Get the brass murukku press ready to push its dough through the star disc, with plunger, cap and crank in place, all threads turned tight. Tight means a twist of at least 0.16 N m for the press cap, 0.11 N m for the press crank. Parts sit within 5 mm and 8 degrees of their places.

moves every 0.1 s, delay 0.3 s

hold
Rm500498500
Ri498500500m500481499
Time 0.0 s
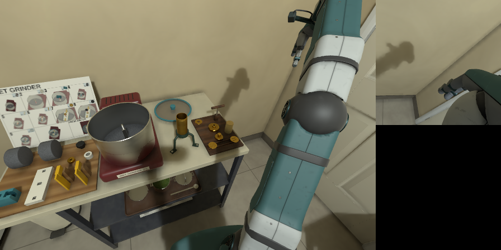C543 R602555405500600500544500590096t515488623i521606624m504606625e559547309

Ri496500500m500456485
Ri495500500m501445462
Rm502460457
Ri498500500m502483470
hold
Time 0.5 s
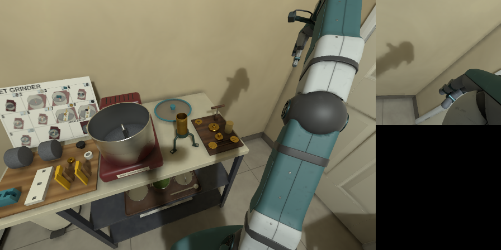C543 R602555405500600500544500590091t515488623i519605624m504583622e559547309

Rm500499494
Rt500501500i500499500m500500495
R494505501500499500500t500512501i500489501
R485513503500497500500t500513501i500487501
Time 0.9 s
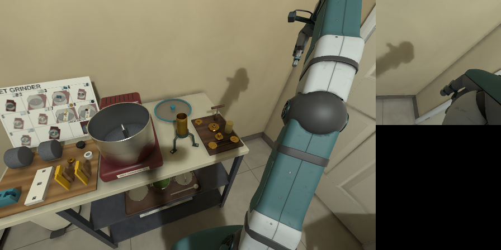C543 R602555405500600500544500590072t515488623i516605624m506543579e559547309

R475521505500495500500t500513499i499485495
R467529506500494500500t500511493i500486487
R463532507500493500500t500510489i500494493
R461533508500493500500t500503494i500497493
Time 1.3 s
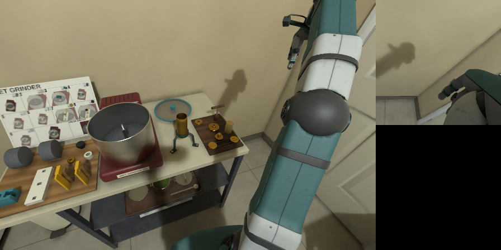C543 R598559406500600500541500591054t515499624i516593625m506544574e557545306

R461533508500493500500t500503493
R461533508500493500500t500503499i500498499
R461533508500493500500t500508498i501494499m500500497
R461533508500493500500t500501498i500500499m499500500
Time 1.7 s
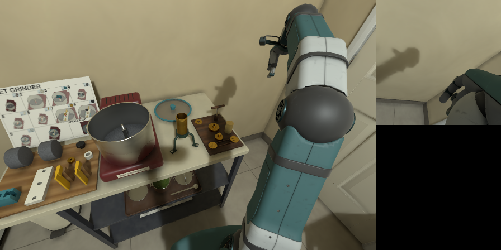C543 R582573410500600500532500595038t515510615i515582614m506543574e549540299

R460533508500493500500m500500501
R460533508500493500500
R460533508500493500500
R460533508500493500500
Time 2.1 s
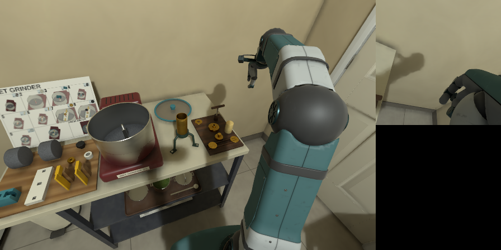C543 R565588413500600500521500598032t516515612i516579612m506543573e545538297

R460533508500493500500
R460533508500493500500
R460534508500493500500
R461533508501493500500
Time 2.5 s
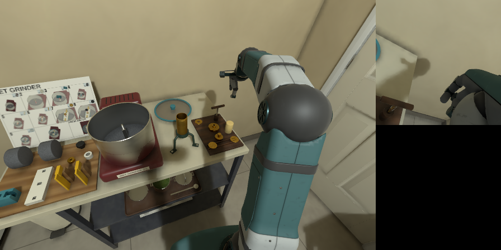C543 R549602416500600500510500600034t516513611i515581612m506544574e541539299

R461533507501493501500
R461533507500494501500
R465529506500494500500
R473522505500495500500
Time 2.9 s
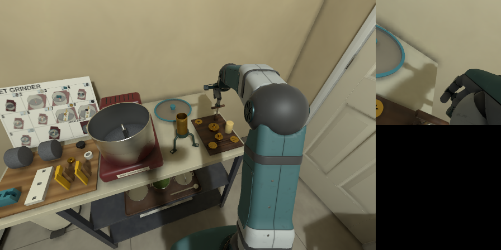C543 R532617420501600500499500600034t516513611i515581612m506544574e537541305

R483513503
hold
R498501500
hold
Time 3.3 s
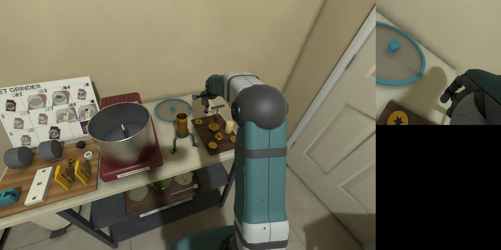C543 R519629422500600500491500600034t516513611i515581612m506544574e533545311

hold
R498508500500499500500
R495520501
R493533502500499500500
R492542501
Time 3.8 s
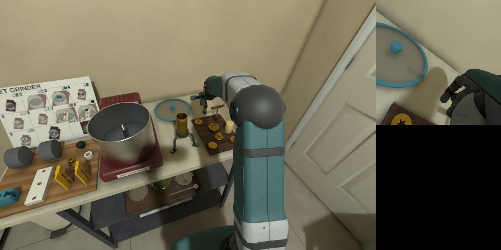C543 R518629422500600500491500600034t516513611i515581612m506544574e532546312

R494540500500499500500
R497530500
R499520500
R500513500501500500500
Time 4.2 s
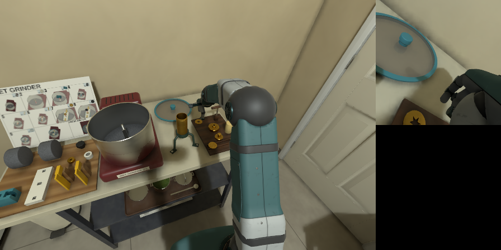C543 R515643423500600499489501599035t516513611i515581612m506544574e531550317

R500509500
hold
hold
R500506500t501504496i501495496
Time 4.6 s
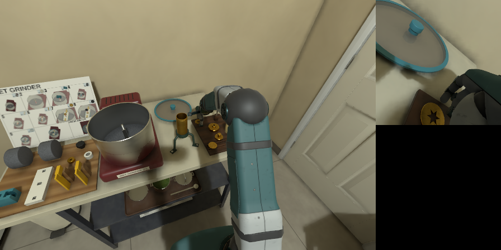C543 R514653423500600500488500599035t515513611i515581612m506544574e530553321

R500507500
Rt501504497
Rt501505499i501494499
hold
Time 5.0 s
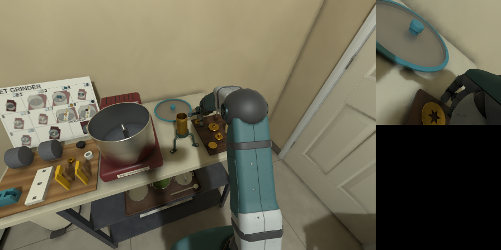C543 R514653423500600500488500599032t516515608i516580609m506544574e530553321

Rt500501500
Rt499498500i500495500
Ri500495500
hold
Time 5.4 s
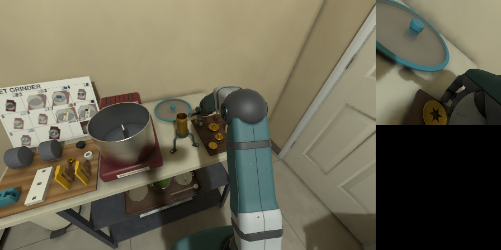C543 R514654423500600501488499599025t517520606i516576607m506544574e530553321

R501501499i501496500
R501498499t500502500i500499500m500500499
R500494500t500504499i500499499m500500497
R500489500
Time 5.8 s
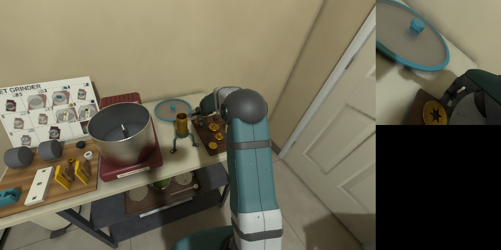C543 R514654423500600500488500599024t516519606i517572607m506544574e530553322

R501485499t501504499i501496499m500500497
R503475497t501504499i501494499m500500497
R506467493500501500500t500502499i501495499m500500497
R514465482500503500500m500500497
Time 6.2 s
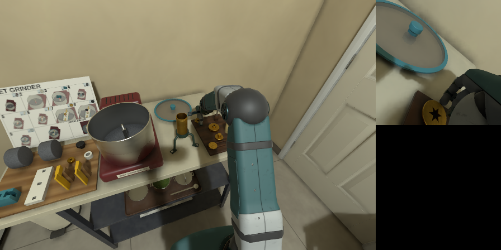C543 R515651423500600500488500599022t516521606i517572607m506544572e530552320

R523471471499504500500m500500497
R530483464499505500500m500500497
R533497460500506500500t499503499i500494498m500500497
R534507459500506500500t500504499i501494498m500501498
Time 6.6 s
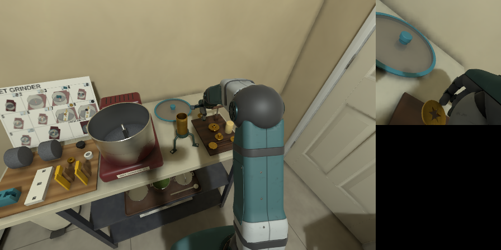C543 R519637417500600501491499600022t517520606i517572608m506544568e532546312

R533512461499506500500t499505499i501493498m500501498
R527513468499505500500t500506498m500501498
R521512476499504500500t500507498i502492497
R513507487t500505498i501493497
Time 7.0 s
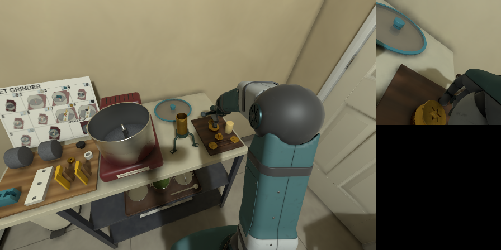C543 R533637400500600501500499600023t517520607i517572608m506544565e536538298

R506502496499501500500t500503499i501495498
R502500500t499502499
Rm500500501
R500501500
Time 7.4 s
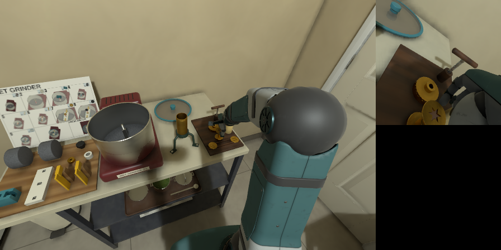C543 R540641391500600500505500600023t516520607i517572608m506545563e538535292

R500506498t500502499m500499502
R501511497
R501511498
R500509499
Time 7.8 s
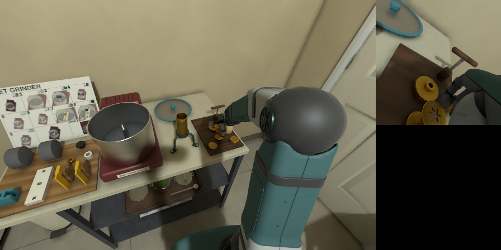C543 R540641391500600500506500600023t516520607i517572608m506545564e538536292

R500505500
hold
hold
Ri500497499
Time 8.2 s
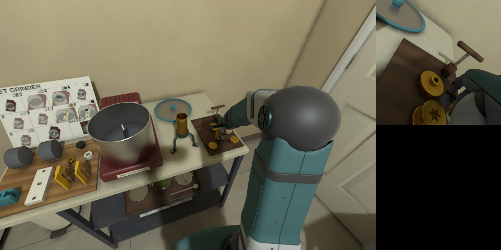C543 R540645390500600500506500600023t516520607i517572608m506544565e539536294

Rt500501500i500499500
Rt500499500i500501500
Rt498497500i500503500
Rt499496500
Rt500498500i499503500m500499504
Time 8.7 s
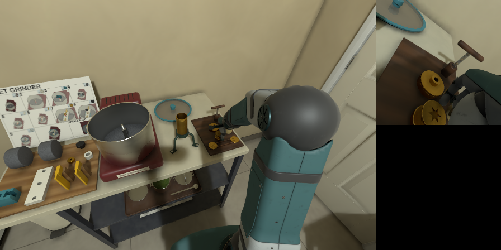C543 R540646390500600500506500600023t516520607i517572608m506544565e539536294

R500498500m500500506
R499487500m500500506
R498474500m500500505
R498470499500499500500
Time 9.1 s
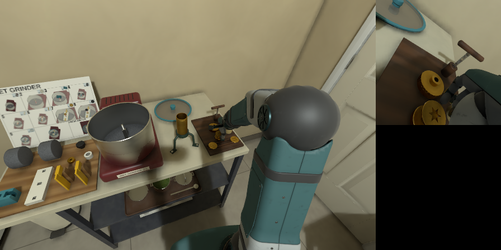C543 R540645390500600500506500600027t516517607i516575608m506543567e539536294

R498473500m500500502
R498484500
R499495500
hold
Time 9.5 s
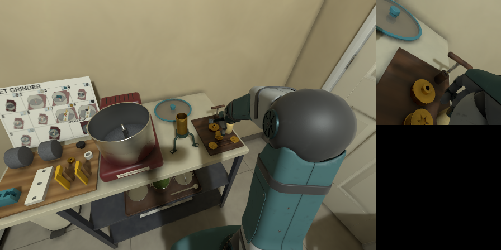C543 R540635390500600500505500600027t516517607i516576608m506543573e538534289

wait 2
Rt501499504i500503506m500500505
Rt502492512i501513514m499502521
Rt501481516i505523516m498522542
Rt500475511i505521510m500555544
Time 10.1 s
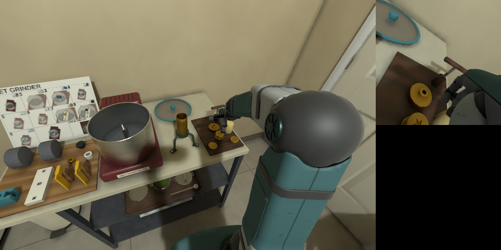C543 R539632390500600500505500600027t516517607i516576608m506543574e538534286

Rt501480504i506514502m501553527
Rt499490500i504506499m502535508
Rt498496499m501518499
hold
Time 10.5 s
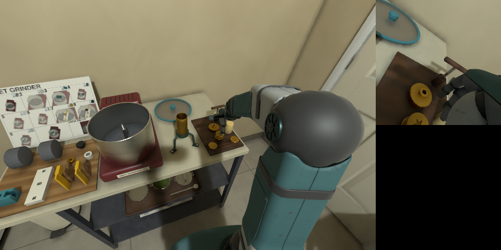C543 R539632390500600500505500600069t517499624i520600625m504566618e538534286

hold
Rm500501500
Rt499514501i500491500m500489500
R500502500t499517501i500488500m500487500
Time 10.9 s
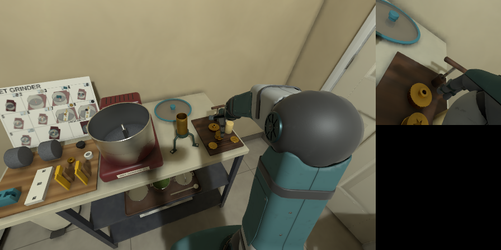C543 R539632390500600500505500600096t516488623i523604625m506605625e538534286

R500504500t500515501i500489500m500487500
R500504500t500513500i500489500m500487500
R500504500t500507500i500488500m500488500
R500504500t500506500i500495500m500495500
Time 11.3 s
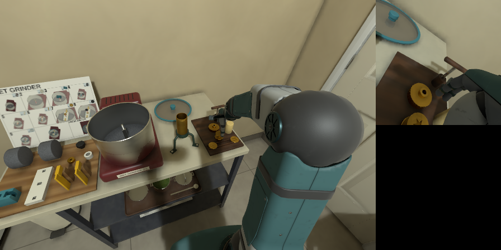C543 R539633390500600500505500600082t515499624i523595626m506597625e538534287

R501504500t500503500i500496500m500495500
R501504500i500499500m500499500
R500504500i500498500m500498500
R500503500t500502500m500499500
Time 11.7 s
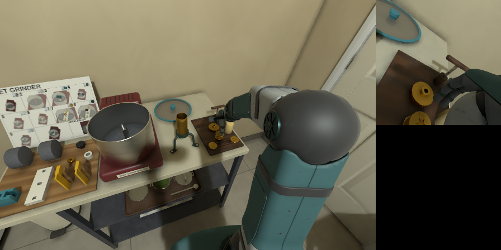C543 R539634390500600500505500600057t515511624i523583625m506584625e538534287

R500503500t500501500m500498500
R500504500t500503500i500498500
R500506500t500499500i500499500
R500511500t500499500
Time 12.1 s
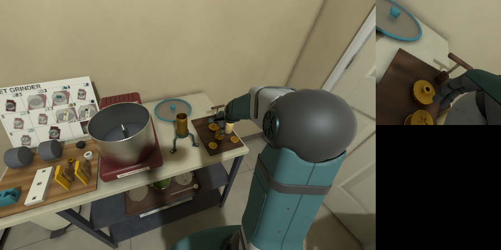C543 R539636390500600500505500600054t515513624i523581626m506582625e538534288

R500514500t500499500
R500512500
R500508500
R500504500
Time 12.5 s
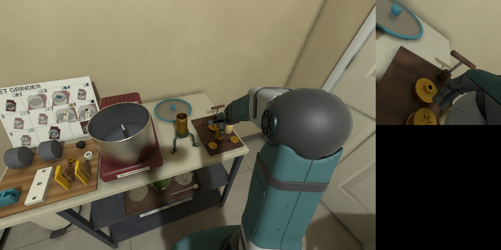C543 R539639390500600500505500600052t515514624i523580626m506580625e538535290

hold
hold
Rt500504500i501496500m500497500
Rt500505500i501495500m500495500
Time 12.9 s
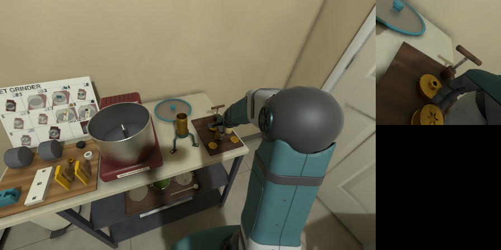C543 R539643390500600500505500600052t515513624i523580626m506580625e538536293

Rt500505500i500495500
Rt500504500i500495500m500495500
Rt500504500i500494500m500495500
Rt500504500i500494500
Rt500499500i499500500m500495500
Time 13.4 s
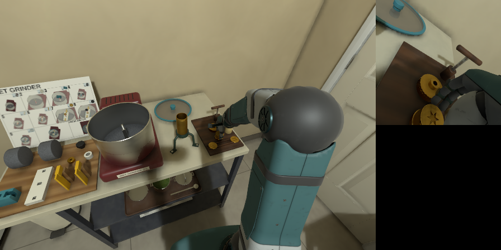C543 R539643390500600500505500600043t515518624i524576626m506576625e538536293

Rt500503500i499498500m500499500
Rt500507499i499497499
R498495500t500506499i500497499
R495488499500499500500t500506499i500496499m500498499
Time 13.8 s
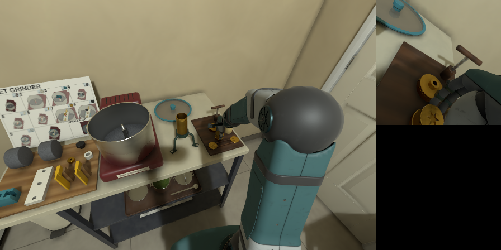C543 R539643390500600500505500600038t515518625i524572626m506572625e538536293

R486478497500497500500
R476470495500494500500
R468466493500493500500
R464463492500492500500
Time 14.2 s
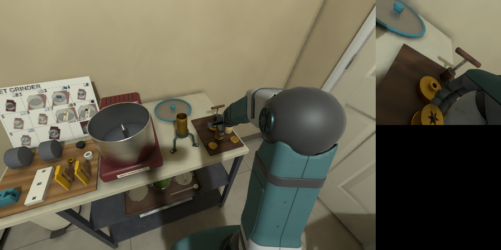C543 R538641390500600500504500600038t515519624i524572625m506572625e538535291

R463462492500491500500t501506499
R463462492500492500500t501507499
R462462493500492501500
R462463493499492500500
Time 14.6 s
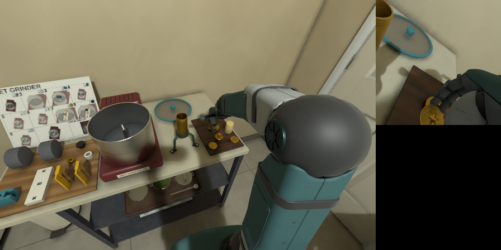C543 R526626387500600500494500600037t515519624i524572625m506572625e536533281

R468469493499493500500
R474476495500494500500
R484486497
R493495499
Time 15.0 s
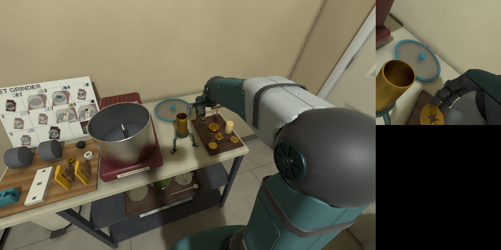C543 R511610384500600500481500598037t515520624i524572625m506572625e535531274

hold
hold
R499500499500500500500
hold
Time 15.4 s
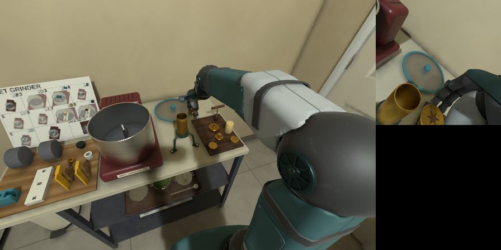C543 R504603383500600500476500597037t515520624i524572625m506572625e535531272

R497500500
R490501501500498500500
R482501502500496500500
R477501502500495500500
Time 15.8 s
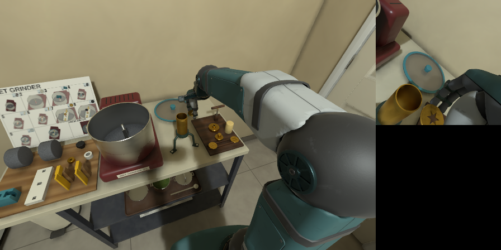C543 R503603382500600500476500597037t515520624i524572625m506572625e535531272

R478502502500495500500
R482507501500496500500
R488508500
R494505500
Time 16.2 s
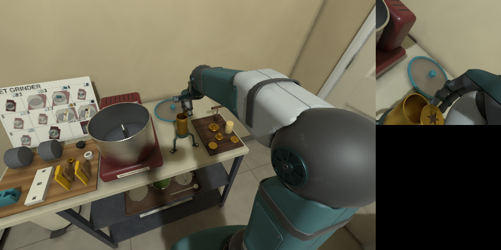C543 R497603383500600500471500596037t515520624i524572625m506572625e534532274

hold
hold
hold
Rt500504500i500497500
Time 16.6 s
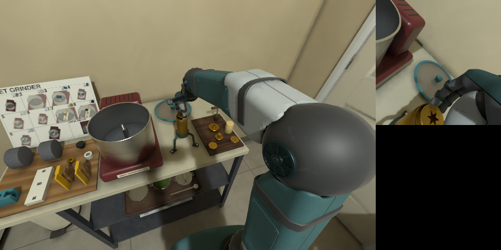C543 R492606384500600500467500594037t515520624i524572625m506572625e532532277

Rt500501500i500499500m500499500
Rt500498500i500502500m500502500
Rt500496500i500504500m500504500
Rt500493500i500509500m500509500
hold
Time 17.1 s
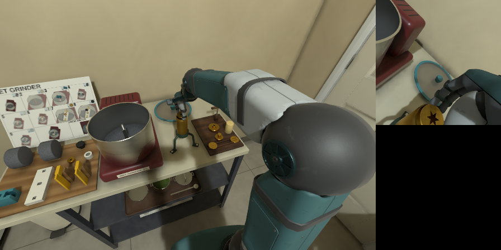C543 R491606384500600500467500594038t515519625i524572626m506572625e532532277

Rt500497500
hold
R502496500
R505487501500501500500
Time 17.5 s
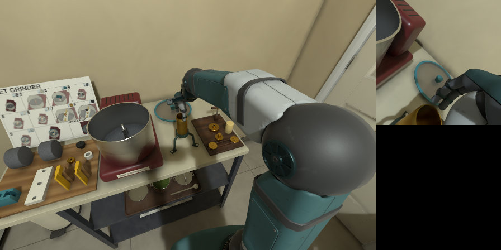C543 R491606384500600500467500594052t515513625i524580626m506580625e532532277

R514485504500503500500
R532497510500507500500
R546509514500511500500
R551515515500512500500
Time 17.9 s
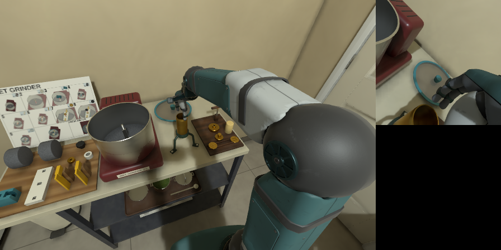C543 R492603384500600500468500595054t515512625i524581626m506581625e533532276

R552517515500512500500
R553518516500511500500
R553519516500511499500
R553519516500511499500
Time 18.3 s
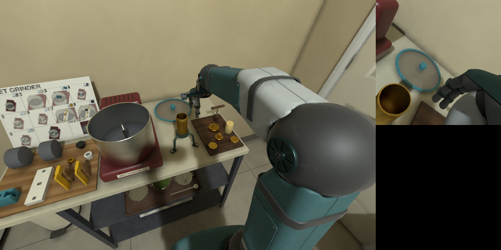C543 R509605389500600500482500598054t515512625i524581626m506581625e534532277

R553519515501511499500
R552519514501510499500
R548517513500509499500
R540514511500508500500
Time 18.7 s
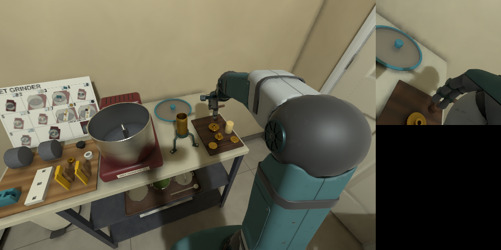C543 R530613396500600499499501600054t515512625i524581626m506581625e536533283

R529511508501505500500
R515505503501502499500
R506501500
hold
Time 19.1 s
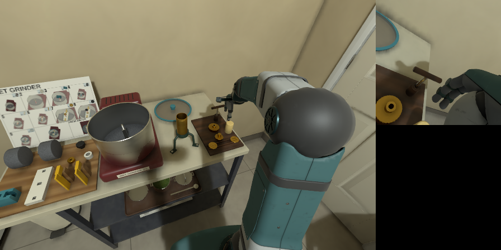C543 R549621401499600499513501599054t515512625i524581626m506581625e540535291

hold
hold
R500513500
R500526500
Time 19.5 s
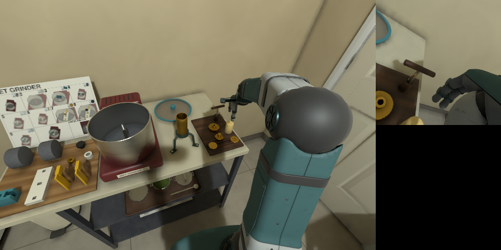C543 R553622403500600500514500599054t515512625i524581626m506581625e541536293

R500530500
R500526500
R500519500
R500513500
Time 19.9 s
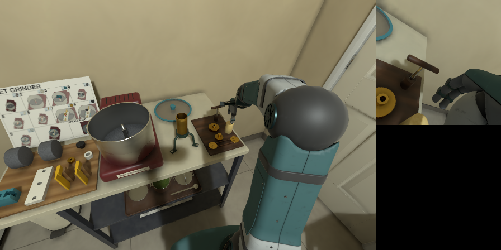C543 R553626403500600500514500599054t515512625i524581626m506581625e541537295

R500506500
hold
hold
Rt500507500i500495500m500495500
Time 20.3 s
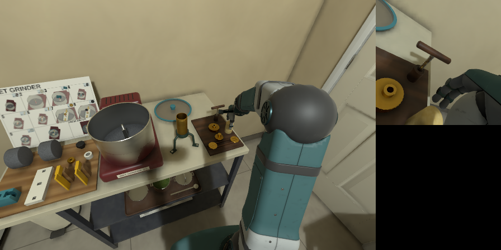C543 R553636403500600500514500599054t515512625i524581626m506581625e542538299

hold
Ri500494500m500495500
Rt500505500i500494500m500495500
Rt500504500i500494500m500495500
Rt500504500i500494500m500495500
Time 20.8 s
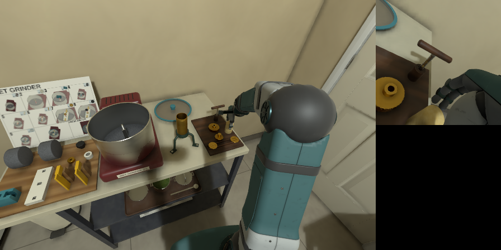C543 R553637403500600500514500599048t515515625i524579626m506579625e542538299

Rt500505500i500494500m500495500
Rt500500499i499498500m500495500
Rt500503499i499497499m500499500
Rt501507499i499496499m500499499
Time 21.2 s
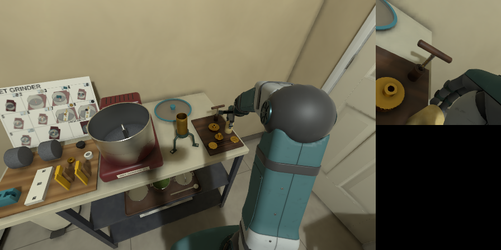C543 R553637403500600500514500599035t515521625i524571626m506572625e542538299

R500499499t501508499i500497499
R498494499
R494488498500499500500
R485481494500497500500i499496499
R475475490500495500500t500505499
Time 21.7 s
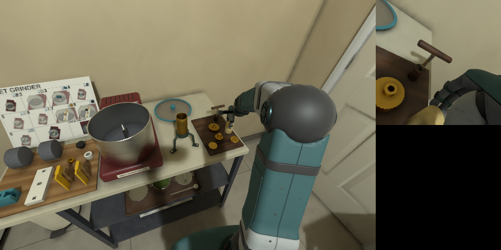C543 R553637402500600500514500599032t515522624i524569626m506570625e542538299

R469470488499494500500
R466468487499493500500
R464467487500493500500
R463467486500493500500
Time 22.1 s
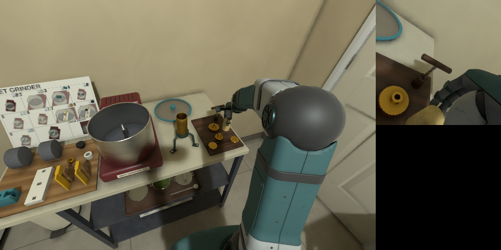C543 R547629400500600501510499600031t515523624i524569625m506570625e540536293

R463468486500492500500
R462468487499492500500
R462467487499492501500
R463467487500492501500
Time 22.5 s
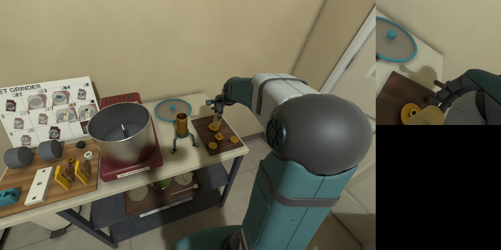C543 R532615394500600501499499600031t515523624i524568625m506570625e537533282

R463468486500492500500
R464469487499492500500
R469474489499493500500
R477481492500495501500
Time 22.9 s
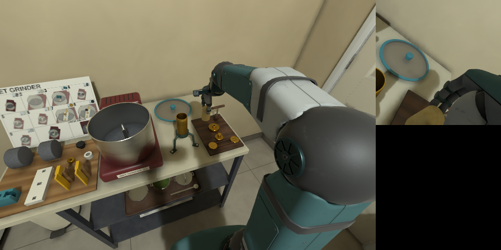C543 R519602389500600500488500599030t515524624i524568625m506570625e536531274

R487490496i500497500m500498500
hold
hold
hold
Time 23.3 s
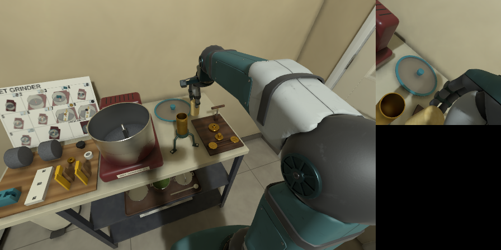C543 R505589383500600500476500597030t515524624i524568625m506570625e535531270

R489500500500497500500
R479501501500495500500
R475502502500495500500
R474504501500495500500t500505499i500496499m500497499
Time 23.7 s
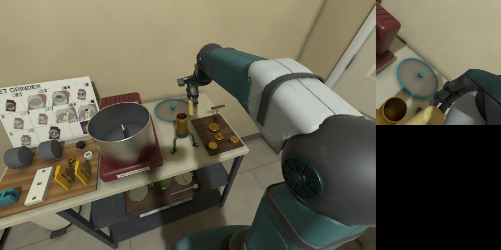C543 R503589383500600500476500597030t515524624i524568626m506569625e535531270

R481509500500496500500
R490513500
R496514500
R499515499
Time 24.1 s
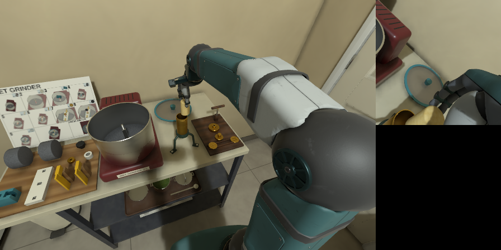C543 R494590384500600500469500595030t515524624i524568626m506569625e534531273

R499518499
R500520500
R500521500500500500500
R500518500
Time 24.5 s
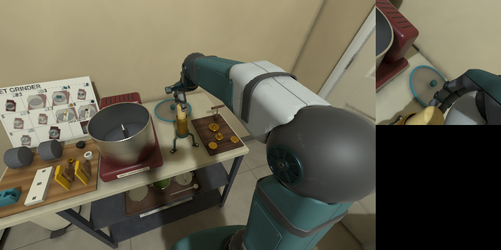C543 R491596384500600500467500594029t515524624i524567626m506569625e533532275

R500510500
hold
R500500500
hold
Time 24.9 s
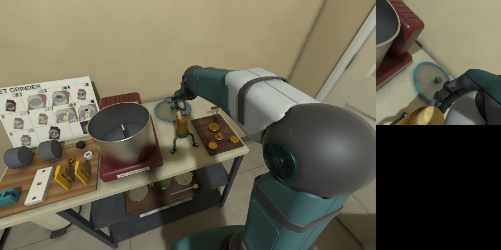C543 R491605384500600500467500594029t515524624i524567625m506569625e532532277

R500500500t500504500i500498500m500499500
Rt500501500i500499500
Rt500499500i500501500m500501500
Rt500497500i500503500m500503500
Rt500495500i500505500m500505500
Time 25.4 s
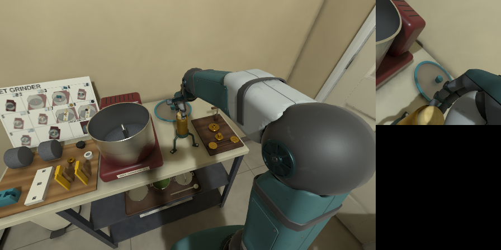C543 R491606384500600500467500594029t515524624i524567625m506569625e532532277

Rt500494500i500509500m500507500
hold
Rt501498500i499504500
hold
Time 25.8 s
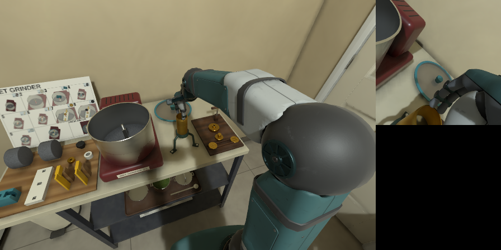C543 R491606384500600500467500594035t514521624i524571626m506572625e532532277

hold
R500498500
R500489500
R503480500
R514485501500503500500
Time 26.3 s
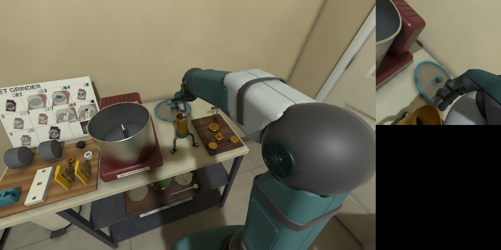C543 R491606384500600500467500594045t515517624i524577626m506577625e532532277

R526496504500506500500
R536509505500508500500
R541518506500509500500
R543523506500509500500
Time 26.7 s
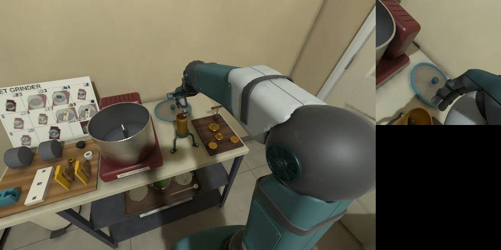C543 R494600384500600500469500595046t515517624i524577626m506577625e533532275

R544524506500509500500
R544524506500510500500
R544524506500510500500
R544524506500509499500
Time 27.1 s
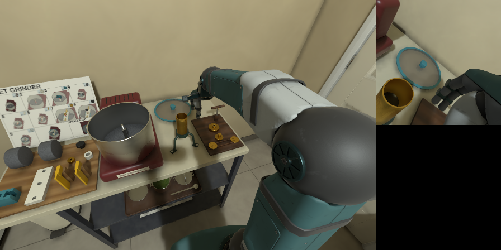C543 R510607386500600500482500598046t515517624i524577626m506577625e535532275

R541523505500508499500
R534519504500507500500
R526514503500506500500
R516507501
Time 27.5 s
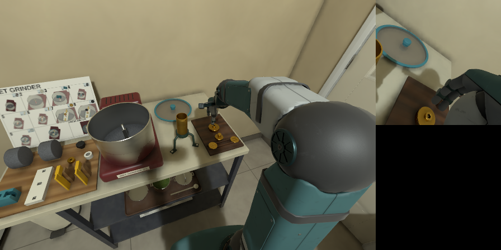C543 R528617389500600500496500600046t515517624i524577626m506577625e536532278

hold
R502500500
hold
hold
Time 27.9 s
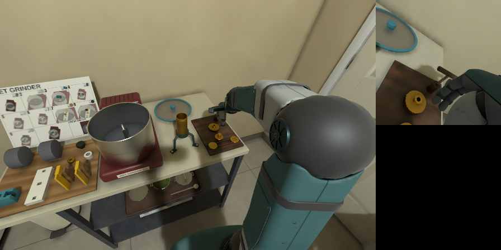C543 R538623390499600500505500600046t515517624i524577626m506577625e537533282

hold
R501510500t500506500i500494500m500495500
R501523500
R500533500t500505500i500494500m500495500
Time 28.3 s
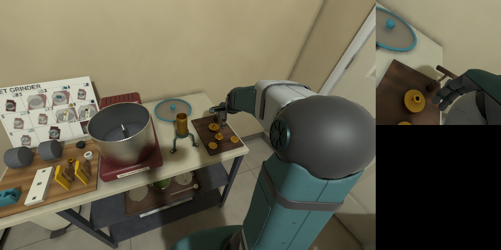C543 R539623390500600500505500600046t515517624i524577626m506577625e538533282

R500537500m500499500
R501531500t500506499i500496499m500497499
R501523500t500501500i500499500m500499500
R500515499i500501500
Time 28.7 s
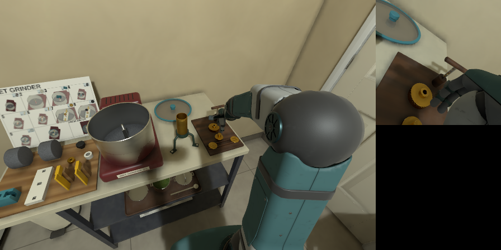C543 R539634390500600500505500600034t515522624i524571626m506572625e538534286

R500510500
R500505500
R500502500
hold
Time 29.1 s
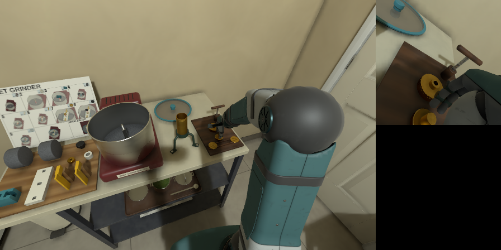C543 R539644390500600500505500600031t515524624i524570626m506571625e538536292

hold
Rt500505500i500494500m500495500
hold
Ri500494500m500495500
Rt500504500i500494500m500495500
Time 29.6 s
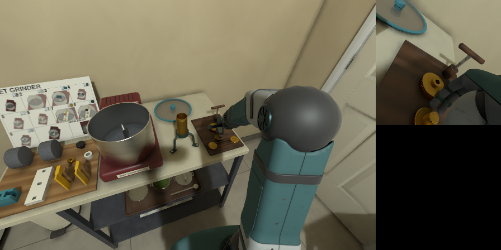C543 R539645390500600500505500600031t515524624i524570626m506570625e538536293

Rt500504500i500494500m500495500
Rt500504500i500494500m500495500
Rt500504500i500494500m500495500
Rt500499500i500498499m500495500
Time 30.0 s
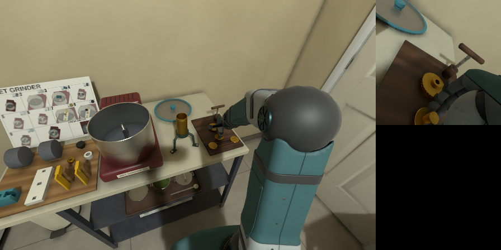C543 R539645390500600500505500600018t515530624i524562626m506563625e538536293

Ri500499499m500495500
Rt500504499i500496499m500499499
Rt500510498i499494499m500499499
Rt501511498
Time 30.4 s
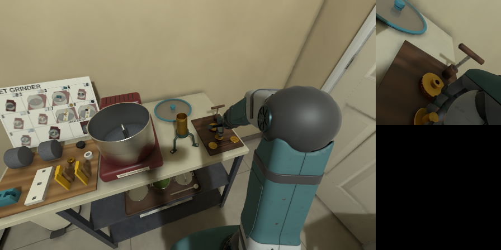C543 R539645390500600500505500600013t515531625i524558626m506558626e538536293

R499497500m500498499
R497491500500499500500
R492482498500498500500i499494498m500497498
R484474496500496500500t501509497m500496498
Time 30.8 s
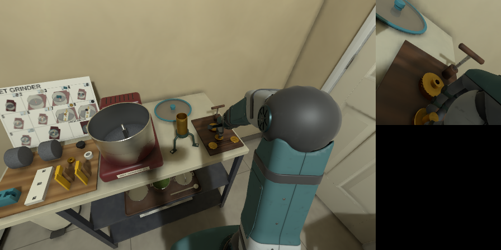C543 R539645390500600500505500600011t515532625i524557626m506558625e538536293

R476467495500495500500t501510497
R472463495500494500500t501511497i498493498
R470461494500493500500m500495498
R469460494500493500500
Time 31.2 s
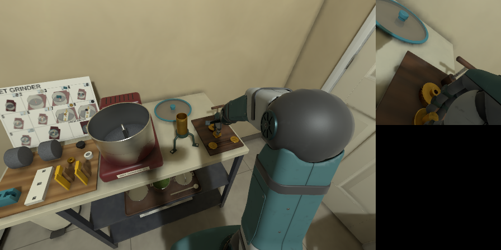C543 R534636389500600500500500600010t515533625i525557626m506558625e537534288

R469461494500493500500
R468461494500493500500
R468461494500493501500
R469462494499493500500
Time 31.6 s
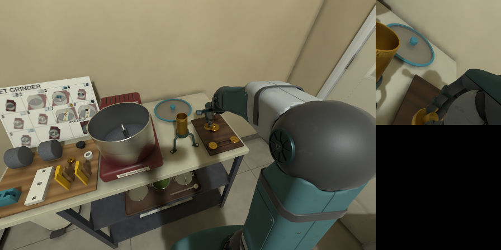C543 R521619386500600500490500599010t515533625i524557626m507558625e536532278

R473467494499494500500
R478474495500496501500t502511496
R485483497500497501500
R492492499
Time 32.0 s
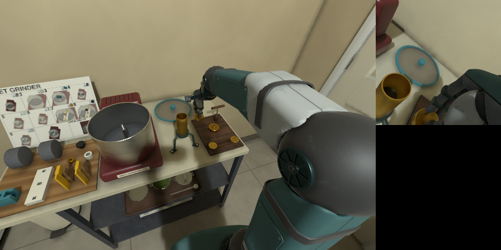C543 R510604384501600500480500598010t515533625i524557626m507558625e535531272

hold
hold
hold
R489500501500497500500
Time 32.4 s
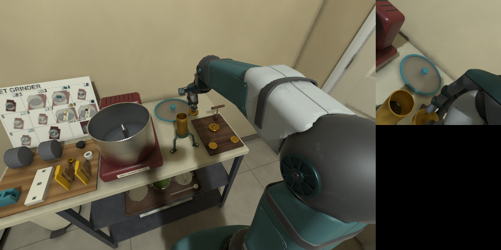C543 R504596383500600500476500597010t515533624i524557626m507558625e535531271

R478501502500495500500
R473504502500494500500
R473507502500494500500
R482510501
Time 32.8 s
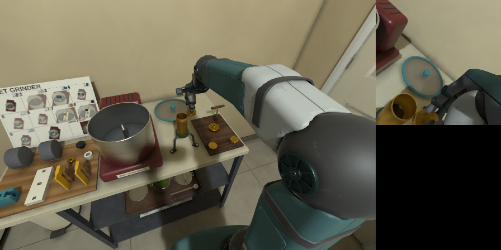C543 R500596383500600500473500596010t515533624i524557626m507558625e535531271

R492513500
R497512499
R499511499
R500511500
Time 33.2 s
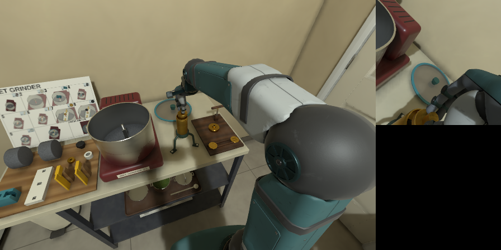C543 R492600384500600500467500594010t515533624i524557626m507558625e533532276

R500509500
R500505500
Rt503511497
hold
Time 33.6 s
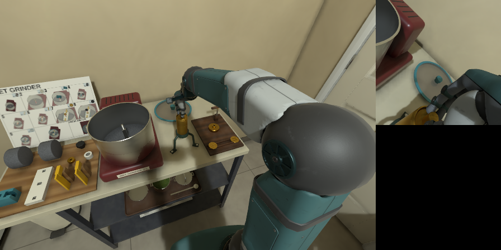C543 R491606384500600500467500594010t515533624i524557626m507558625e532532277

hold
R500500499t501506499i499496499m500498499
Rt499500500i500499500m500501500
Rt499498500i500502500m500503500
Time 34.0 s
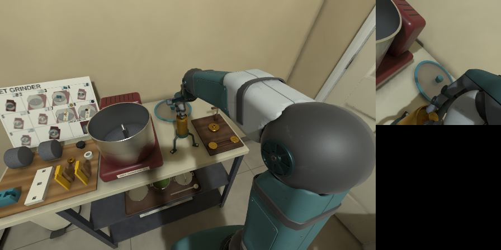C543 R491606384500600500467500594010t516533624i524557626m507558625e532532277

Rt500496500i500504500m500504500
Rt500496500i500505500m500504500
Rt500499500i500507499m500504500
hold
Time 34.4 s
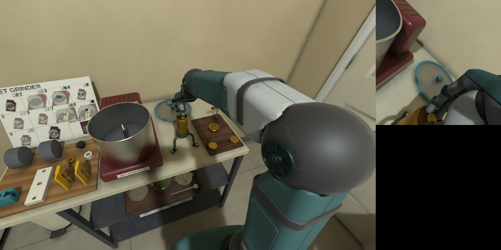C543 R491606384500600500467500594013t516531624i524559627m507560625e532532277

Ri500505499
R500494501i500504500
R500482501
R506480503502498498500i500500501
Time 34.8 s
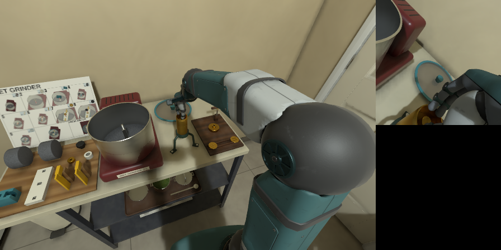C543 R491606384500600500467500594020t516529624i524564625m507564625e532532277

R515490507505495495500i500498500
R523504512507493492500
R529515515508492490500
R531521516508492489500i500499500
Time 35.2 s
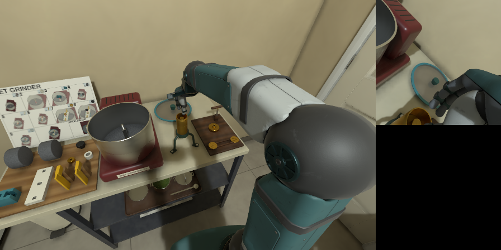C543 R493600385502600502465499594022t516529624i524567626m507564625e533532276

R531524516509492489500
R531524516509491488500
R531523516508491487500
R531524516507492487500
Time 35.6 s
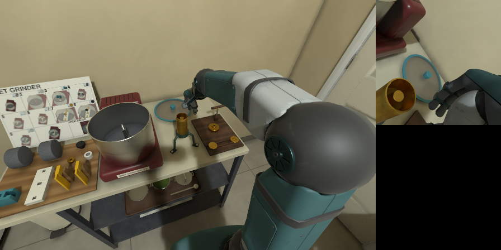C543 R505607392516598515453494588020t516529624i524565625m507564625e534532277

R531525515507493487500
R531524515508493487500
R529522514507493487500
R526520512506494488500
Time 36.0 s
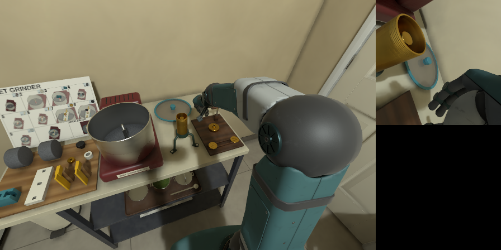C543 R519617399531590529441494581020t516529624i524564625m507564625e534533283

R521517510505496490500
R514511507503497494500
R507504503501499497500
hold
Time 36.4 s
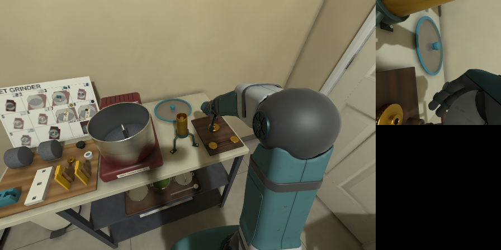C543 R531626406544580541433498574020t516529624i524564625m507564625e535535290

hold
hold
Rt499499500i500502500m499499500
Rt499490502i499512503m499493496
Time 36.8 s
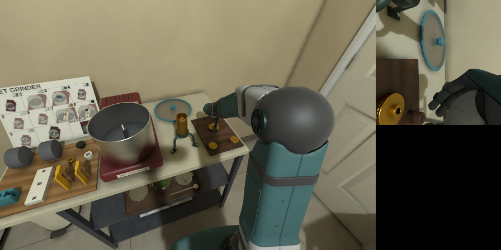C543 R534628407546577543432500573020t516529624i524564625m507564625e535536292

Rt499476502i496526502m498482477
Rt500469500i493534499m499480461
Rt501469497i494527496m499490461
Ri496516496m501497475
Ri498506498m501500492
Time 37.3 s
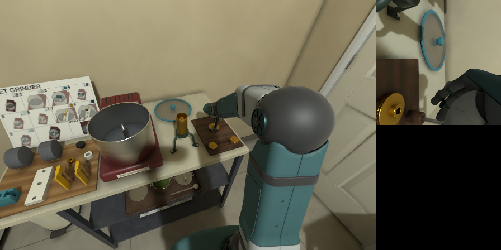C543 R534628407546577543432500573039t515513627i522584628m506550609e535536292

Ri498502499m501500495
hold
R500503500t500515501i499489501
R500509500i500485501
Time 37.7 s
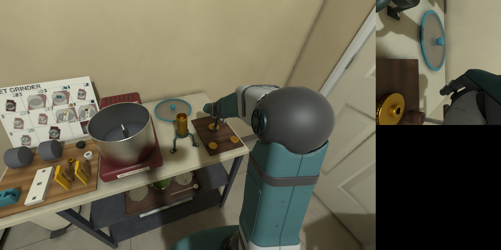C543 R534628407546577543432500573071t516488623i517605624m506543578e535536292

R500512500t500506502i500493502m500500499
R500513500t500502500i500496500
R499519500t500504500i500495500
R499531500t500511499i500489500m500500498
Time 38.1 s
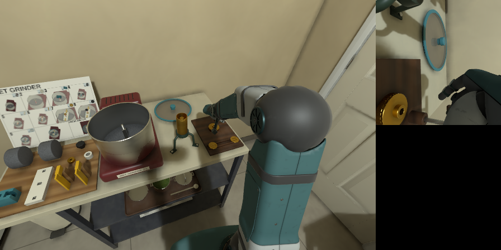C543 R534631407546578543432500573052t516501625i515593625m506544574e535536293

R500535500t500499499i499500500m500500501
R500528500t500499500i500499500m500500501
R500518500t499497499i500504499
R500512500t499499500
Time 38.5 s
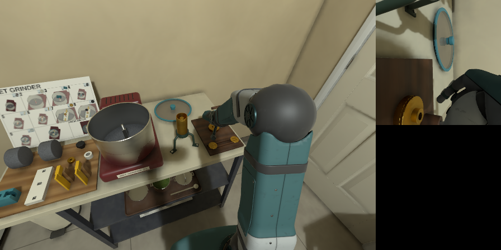C543 R533641407546578543432500573043t516507625i515586626m506544573e535538299

R500508500
Ri500501500
hold
hold
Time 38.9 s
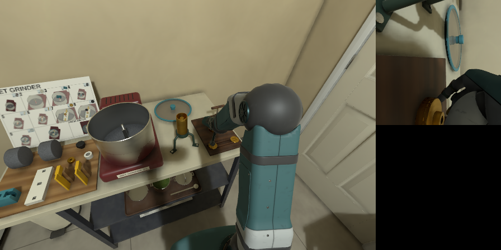C543 R534649407546577543432500573048t515503624i515590625m506544574e535541305

hold
Rt500503500i500494500
hold
Rt500503500i500494500
Rt500503500i500494500
Rt500503500i500495500
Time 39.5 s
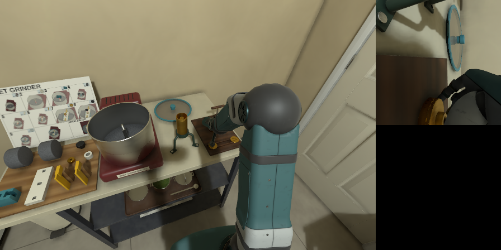C543 R534650407546577543432500573048t515503625i515589625m506544574e535542306

Rt500503500i500499500
Rt500503500i500501500
Rt500503500
Rt500503500
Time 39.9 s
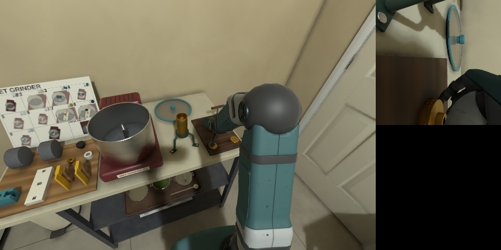C543 R534650407546577543432500573040t515508625i515581625m506544574e535542306

Rt500501500i500497500
Rt501506500i501492500m500500498
Rt501511499i501487499m500500497
R500496500t501513499i501487499m500500497
R500489499t501514499i501486499m500500497
R497478498500499500500i501486498m500500497
R493466495m500500497
R488459490500497500500m500500497
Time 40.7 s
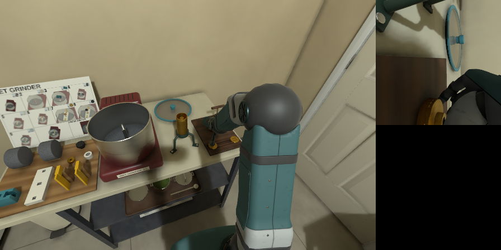C543 R534648407546578543432500573036t516511625i515580625m506544571e535542305

R482457485500496500500
R478459481500495500500t499514498m500500497
R475461478500494500500
R472463477500494500500m500500497
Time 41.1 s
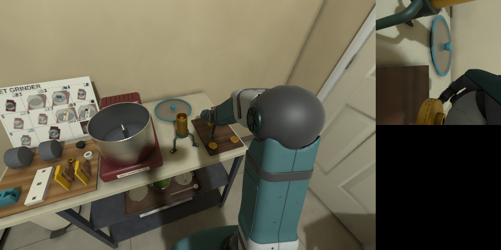C543 R529633404545577545429500571036t516511625i515579625m506544567e534537295

R471465476499493500500
R470468475499492500500
R469469475500492500500m500501499
R471473477500493501500
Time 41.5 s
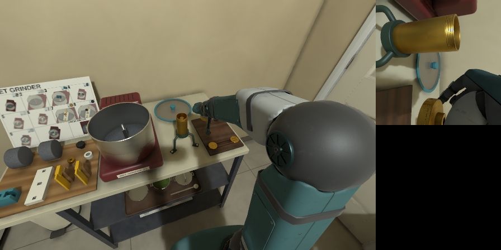C543 R518616394541577549423500564036t515511624i515579625m506544564e535532278

R476479481499494501500
R484487488499496500500
R492494495
hold
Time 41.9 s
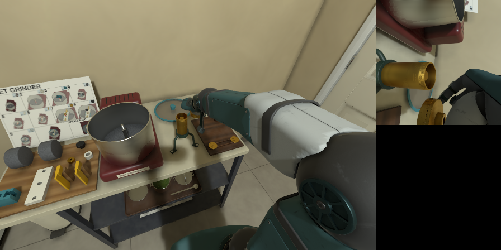C543 R506604384535577553417500555036t515511624i515579625m506545563e537531265

hold
hold
R488501500500497500500
R477502501500495500500
R473505502500494500500
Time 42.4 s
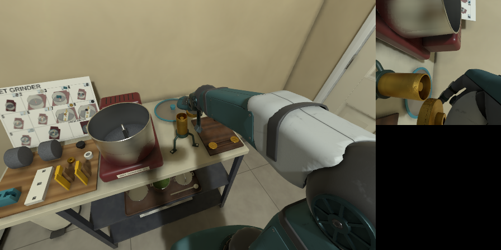C543 R503601382533578554415500553036t515511624i515579625m506545563e538531262

R474507502500494500500
R482510501
R492511499
R498509499
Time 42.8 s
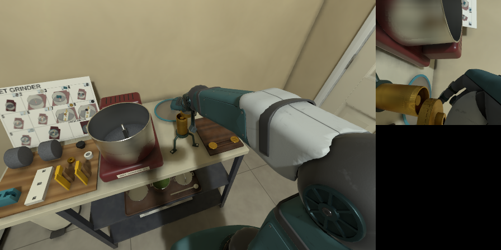C543 R495603383530577555412500548036t515511624i515579625m506545563e537531265

R499507499
hold
hold
R500501500500500500500
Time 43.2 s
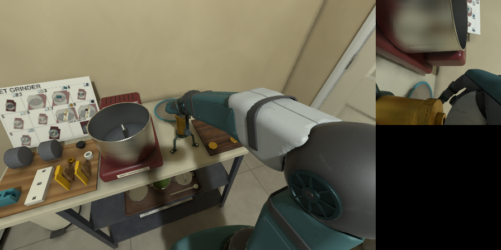C543 R491607383529578556411500545036t515511624i515579625m506545563e535531268

hold
hold
R500500501497502502500
R500499501493505503500
R500499502490509506500t502514499
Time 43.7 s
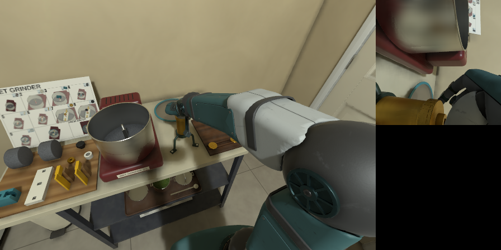C543 R490608383528577557411500545037t514510624i515579625m506545563e535531268

R501499503488512508500
R501499503486515509500
R501499504486517511500
R501499503487519511500
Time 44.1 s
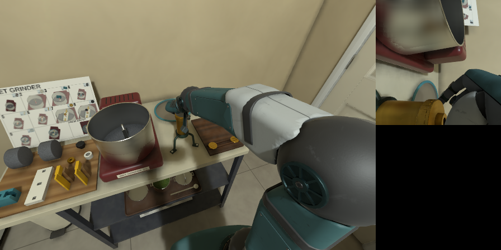C543 R490608383528585545416499554037t513510624i515579625m506545563e534531270

R502499503488519512500
R502499503490520512500t504515500i501488499
R502500502491520512500
R502500502493519512500
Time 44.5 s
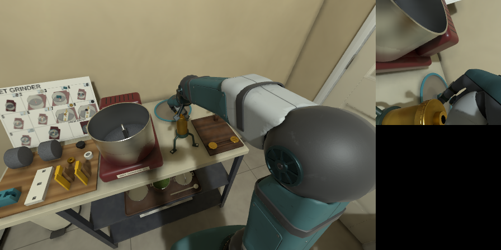C543 R490608384521596520433500574037t513510624i515578625m506545563e532532275

R502500502495517511500
R502500501496513508500
R501500501497509505500
R501499500499504503500
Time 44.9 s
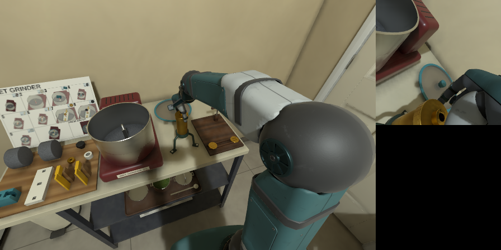C543 R491608384507600504457500590037t513510625i514579625m506545563e532532277

R500497500
R500497500
hold
hold
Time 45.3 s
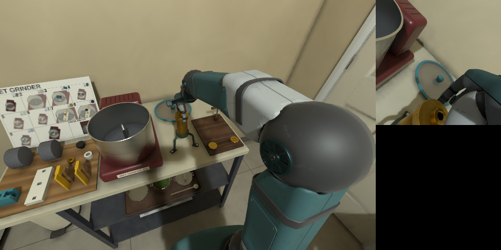C543 R491607384500600500467500594036t514511625i514579625m506545563e532532277

Rt502507499i501493499
Rt499500500i499500500
Rt500498500i500502500
Rt500496500i500504500
Rt501495500i501508500m500499503
Ri501506500m500499507
Rt501500500m500498507
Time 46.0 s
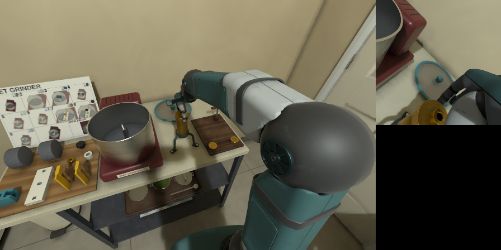C543 R491607384500600500467500594039t514509625i514581625m506545563e532532277

Rm500500506
Rm500500505
hold
R502500497500501500500
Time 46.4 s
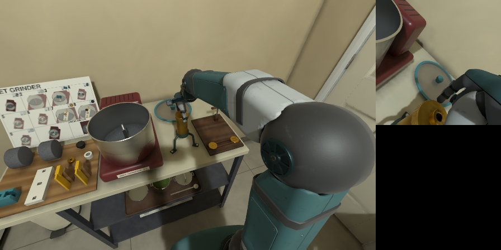C543 R491607384500600500467500594046t515505625i515587625m506543569e532532277

R506500492
R511500490500502500500
R516499494500503500500i500499500
R520500493500504500500
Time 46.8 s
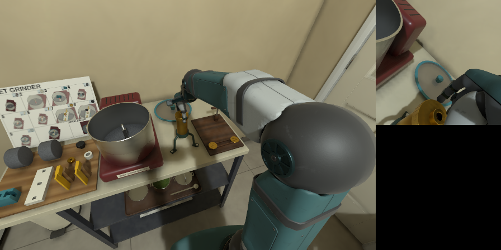C543 R491607383500600500467500594045t515506625i515588625m506543574e532532277

R522500486500504500500i500492501
R518500478i500490501
R508500473i501489501
R496500473499497499500i502490501
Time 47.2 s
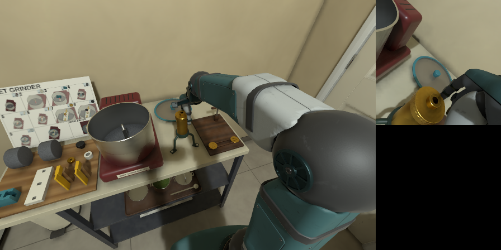C543 R497607380500600500471500596048t515506625i515594625m506543574e534531272

R485500478499494499500i503494500
R477500487500493500500i503498500
R474500496500493500500i502503500
R473501505499494500500i501506500
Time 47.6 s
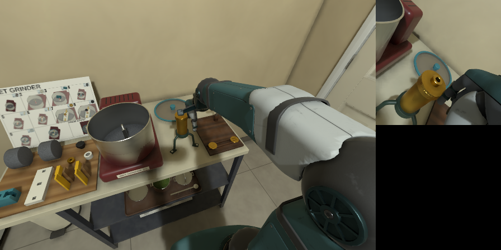C543 R501607370500600500472500596042t515506625i514584626m506543574e537531262

R474501514499496500500i500508500
R481501522i499510500
R491501527500501500500i498511500
R504501526501503501500i498508499
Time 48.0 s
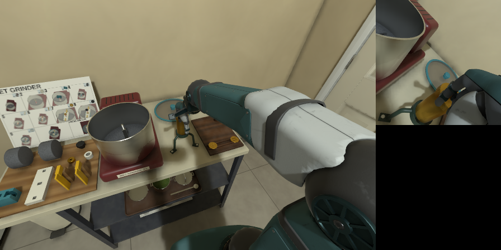C543 R492607368500600500463500593040t515506625i517579625m506543574e537531263

R515500521501505501500i498505499
R522499512500506500500
R525500504500506500500i499499500
R526501495500505500500i499496501
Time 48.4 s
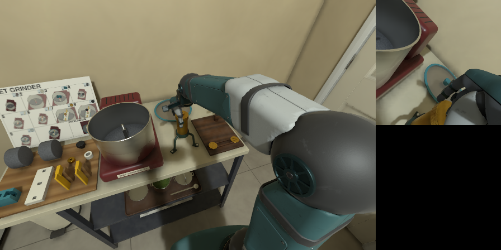C543 R488607378500600500463500593045t515506625i516590625m506543574e533531273

R525500487500504500500i500494501
R519500480i500491501
R509500473i501489501
R497500472500497500500i502489501
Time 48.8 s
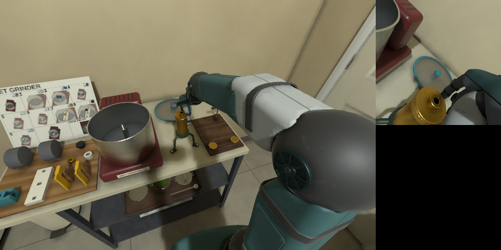C543 R497607380500600500471500596048t515506625i514596624m506543574e534531272

R485500477500494499500i503492501
R477501487499493499500
R473501496499493500500i503501500
R472501505500494500500i502504500
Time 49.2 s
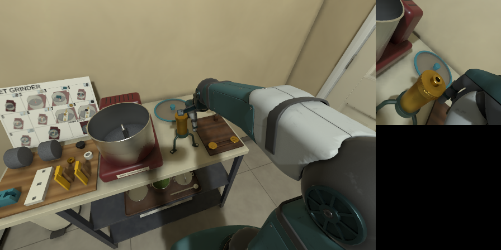C543 R502607371499600500473500596044t515506625i513588625m506543574e537531262

R474501514500496500500i501507500
R481501521i500510500
R491501527i499511500
R503500526500503500500i499510499
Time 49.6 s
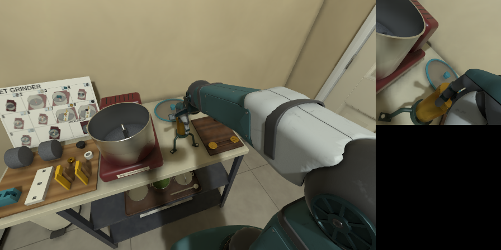C543 R492607368500600500463500593039t515506625i517578625m506543574e537531264

R514500521500505501500
R522500512501506501500i498503499
R525500504501506500500i498500500
R525500495500505500500i498497501
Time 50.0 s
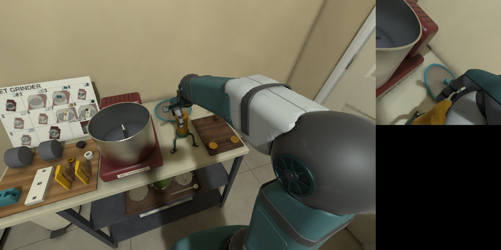C543 R488608378500600500463501593045t515506625i517589625m506543574e533531273

R524500487500504500500i498494501
R519500480i499491501
R509500473i501489501
R497500473499497499500i502489501
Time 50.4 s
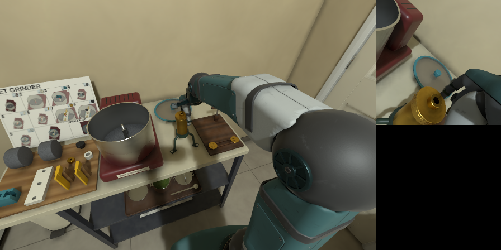C543 R497608380500600500471500596049t515506625i515596624m506543574e534531272

R485500478499494499500i503492501
R477501487500493500500
R473501496500493500500i503501500
R472501505499494500500i502505500
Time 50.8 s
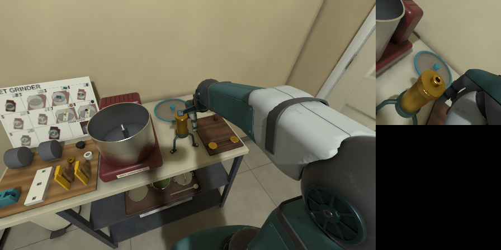C543 R501608370500600500472500596044t515506625i513586625m506543574e537531262

R473501513499496500500i501508500
R480501521i500511500
R491501527500500500500i499512500
R503501526500503500500i498510500
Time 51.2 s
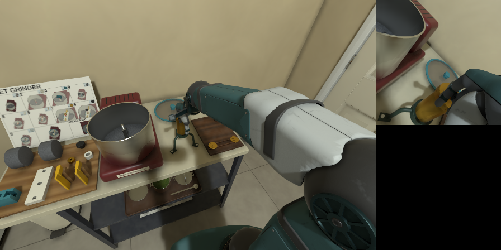C543 R492608368500600500463500593039t515506625i516577625m506543574e537531264

R515500521500505500500
R522500512501506500500
R524500504501506500500i499499500
R525500496500505500500i499496500
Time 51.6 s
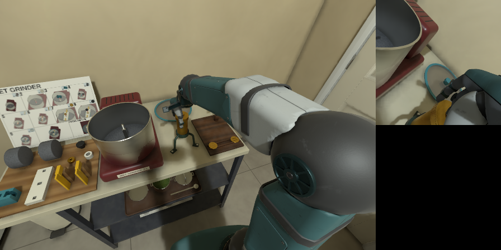C543 R488608378500600499463501593045t515506625i517590626m506543574e533531273

R525500488500504500500i499494500
R520499479500503500500i499491500
R510500472500500500500i500491500
R497500472500497499500i501491501
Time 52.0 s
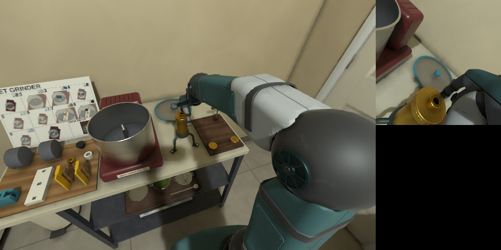C543 R497608380500600500471500596048t515506625i515596625m506543574e534531272

R484500478500494499500i502493501
R476500487499493500500i503496501
R472501495499493500500i503501500
R471501505499494500500i503505500
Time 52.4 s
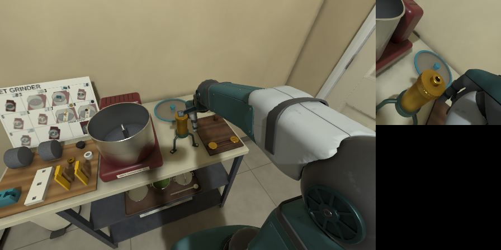C543 R502608370500600501472499596044t515506625i512587625m506543574e537531262

R472501513500495500500i502508500
R480501521501495498500i500511500
R491501528502493495500i499512500
R502501529503492493500i499510500
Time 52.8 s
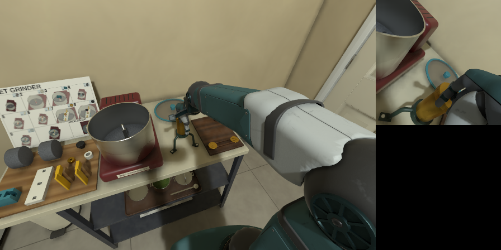C543 R492608368500600500464500593039t515506625i516577625m506543574e537531264

R509501527504492492500i498506499
R509501518504493493500i499499500
R505502508504494496500i499496500
R502501502503496498500
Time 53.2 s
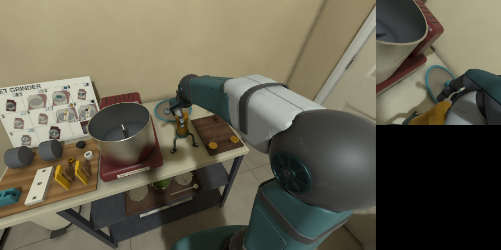C543 R488608377505600502456500590045t515506625i517588625m506543574e533532274

hold
hold
hold
Rt500503500i500494500
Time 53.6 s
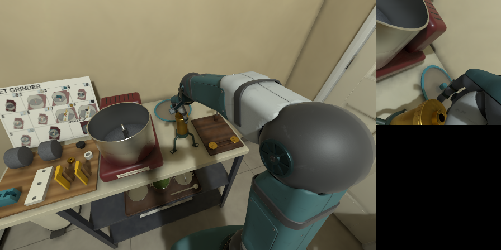C543 R491609384513599509447500585045t515506625i515588625m506543574e532532277

hold
Ri500495500
Rt500503500i500495500
Ri500495500
Rt500498500i500499500
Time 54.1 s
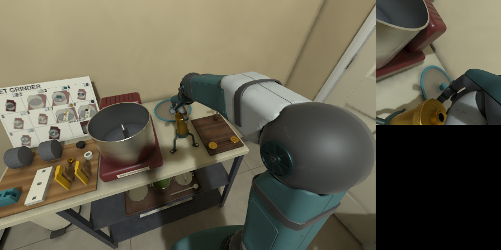C543 R491609384513599509447500585040t515508625i515583625m506543574e532532277

Rt500503500i500496500
Rt501509499i501491499m500500497
Rt501513499i501487498
Rm500500497
Rt501513499i501485498m500500497
Rm500500497
R500500500499502501500m500500497
R501500500498505503500m500500497
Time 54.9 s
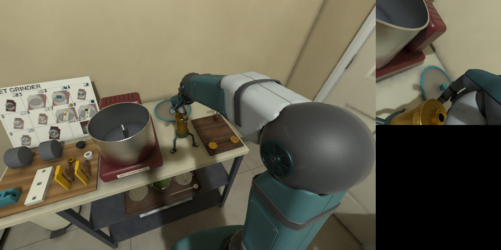C543 R491609384513599509447500585036t515510624i515579625m506543571e532532277

R502499500497509506500
R502499501495514509500m500500497
R503500501495518511500
R504500501495520513500
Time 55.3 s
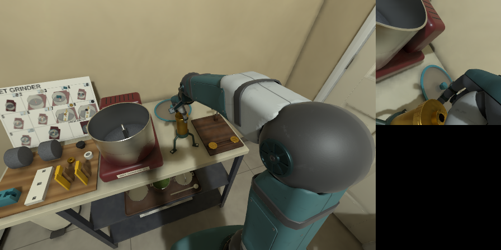C543 R491609384511599507449500586036t514510624i515579625m506543567e532532277

R505500500496521514500t506514499m500501498
R506500500497521515500
R506500499498521515500
R506501499499521516500
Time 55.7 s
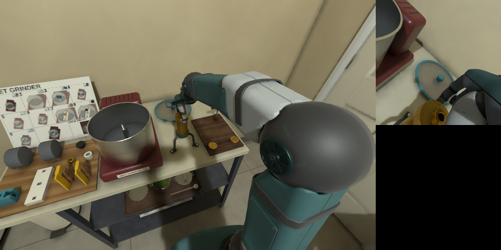C543 R490609384496600499472500596035t512511624i516579625m506544564e532532277

R507501499501520516500t507512499m500501500
R507501498502517515500
R506501498502514512500
R506501498501510509500
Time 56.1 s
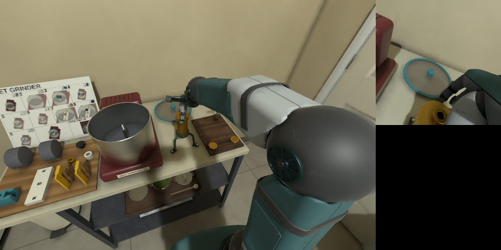C543 R491609384473596501503500600035t512512624i517579625m506545563e534532274

R506500498501507506500
hold
hold
R505500499t503507500i499489499
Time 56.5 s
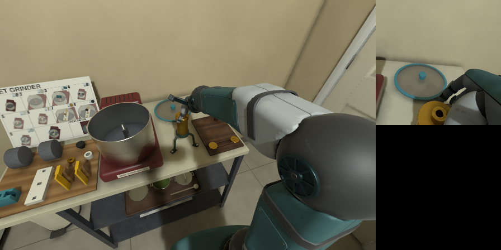C543 R491609384456589511523500597034t515513624i517579626m506545563e535531271

Rt501502500i499496500
Rt500499500i500501500
Rt500497500i500503500
Rt499495500i500504500
Rt499494500i499505500m500499505
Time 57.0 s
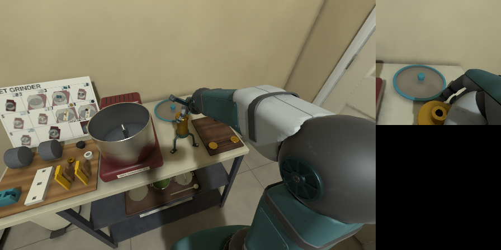C543 R491609384454588512526500597035t516513624i517580626m506545563e535531270

Rt500496500m500498507
Rt500499500i499502499m500498507
R501498500m500500506
R501488500i499500500m500500505
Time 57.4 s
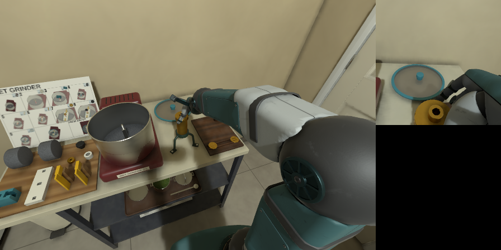C543 R491609383454588512526500597042t515508624i517585626m506545564e535531270

R501477501500500499500
R506471506499498496500
R512473512498497493500
R518485519497495490500
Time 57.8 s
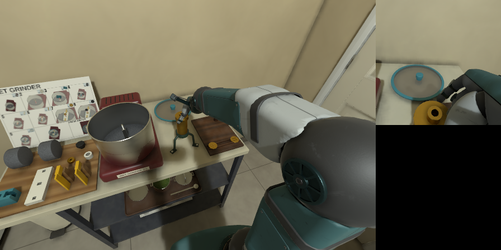C543 R492607383454588512526500596043t515507624i516587625m506543573e535531269

R523498524497493487500
R526505526496492487500
R527508526495491487500
R527509526495491487500
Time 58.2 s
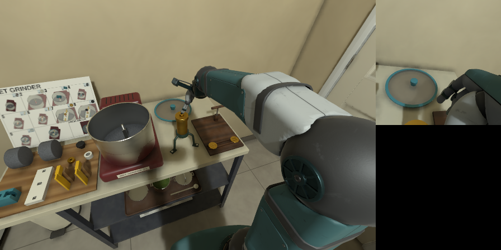C543 R496597387461592509523500597043t515507624i515587626m506543574e535531272

R527510526495490488500
R527511526495490488500
R527511526495489489500
R527512525494489490500
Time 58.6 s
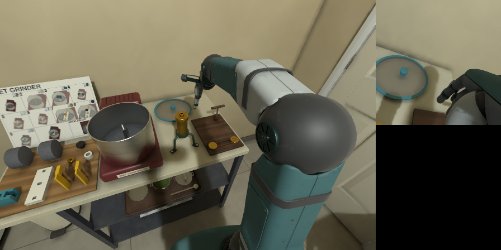C543 R509600399482598497509504600043t515507624i515587626m506543574e533534285

R527512525494489490500
R527512525494488491500
R526512525494488492500
R525512523494488493500
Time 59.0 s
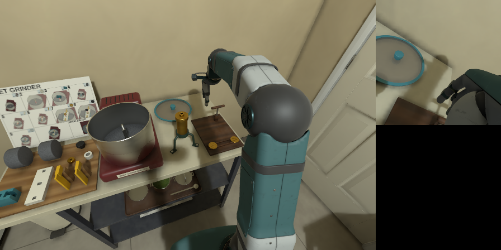C543 R521605410500599487493513599043t515507624i515587626m506543574e534539301

R524512521494488493500
R520510518495490495500
R516508515496492496500
R510505508
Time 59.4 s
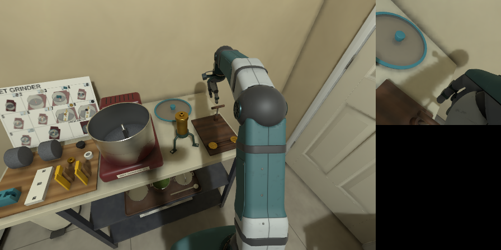C543 R532610421516596478478525594043t515507624i515587626m506543574e536549317

hold
hold
hold
R500502501t500506500i500495500
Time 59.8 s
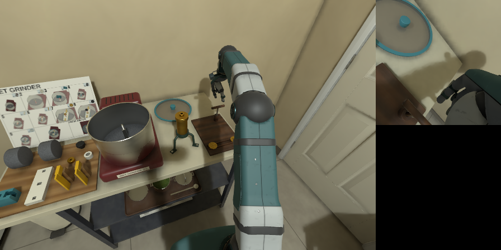C543 R539614427524594475469532589043t515507624i515587626m506543574e538558326

R500504501t500512500i500489500
R500506501t500512500i500489500
R500506500t500510500i500489500
R501505500t500507500i500494500
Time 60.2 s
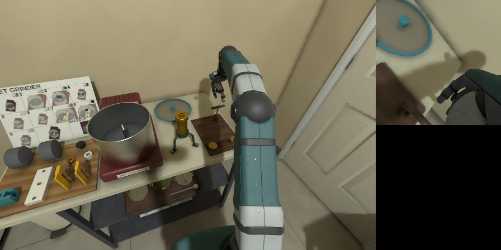C543 R539614427524594475469532590043t515507624i515587626m506543574e538558327

R501505500t500501500i500496500
R500506500t500502500
R500505500t500502499i500494499
R500505500t500502500i500499500
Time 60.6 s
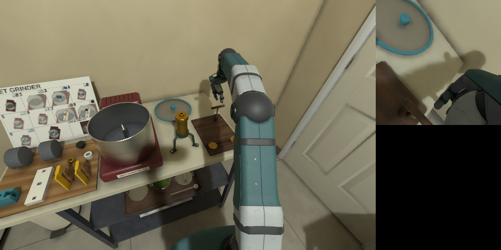C543 R540616427524594475469532590022t515521624i515572626m506543574e538558327

R500507500
R500514500
R500519500
R500517500500499500500
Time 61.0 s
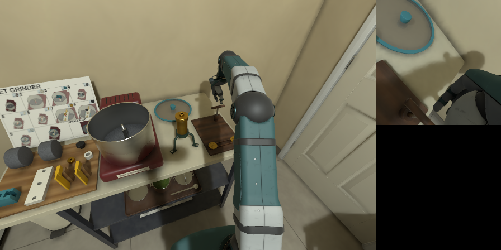C543 R540619427524594475469532590017t515523624i515568625m506543574e538559327

R500511500
R500506500
hold
hold
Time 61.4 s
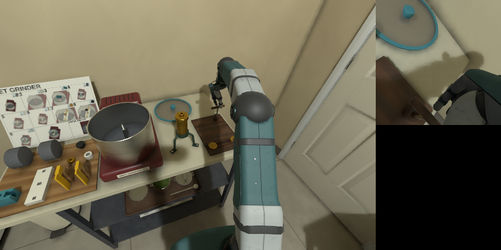C543 R540626427524594475469532589018t515524624i515570626m506543574e538559327

hold
Rt500505500i500494500
hold
Ri500494500
Rt500504500i500494500
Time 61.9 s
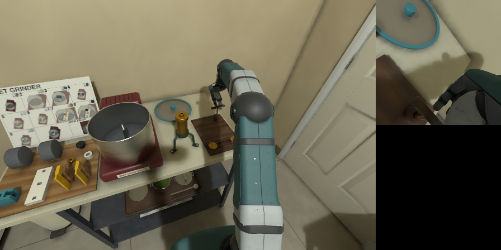C543 R540627427525594475468532589018t515524624i515570626m506543574e538559328

Rt499504500i500494500
Rt499504500i500493500
Rt500504500i501493500
Rt500505500i501493500
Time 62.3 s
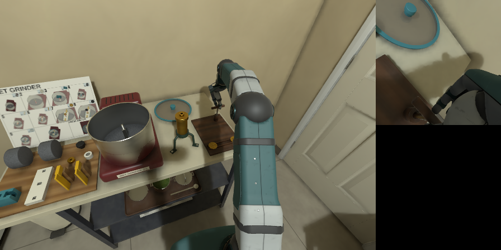C543 R540627427525594475468532589008t516530624i516562626m506543574e538559328

Rt501506498i501493497
Rt501512496i502488495m500500497
Rt502517494i503484493
Ri503485494m500500497
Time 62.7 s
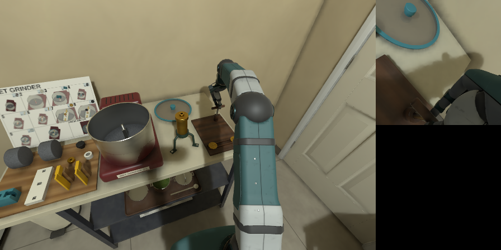C543 R540627427525594475468532589003t515532625i516557627m506543574e538559328

R500494500t502517495i503484494m500500497
R500484500m500500497
R500474500t502516495m500500497
R500469499
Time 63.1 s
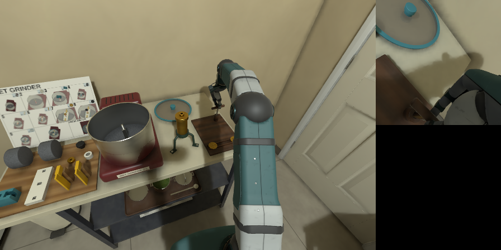C543 R540627427525594475468532589002t515533624i517556626m506543571e538559327

R498464498i502483493m500500497
R495458495
R490455491500498500500m500500497
R484456486500497500500
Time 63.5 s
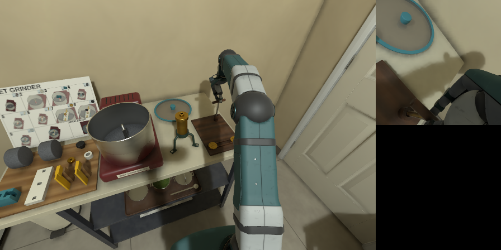C543 R540615427525594476468532589002t515533624i517557626m506543567e538558327

R479461481500496500500
R475466477499495500500t503516495m500501498
R471471474499495500500
R467476471500494500500
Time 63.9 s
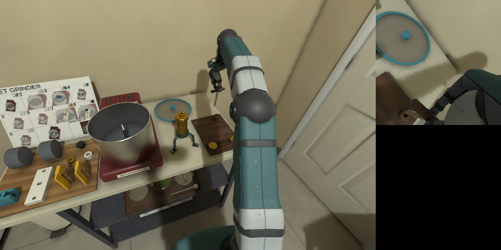C543 R534596422525594477465531588001t515533624i518556626m506544564e536555324

R466480469500493500500
R464483468499492500500
R463487468499492500500
R463490468500492500500
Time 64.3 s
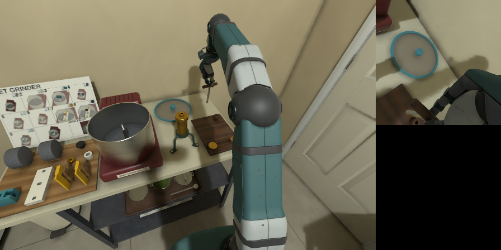C543 R521584410527594479457531585002t515533624i518556626m506545563e532547314

R462491467500492500500
R463493468499491500500
R467496472499492500500
R473498477500494500500
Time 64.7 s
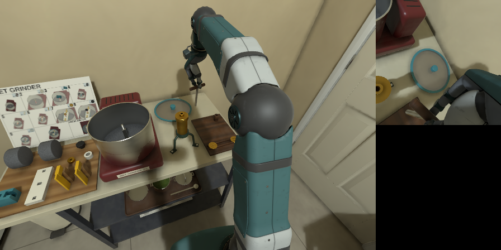C543 R506579396530594483447531579002t515533624i518556626m506545562e529540302

R481498484500496500500
hold
R497500499t504516495
hold
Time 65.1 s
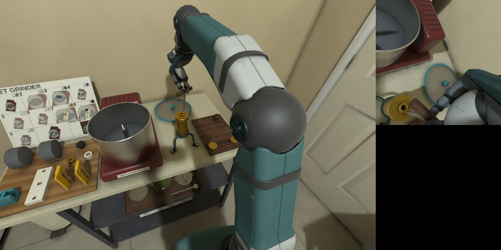C543 R494577385532594486439531572002t515533624i518556626m506545562e527536293

R499500499500500500500
hold
R499500500500498500500
R498501500500495499500
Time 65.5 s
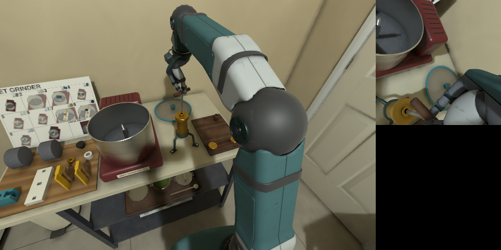C543 R492577384532594486438532572002t517533624i518556626m506545562e527536292

R497502500501492498500
R497503500501490497500
R497504500501491497500
R498505500501495499500
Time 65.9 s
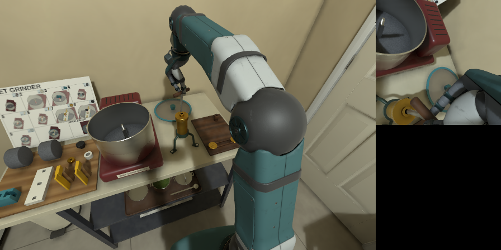C543 R492578384534593488435532569002t517533624i518556626m506545562e526536292

R499505500500498500500
R500505499500499500500
R500504500
hold
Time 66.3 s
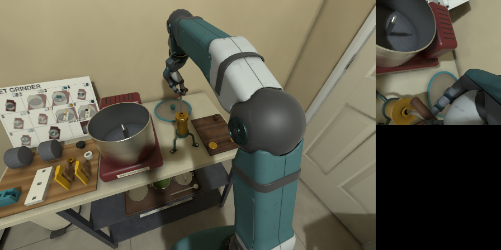C543 R491580384538592494429533562002t517533624i518556626m506545562e526536291

hold
R500502500
R500504500
R500503500499503501500
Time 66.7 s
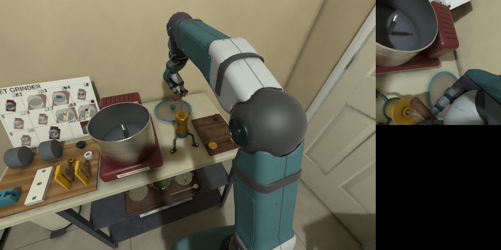C543 R491581384538592494429533562002t517533624i518556626m506545562e526536291

R500501500499506502500
R501501500499511503500
R501501501498515505500
R501501501498517505500
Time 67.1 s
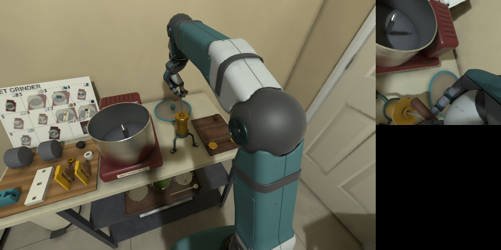C543 R491582385537593492430533564002t516533624i518556626m506545562e526536291

R501501501498517505500t505516495i501484494
R501501501498514505500
R501500500499511503500
R500498500499506502500
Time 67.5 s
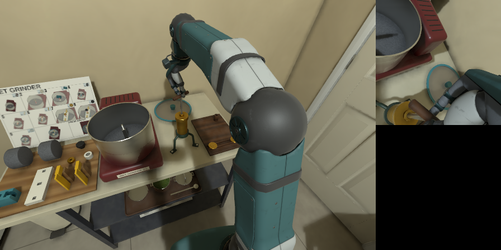C543 R491582385527595483444530577002t516533624i518556626m506545562e526536292

R499496500
R499496500500501500500
hold
hold
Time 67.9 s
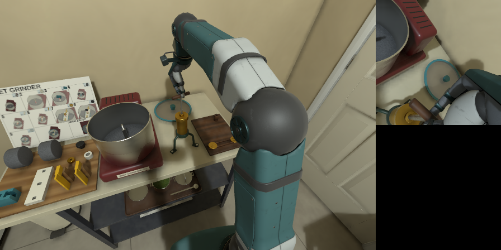C543 R491581385521595477453530583002t516533624i517557626m506545562e527536292

R499499498501500501500t502508498i500491497
R498501497502501501500t500499500i500499500
R498501497503502502500t500498500i500502500
R499500498503502502500t501496500i501504500
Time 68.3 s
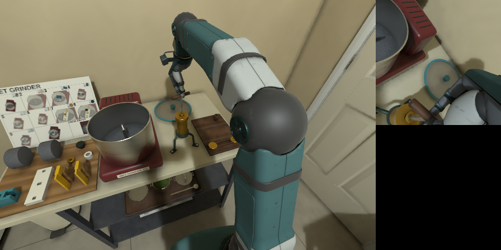C543 R491581385521595477453530583002t516533624i517557626m506545562e527536292

R500500498504503502500t501490500i500512499m500500502
R501500499504503503500t500479500i499525498m500499507
R501500499505504503500t499471500i499531499m500500506
R501500500505504504500t499478500m500500506
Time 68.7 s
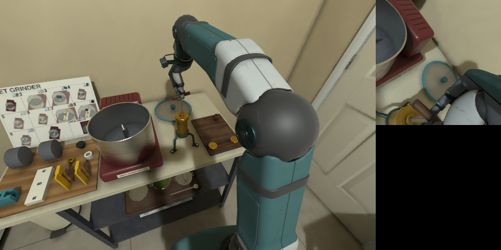C543 R491582384518597481455525586007t516530625i517561626m506545562e528535289

R501500499505504504500i499511500m500500506
R501500499505504504500
R501499499506504504500
R501500499506504505500
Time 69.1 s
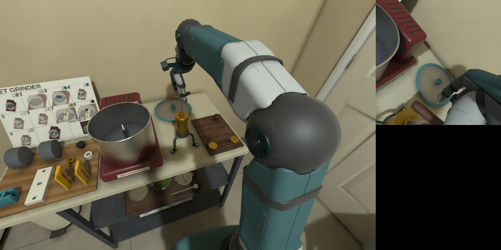C543 R491582384511599487459516590051t515502625i516592625m506544570e530533284

R502500499506505505500
R503500499506505505500
R506500499504504503500
R511500499502503501500
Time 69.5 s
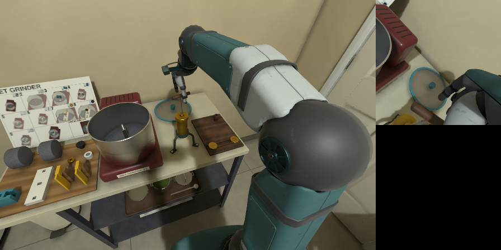C543 R491582384505600494463507593054t515500625i515594626m506544574e532532278

R518500494500503500500
R522499487500504500500
R520500476
R513501467
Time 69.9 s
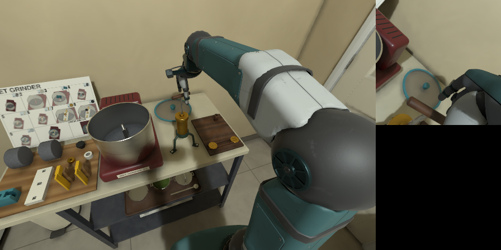C543 R494582383500600500470500595054t515500625i515594626m506544574e534531273

R498500466499497500500i500498500
R483500472499493499500
R472501487500492499500i501498500
R469501502500493500500i501498500
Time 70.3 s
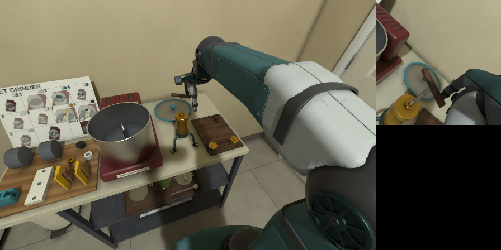C543 R501582372499600501472499596055t515500625i515595625m506544574e537531262

R475501518
R485502528
R501501530500503500500i500502500
R517501525500506500500i500503500
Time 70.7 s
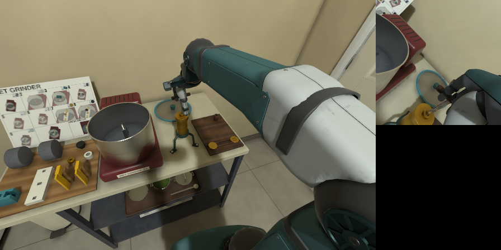C543 R490582369500600500462500592053t515500625i515591625m506544574e539531260

R528501511500508501500
R532500497501507501500i500502500
R527500480501504500500
R517501469
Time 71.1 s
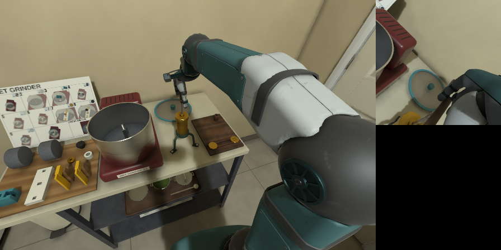C543 R493583380500600499467501595053t515500625i516593626m506544574e535531270

R500500468500497500500i499499500
R485500473499494500500
R474501487499492500500i500498500
R469502503499493500500
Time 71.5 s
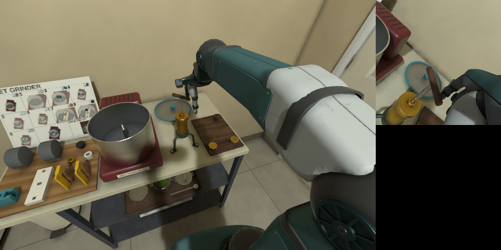C543 R501583370500600501472499596055t515500625i515595625m506544574e538531260

R472502519499495500500i501499500
R482501529500499500500
R498501531500503500500
R514501527500506500500
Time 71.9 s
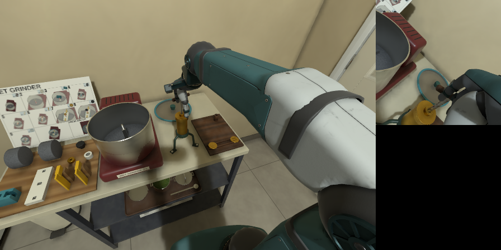C543 R491584368500600500462500593053t515500625i515592625m506544574e539531259

R526500515501507500500
R532500500501507500500
R528500482501505500500i499501500
R519501471
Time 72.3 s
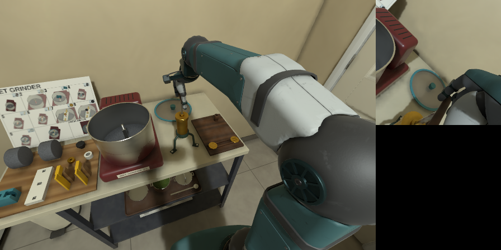C543 R492584380500600499467501594053t515500625i516592625m506544574e535531270

R503500468500498500500i499500500
R488500471500495500500
R476501484499492500500i500499500
R469501499499492500500i501498500
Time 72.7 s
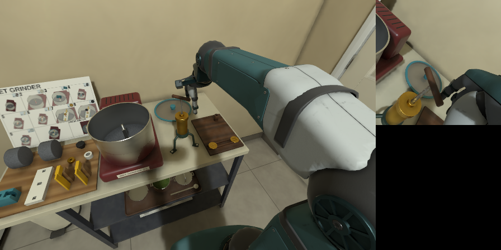C543 R502585371500600500472500596054t515500625i515595625m506544574e538531261

R471502517499495500500
R479502528
R495501532500502500500
R511501529501505500500i500502500
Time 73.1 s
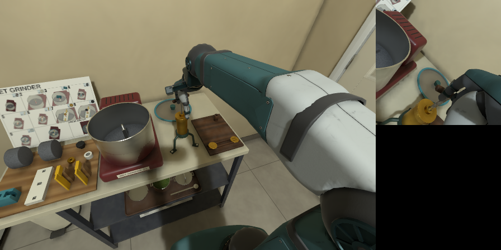C543 R492585367500600500463500593053t515500625i515593625m506544574e539531258

R524500517501507501500
R531500502501507500500
R530500485501505500500
R522501473500503500500
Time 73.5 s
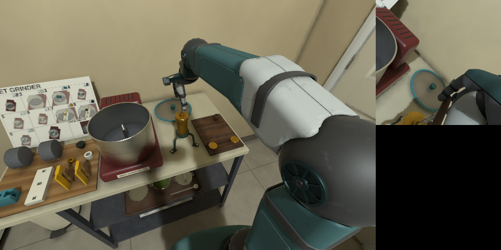C543 R492585379500600499466501594053t515500625i515593625m506544574e535531270

R506501468500499500500
R491501470500495500500
R478501482499493499500
R469501496499492500500
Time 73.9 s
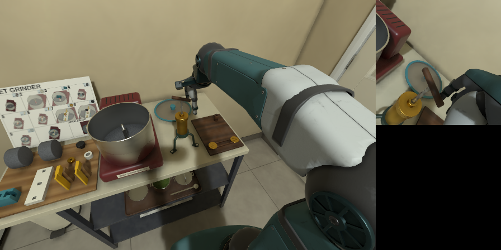C543 R502586372500600500472499596054t515500625i515595625m506544574e537531262

R470501513499494500500i500499501
R477501525
R492501532500502500500
R507501531500505501500
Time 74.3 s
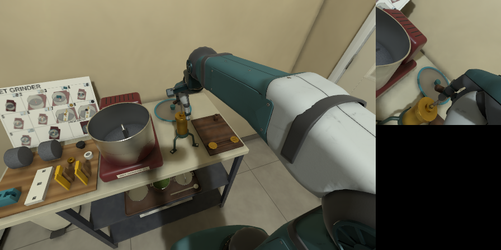C543 R492586367500600500463500593054t515500625i515593625m506544574e539531258

R518501519501506500500
R523501508501505500500i500501499
R521500500501504500500
R516500496500503500500
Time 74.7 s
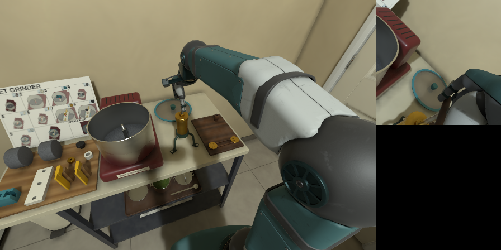C543 R491587379500600499466501594053t515500625i515593626m506544574e535531270

R511500495500502500500
R508500496
R507500496500501500500i500499500
R506500496
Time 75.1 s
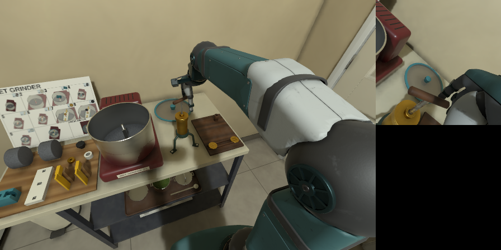C543 R498587379500600500471500596054t515500625i515594625m506544574e536531268

Ri499496501
R503499499
Ri498493501
Ri498492501
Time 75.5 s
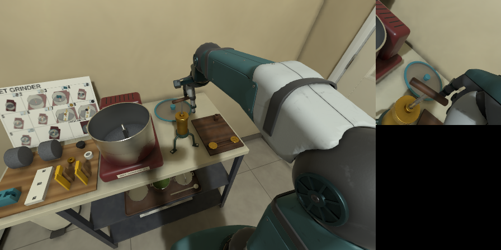C543 R500587377500600500472500596056t515500625i517598625m506544574e536531266

Ri498491501
R502500501i498491501
R497500504500500500500i498491501
R494500507500499500500i498491501
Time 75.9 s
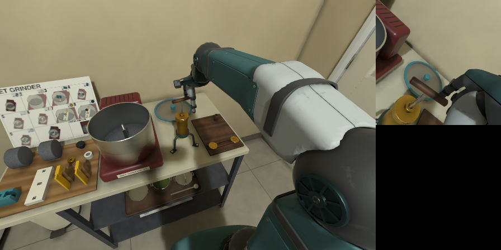C543 R500587377500600500472500596056t515500625i516597625m506544574e537531265

R496500505
R498500502i500498500
Ri501504500
Ri501505500
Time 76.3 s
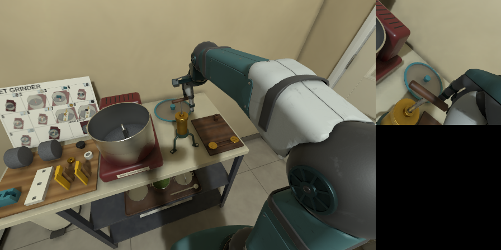C543 R498587379500600500471500596051t515500625i514589626m506544574e536531268

hold
R501499499i500502499
R503499497
R505500496500501500500
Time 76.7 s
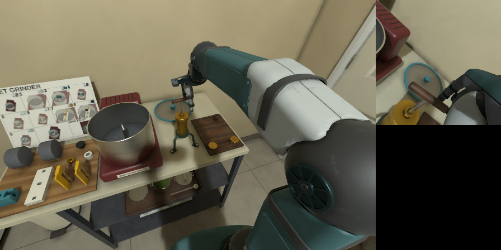C543 R498587380500600500471500596053t515500625i515592626m506544574e536531268

R505500496
R505500496500501500500
R504500496
R504500496
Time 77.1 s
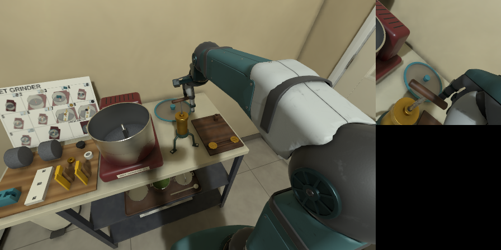C543 R499587378500600500472500596054t515500625i515593625m506544574e536531267

R504500496i500498501
R504500495
R503500495i500494501
R503500495
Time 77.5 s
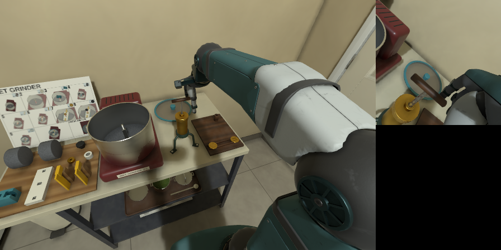C543 R501587377500600500473500596055t515500625i515597625m506544574e537531265

R503500494i500490502
R503500494i500489502
R502500495i499487502
Ri499485502
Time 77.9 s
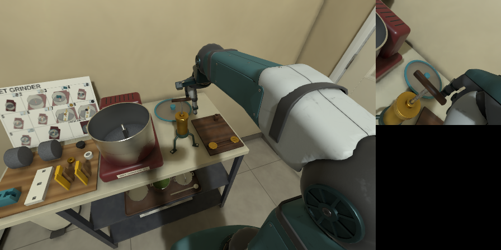C543 R502587375500600500473500596057t515500625i516599624m506544574e537531263

Ri500484502
Ri500482502
R501499499i500481502
R500494503i500480502
R498487505i500480502
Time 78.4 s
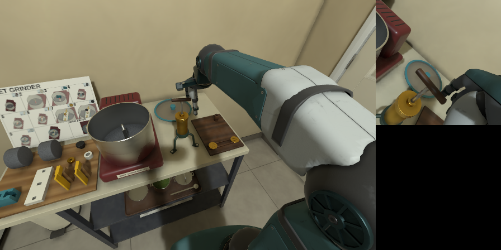C543 R502587374500600501473500596057t515500625i515600624m506544574e538531262

R496476499500499500500i500482501
R493470491500498500500i501488500
R489476485500497500500i500505500
R488486483500496500500i500513500
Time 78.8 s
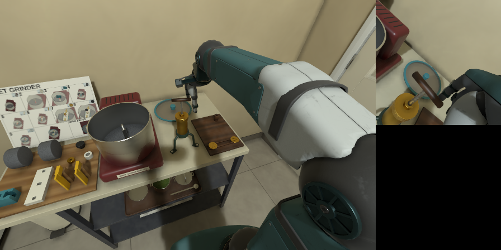C543 R501584376500600500473500596052t515500625i514590626m506544574e537531264

R492494488i500513499
hold
hold
hold
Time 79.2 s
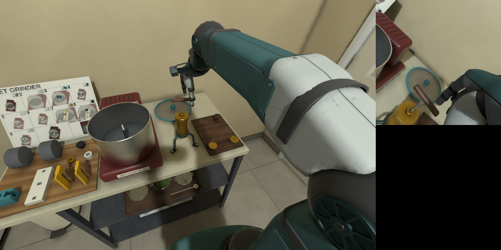C543 R497574370500600500468500595050t515500625i515586626m506544574e538531261

hold
hold
hold
hold
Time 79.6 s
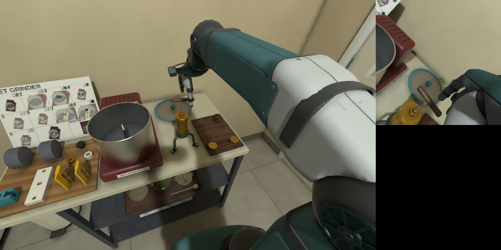C543 R497574369500600500468500595054t515500625i515593625m506544574e538531260

hold
hold
hold
hold
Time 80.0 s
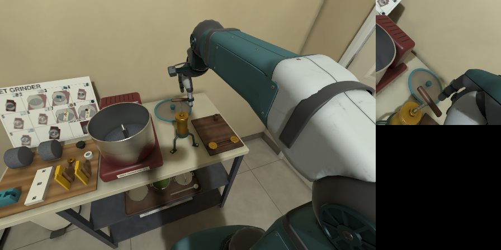C543 R497574369500600500468500595054t515500625i515593625m506544574e538531260

hold
hold
hold
hold
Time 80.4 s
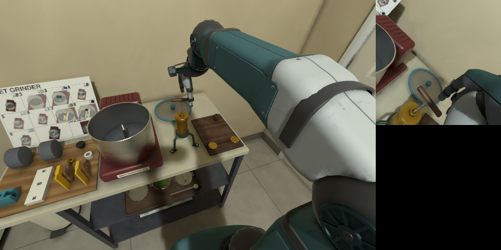C543 R497574369500600500468500595054t515500625i515593625m506544574e538531260

done
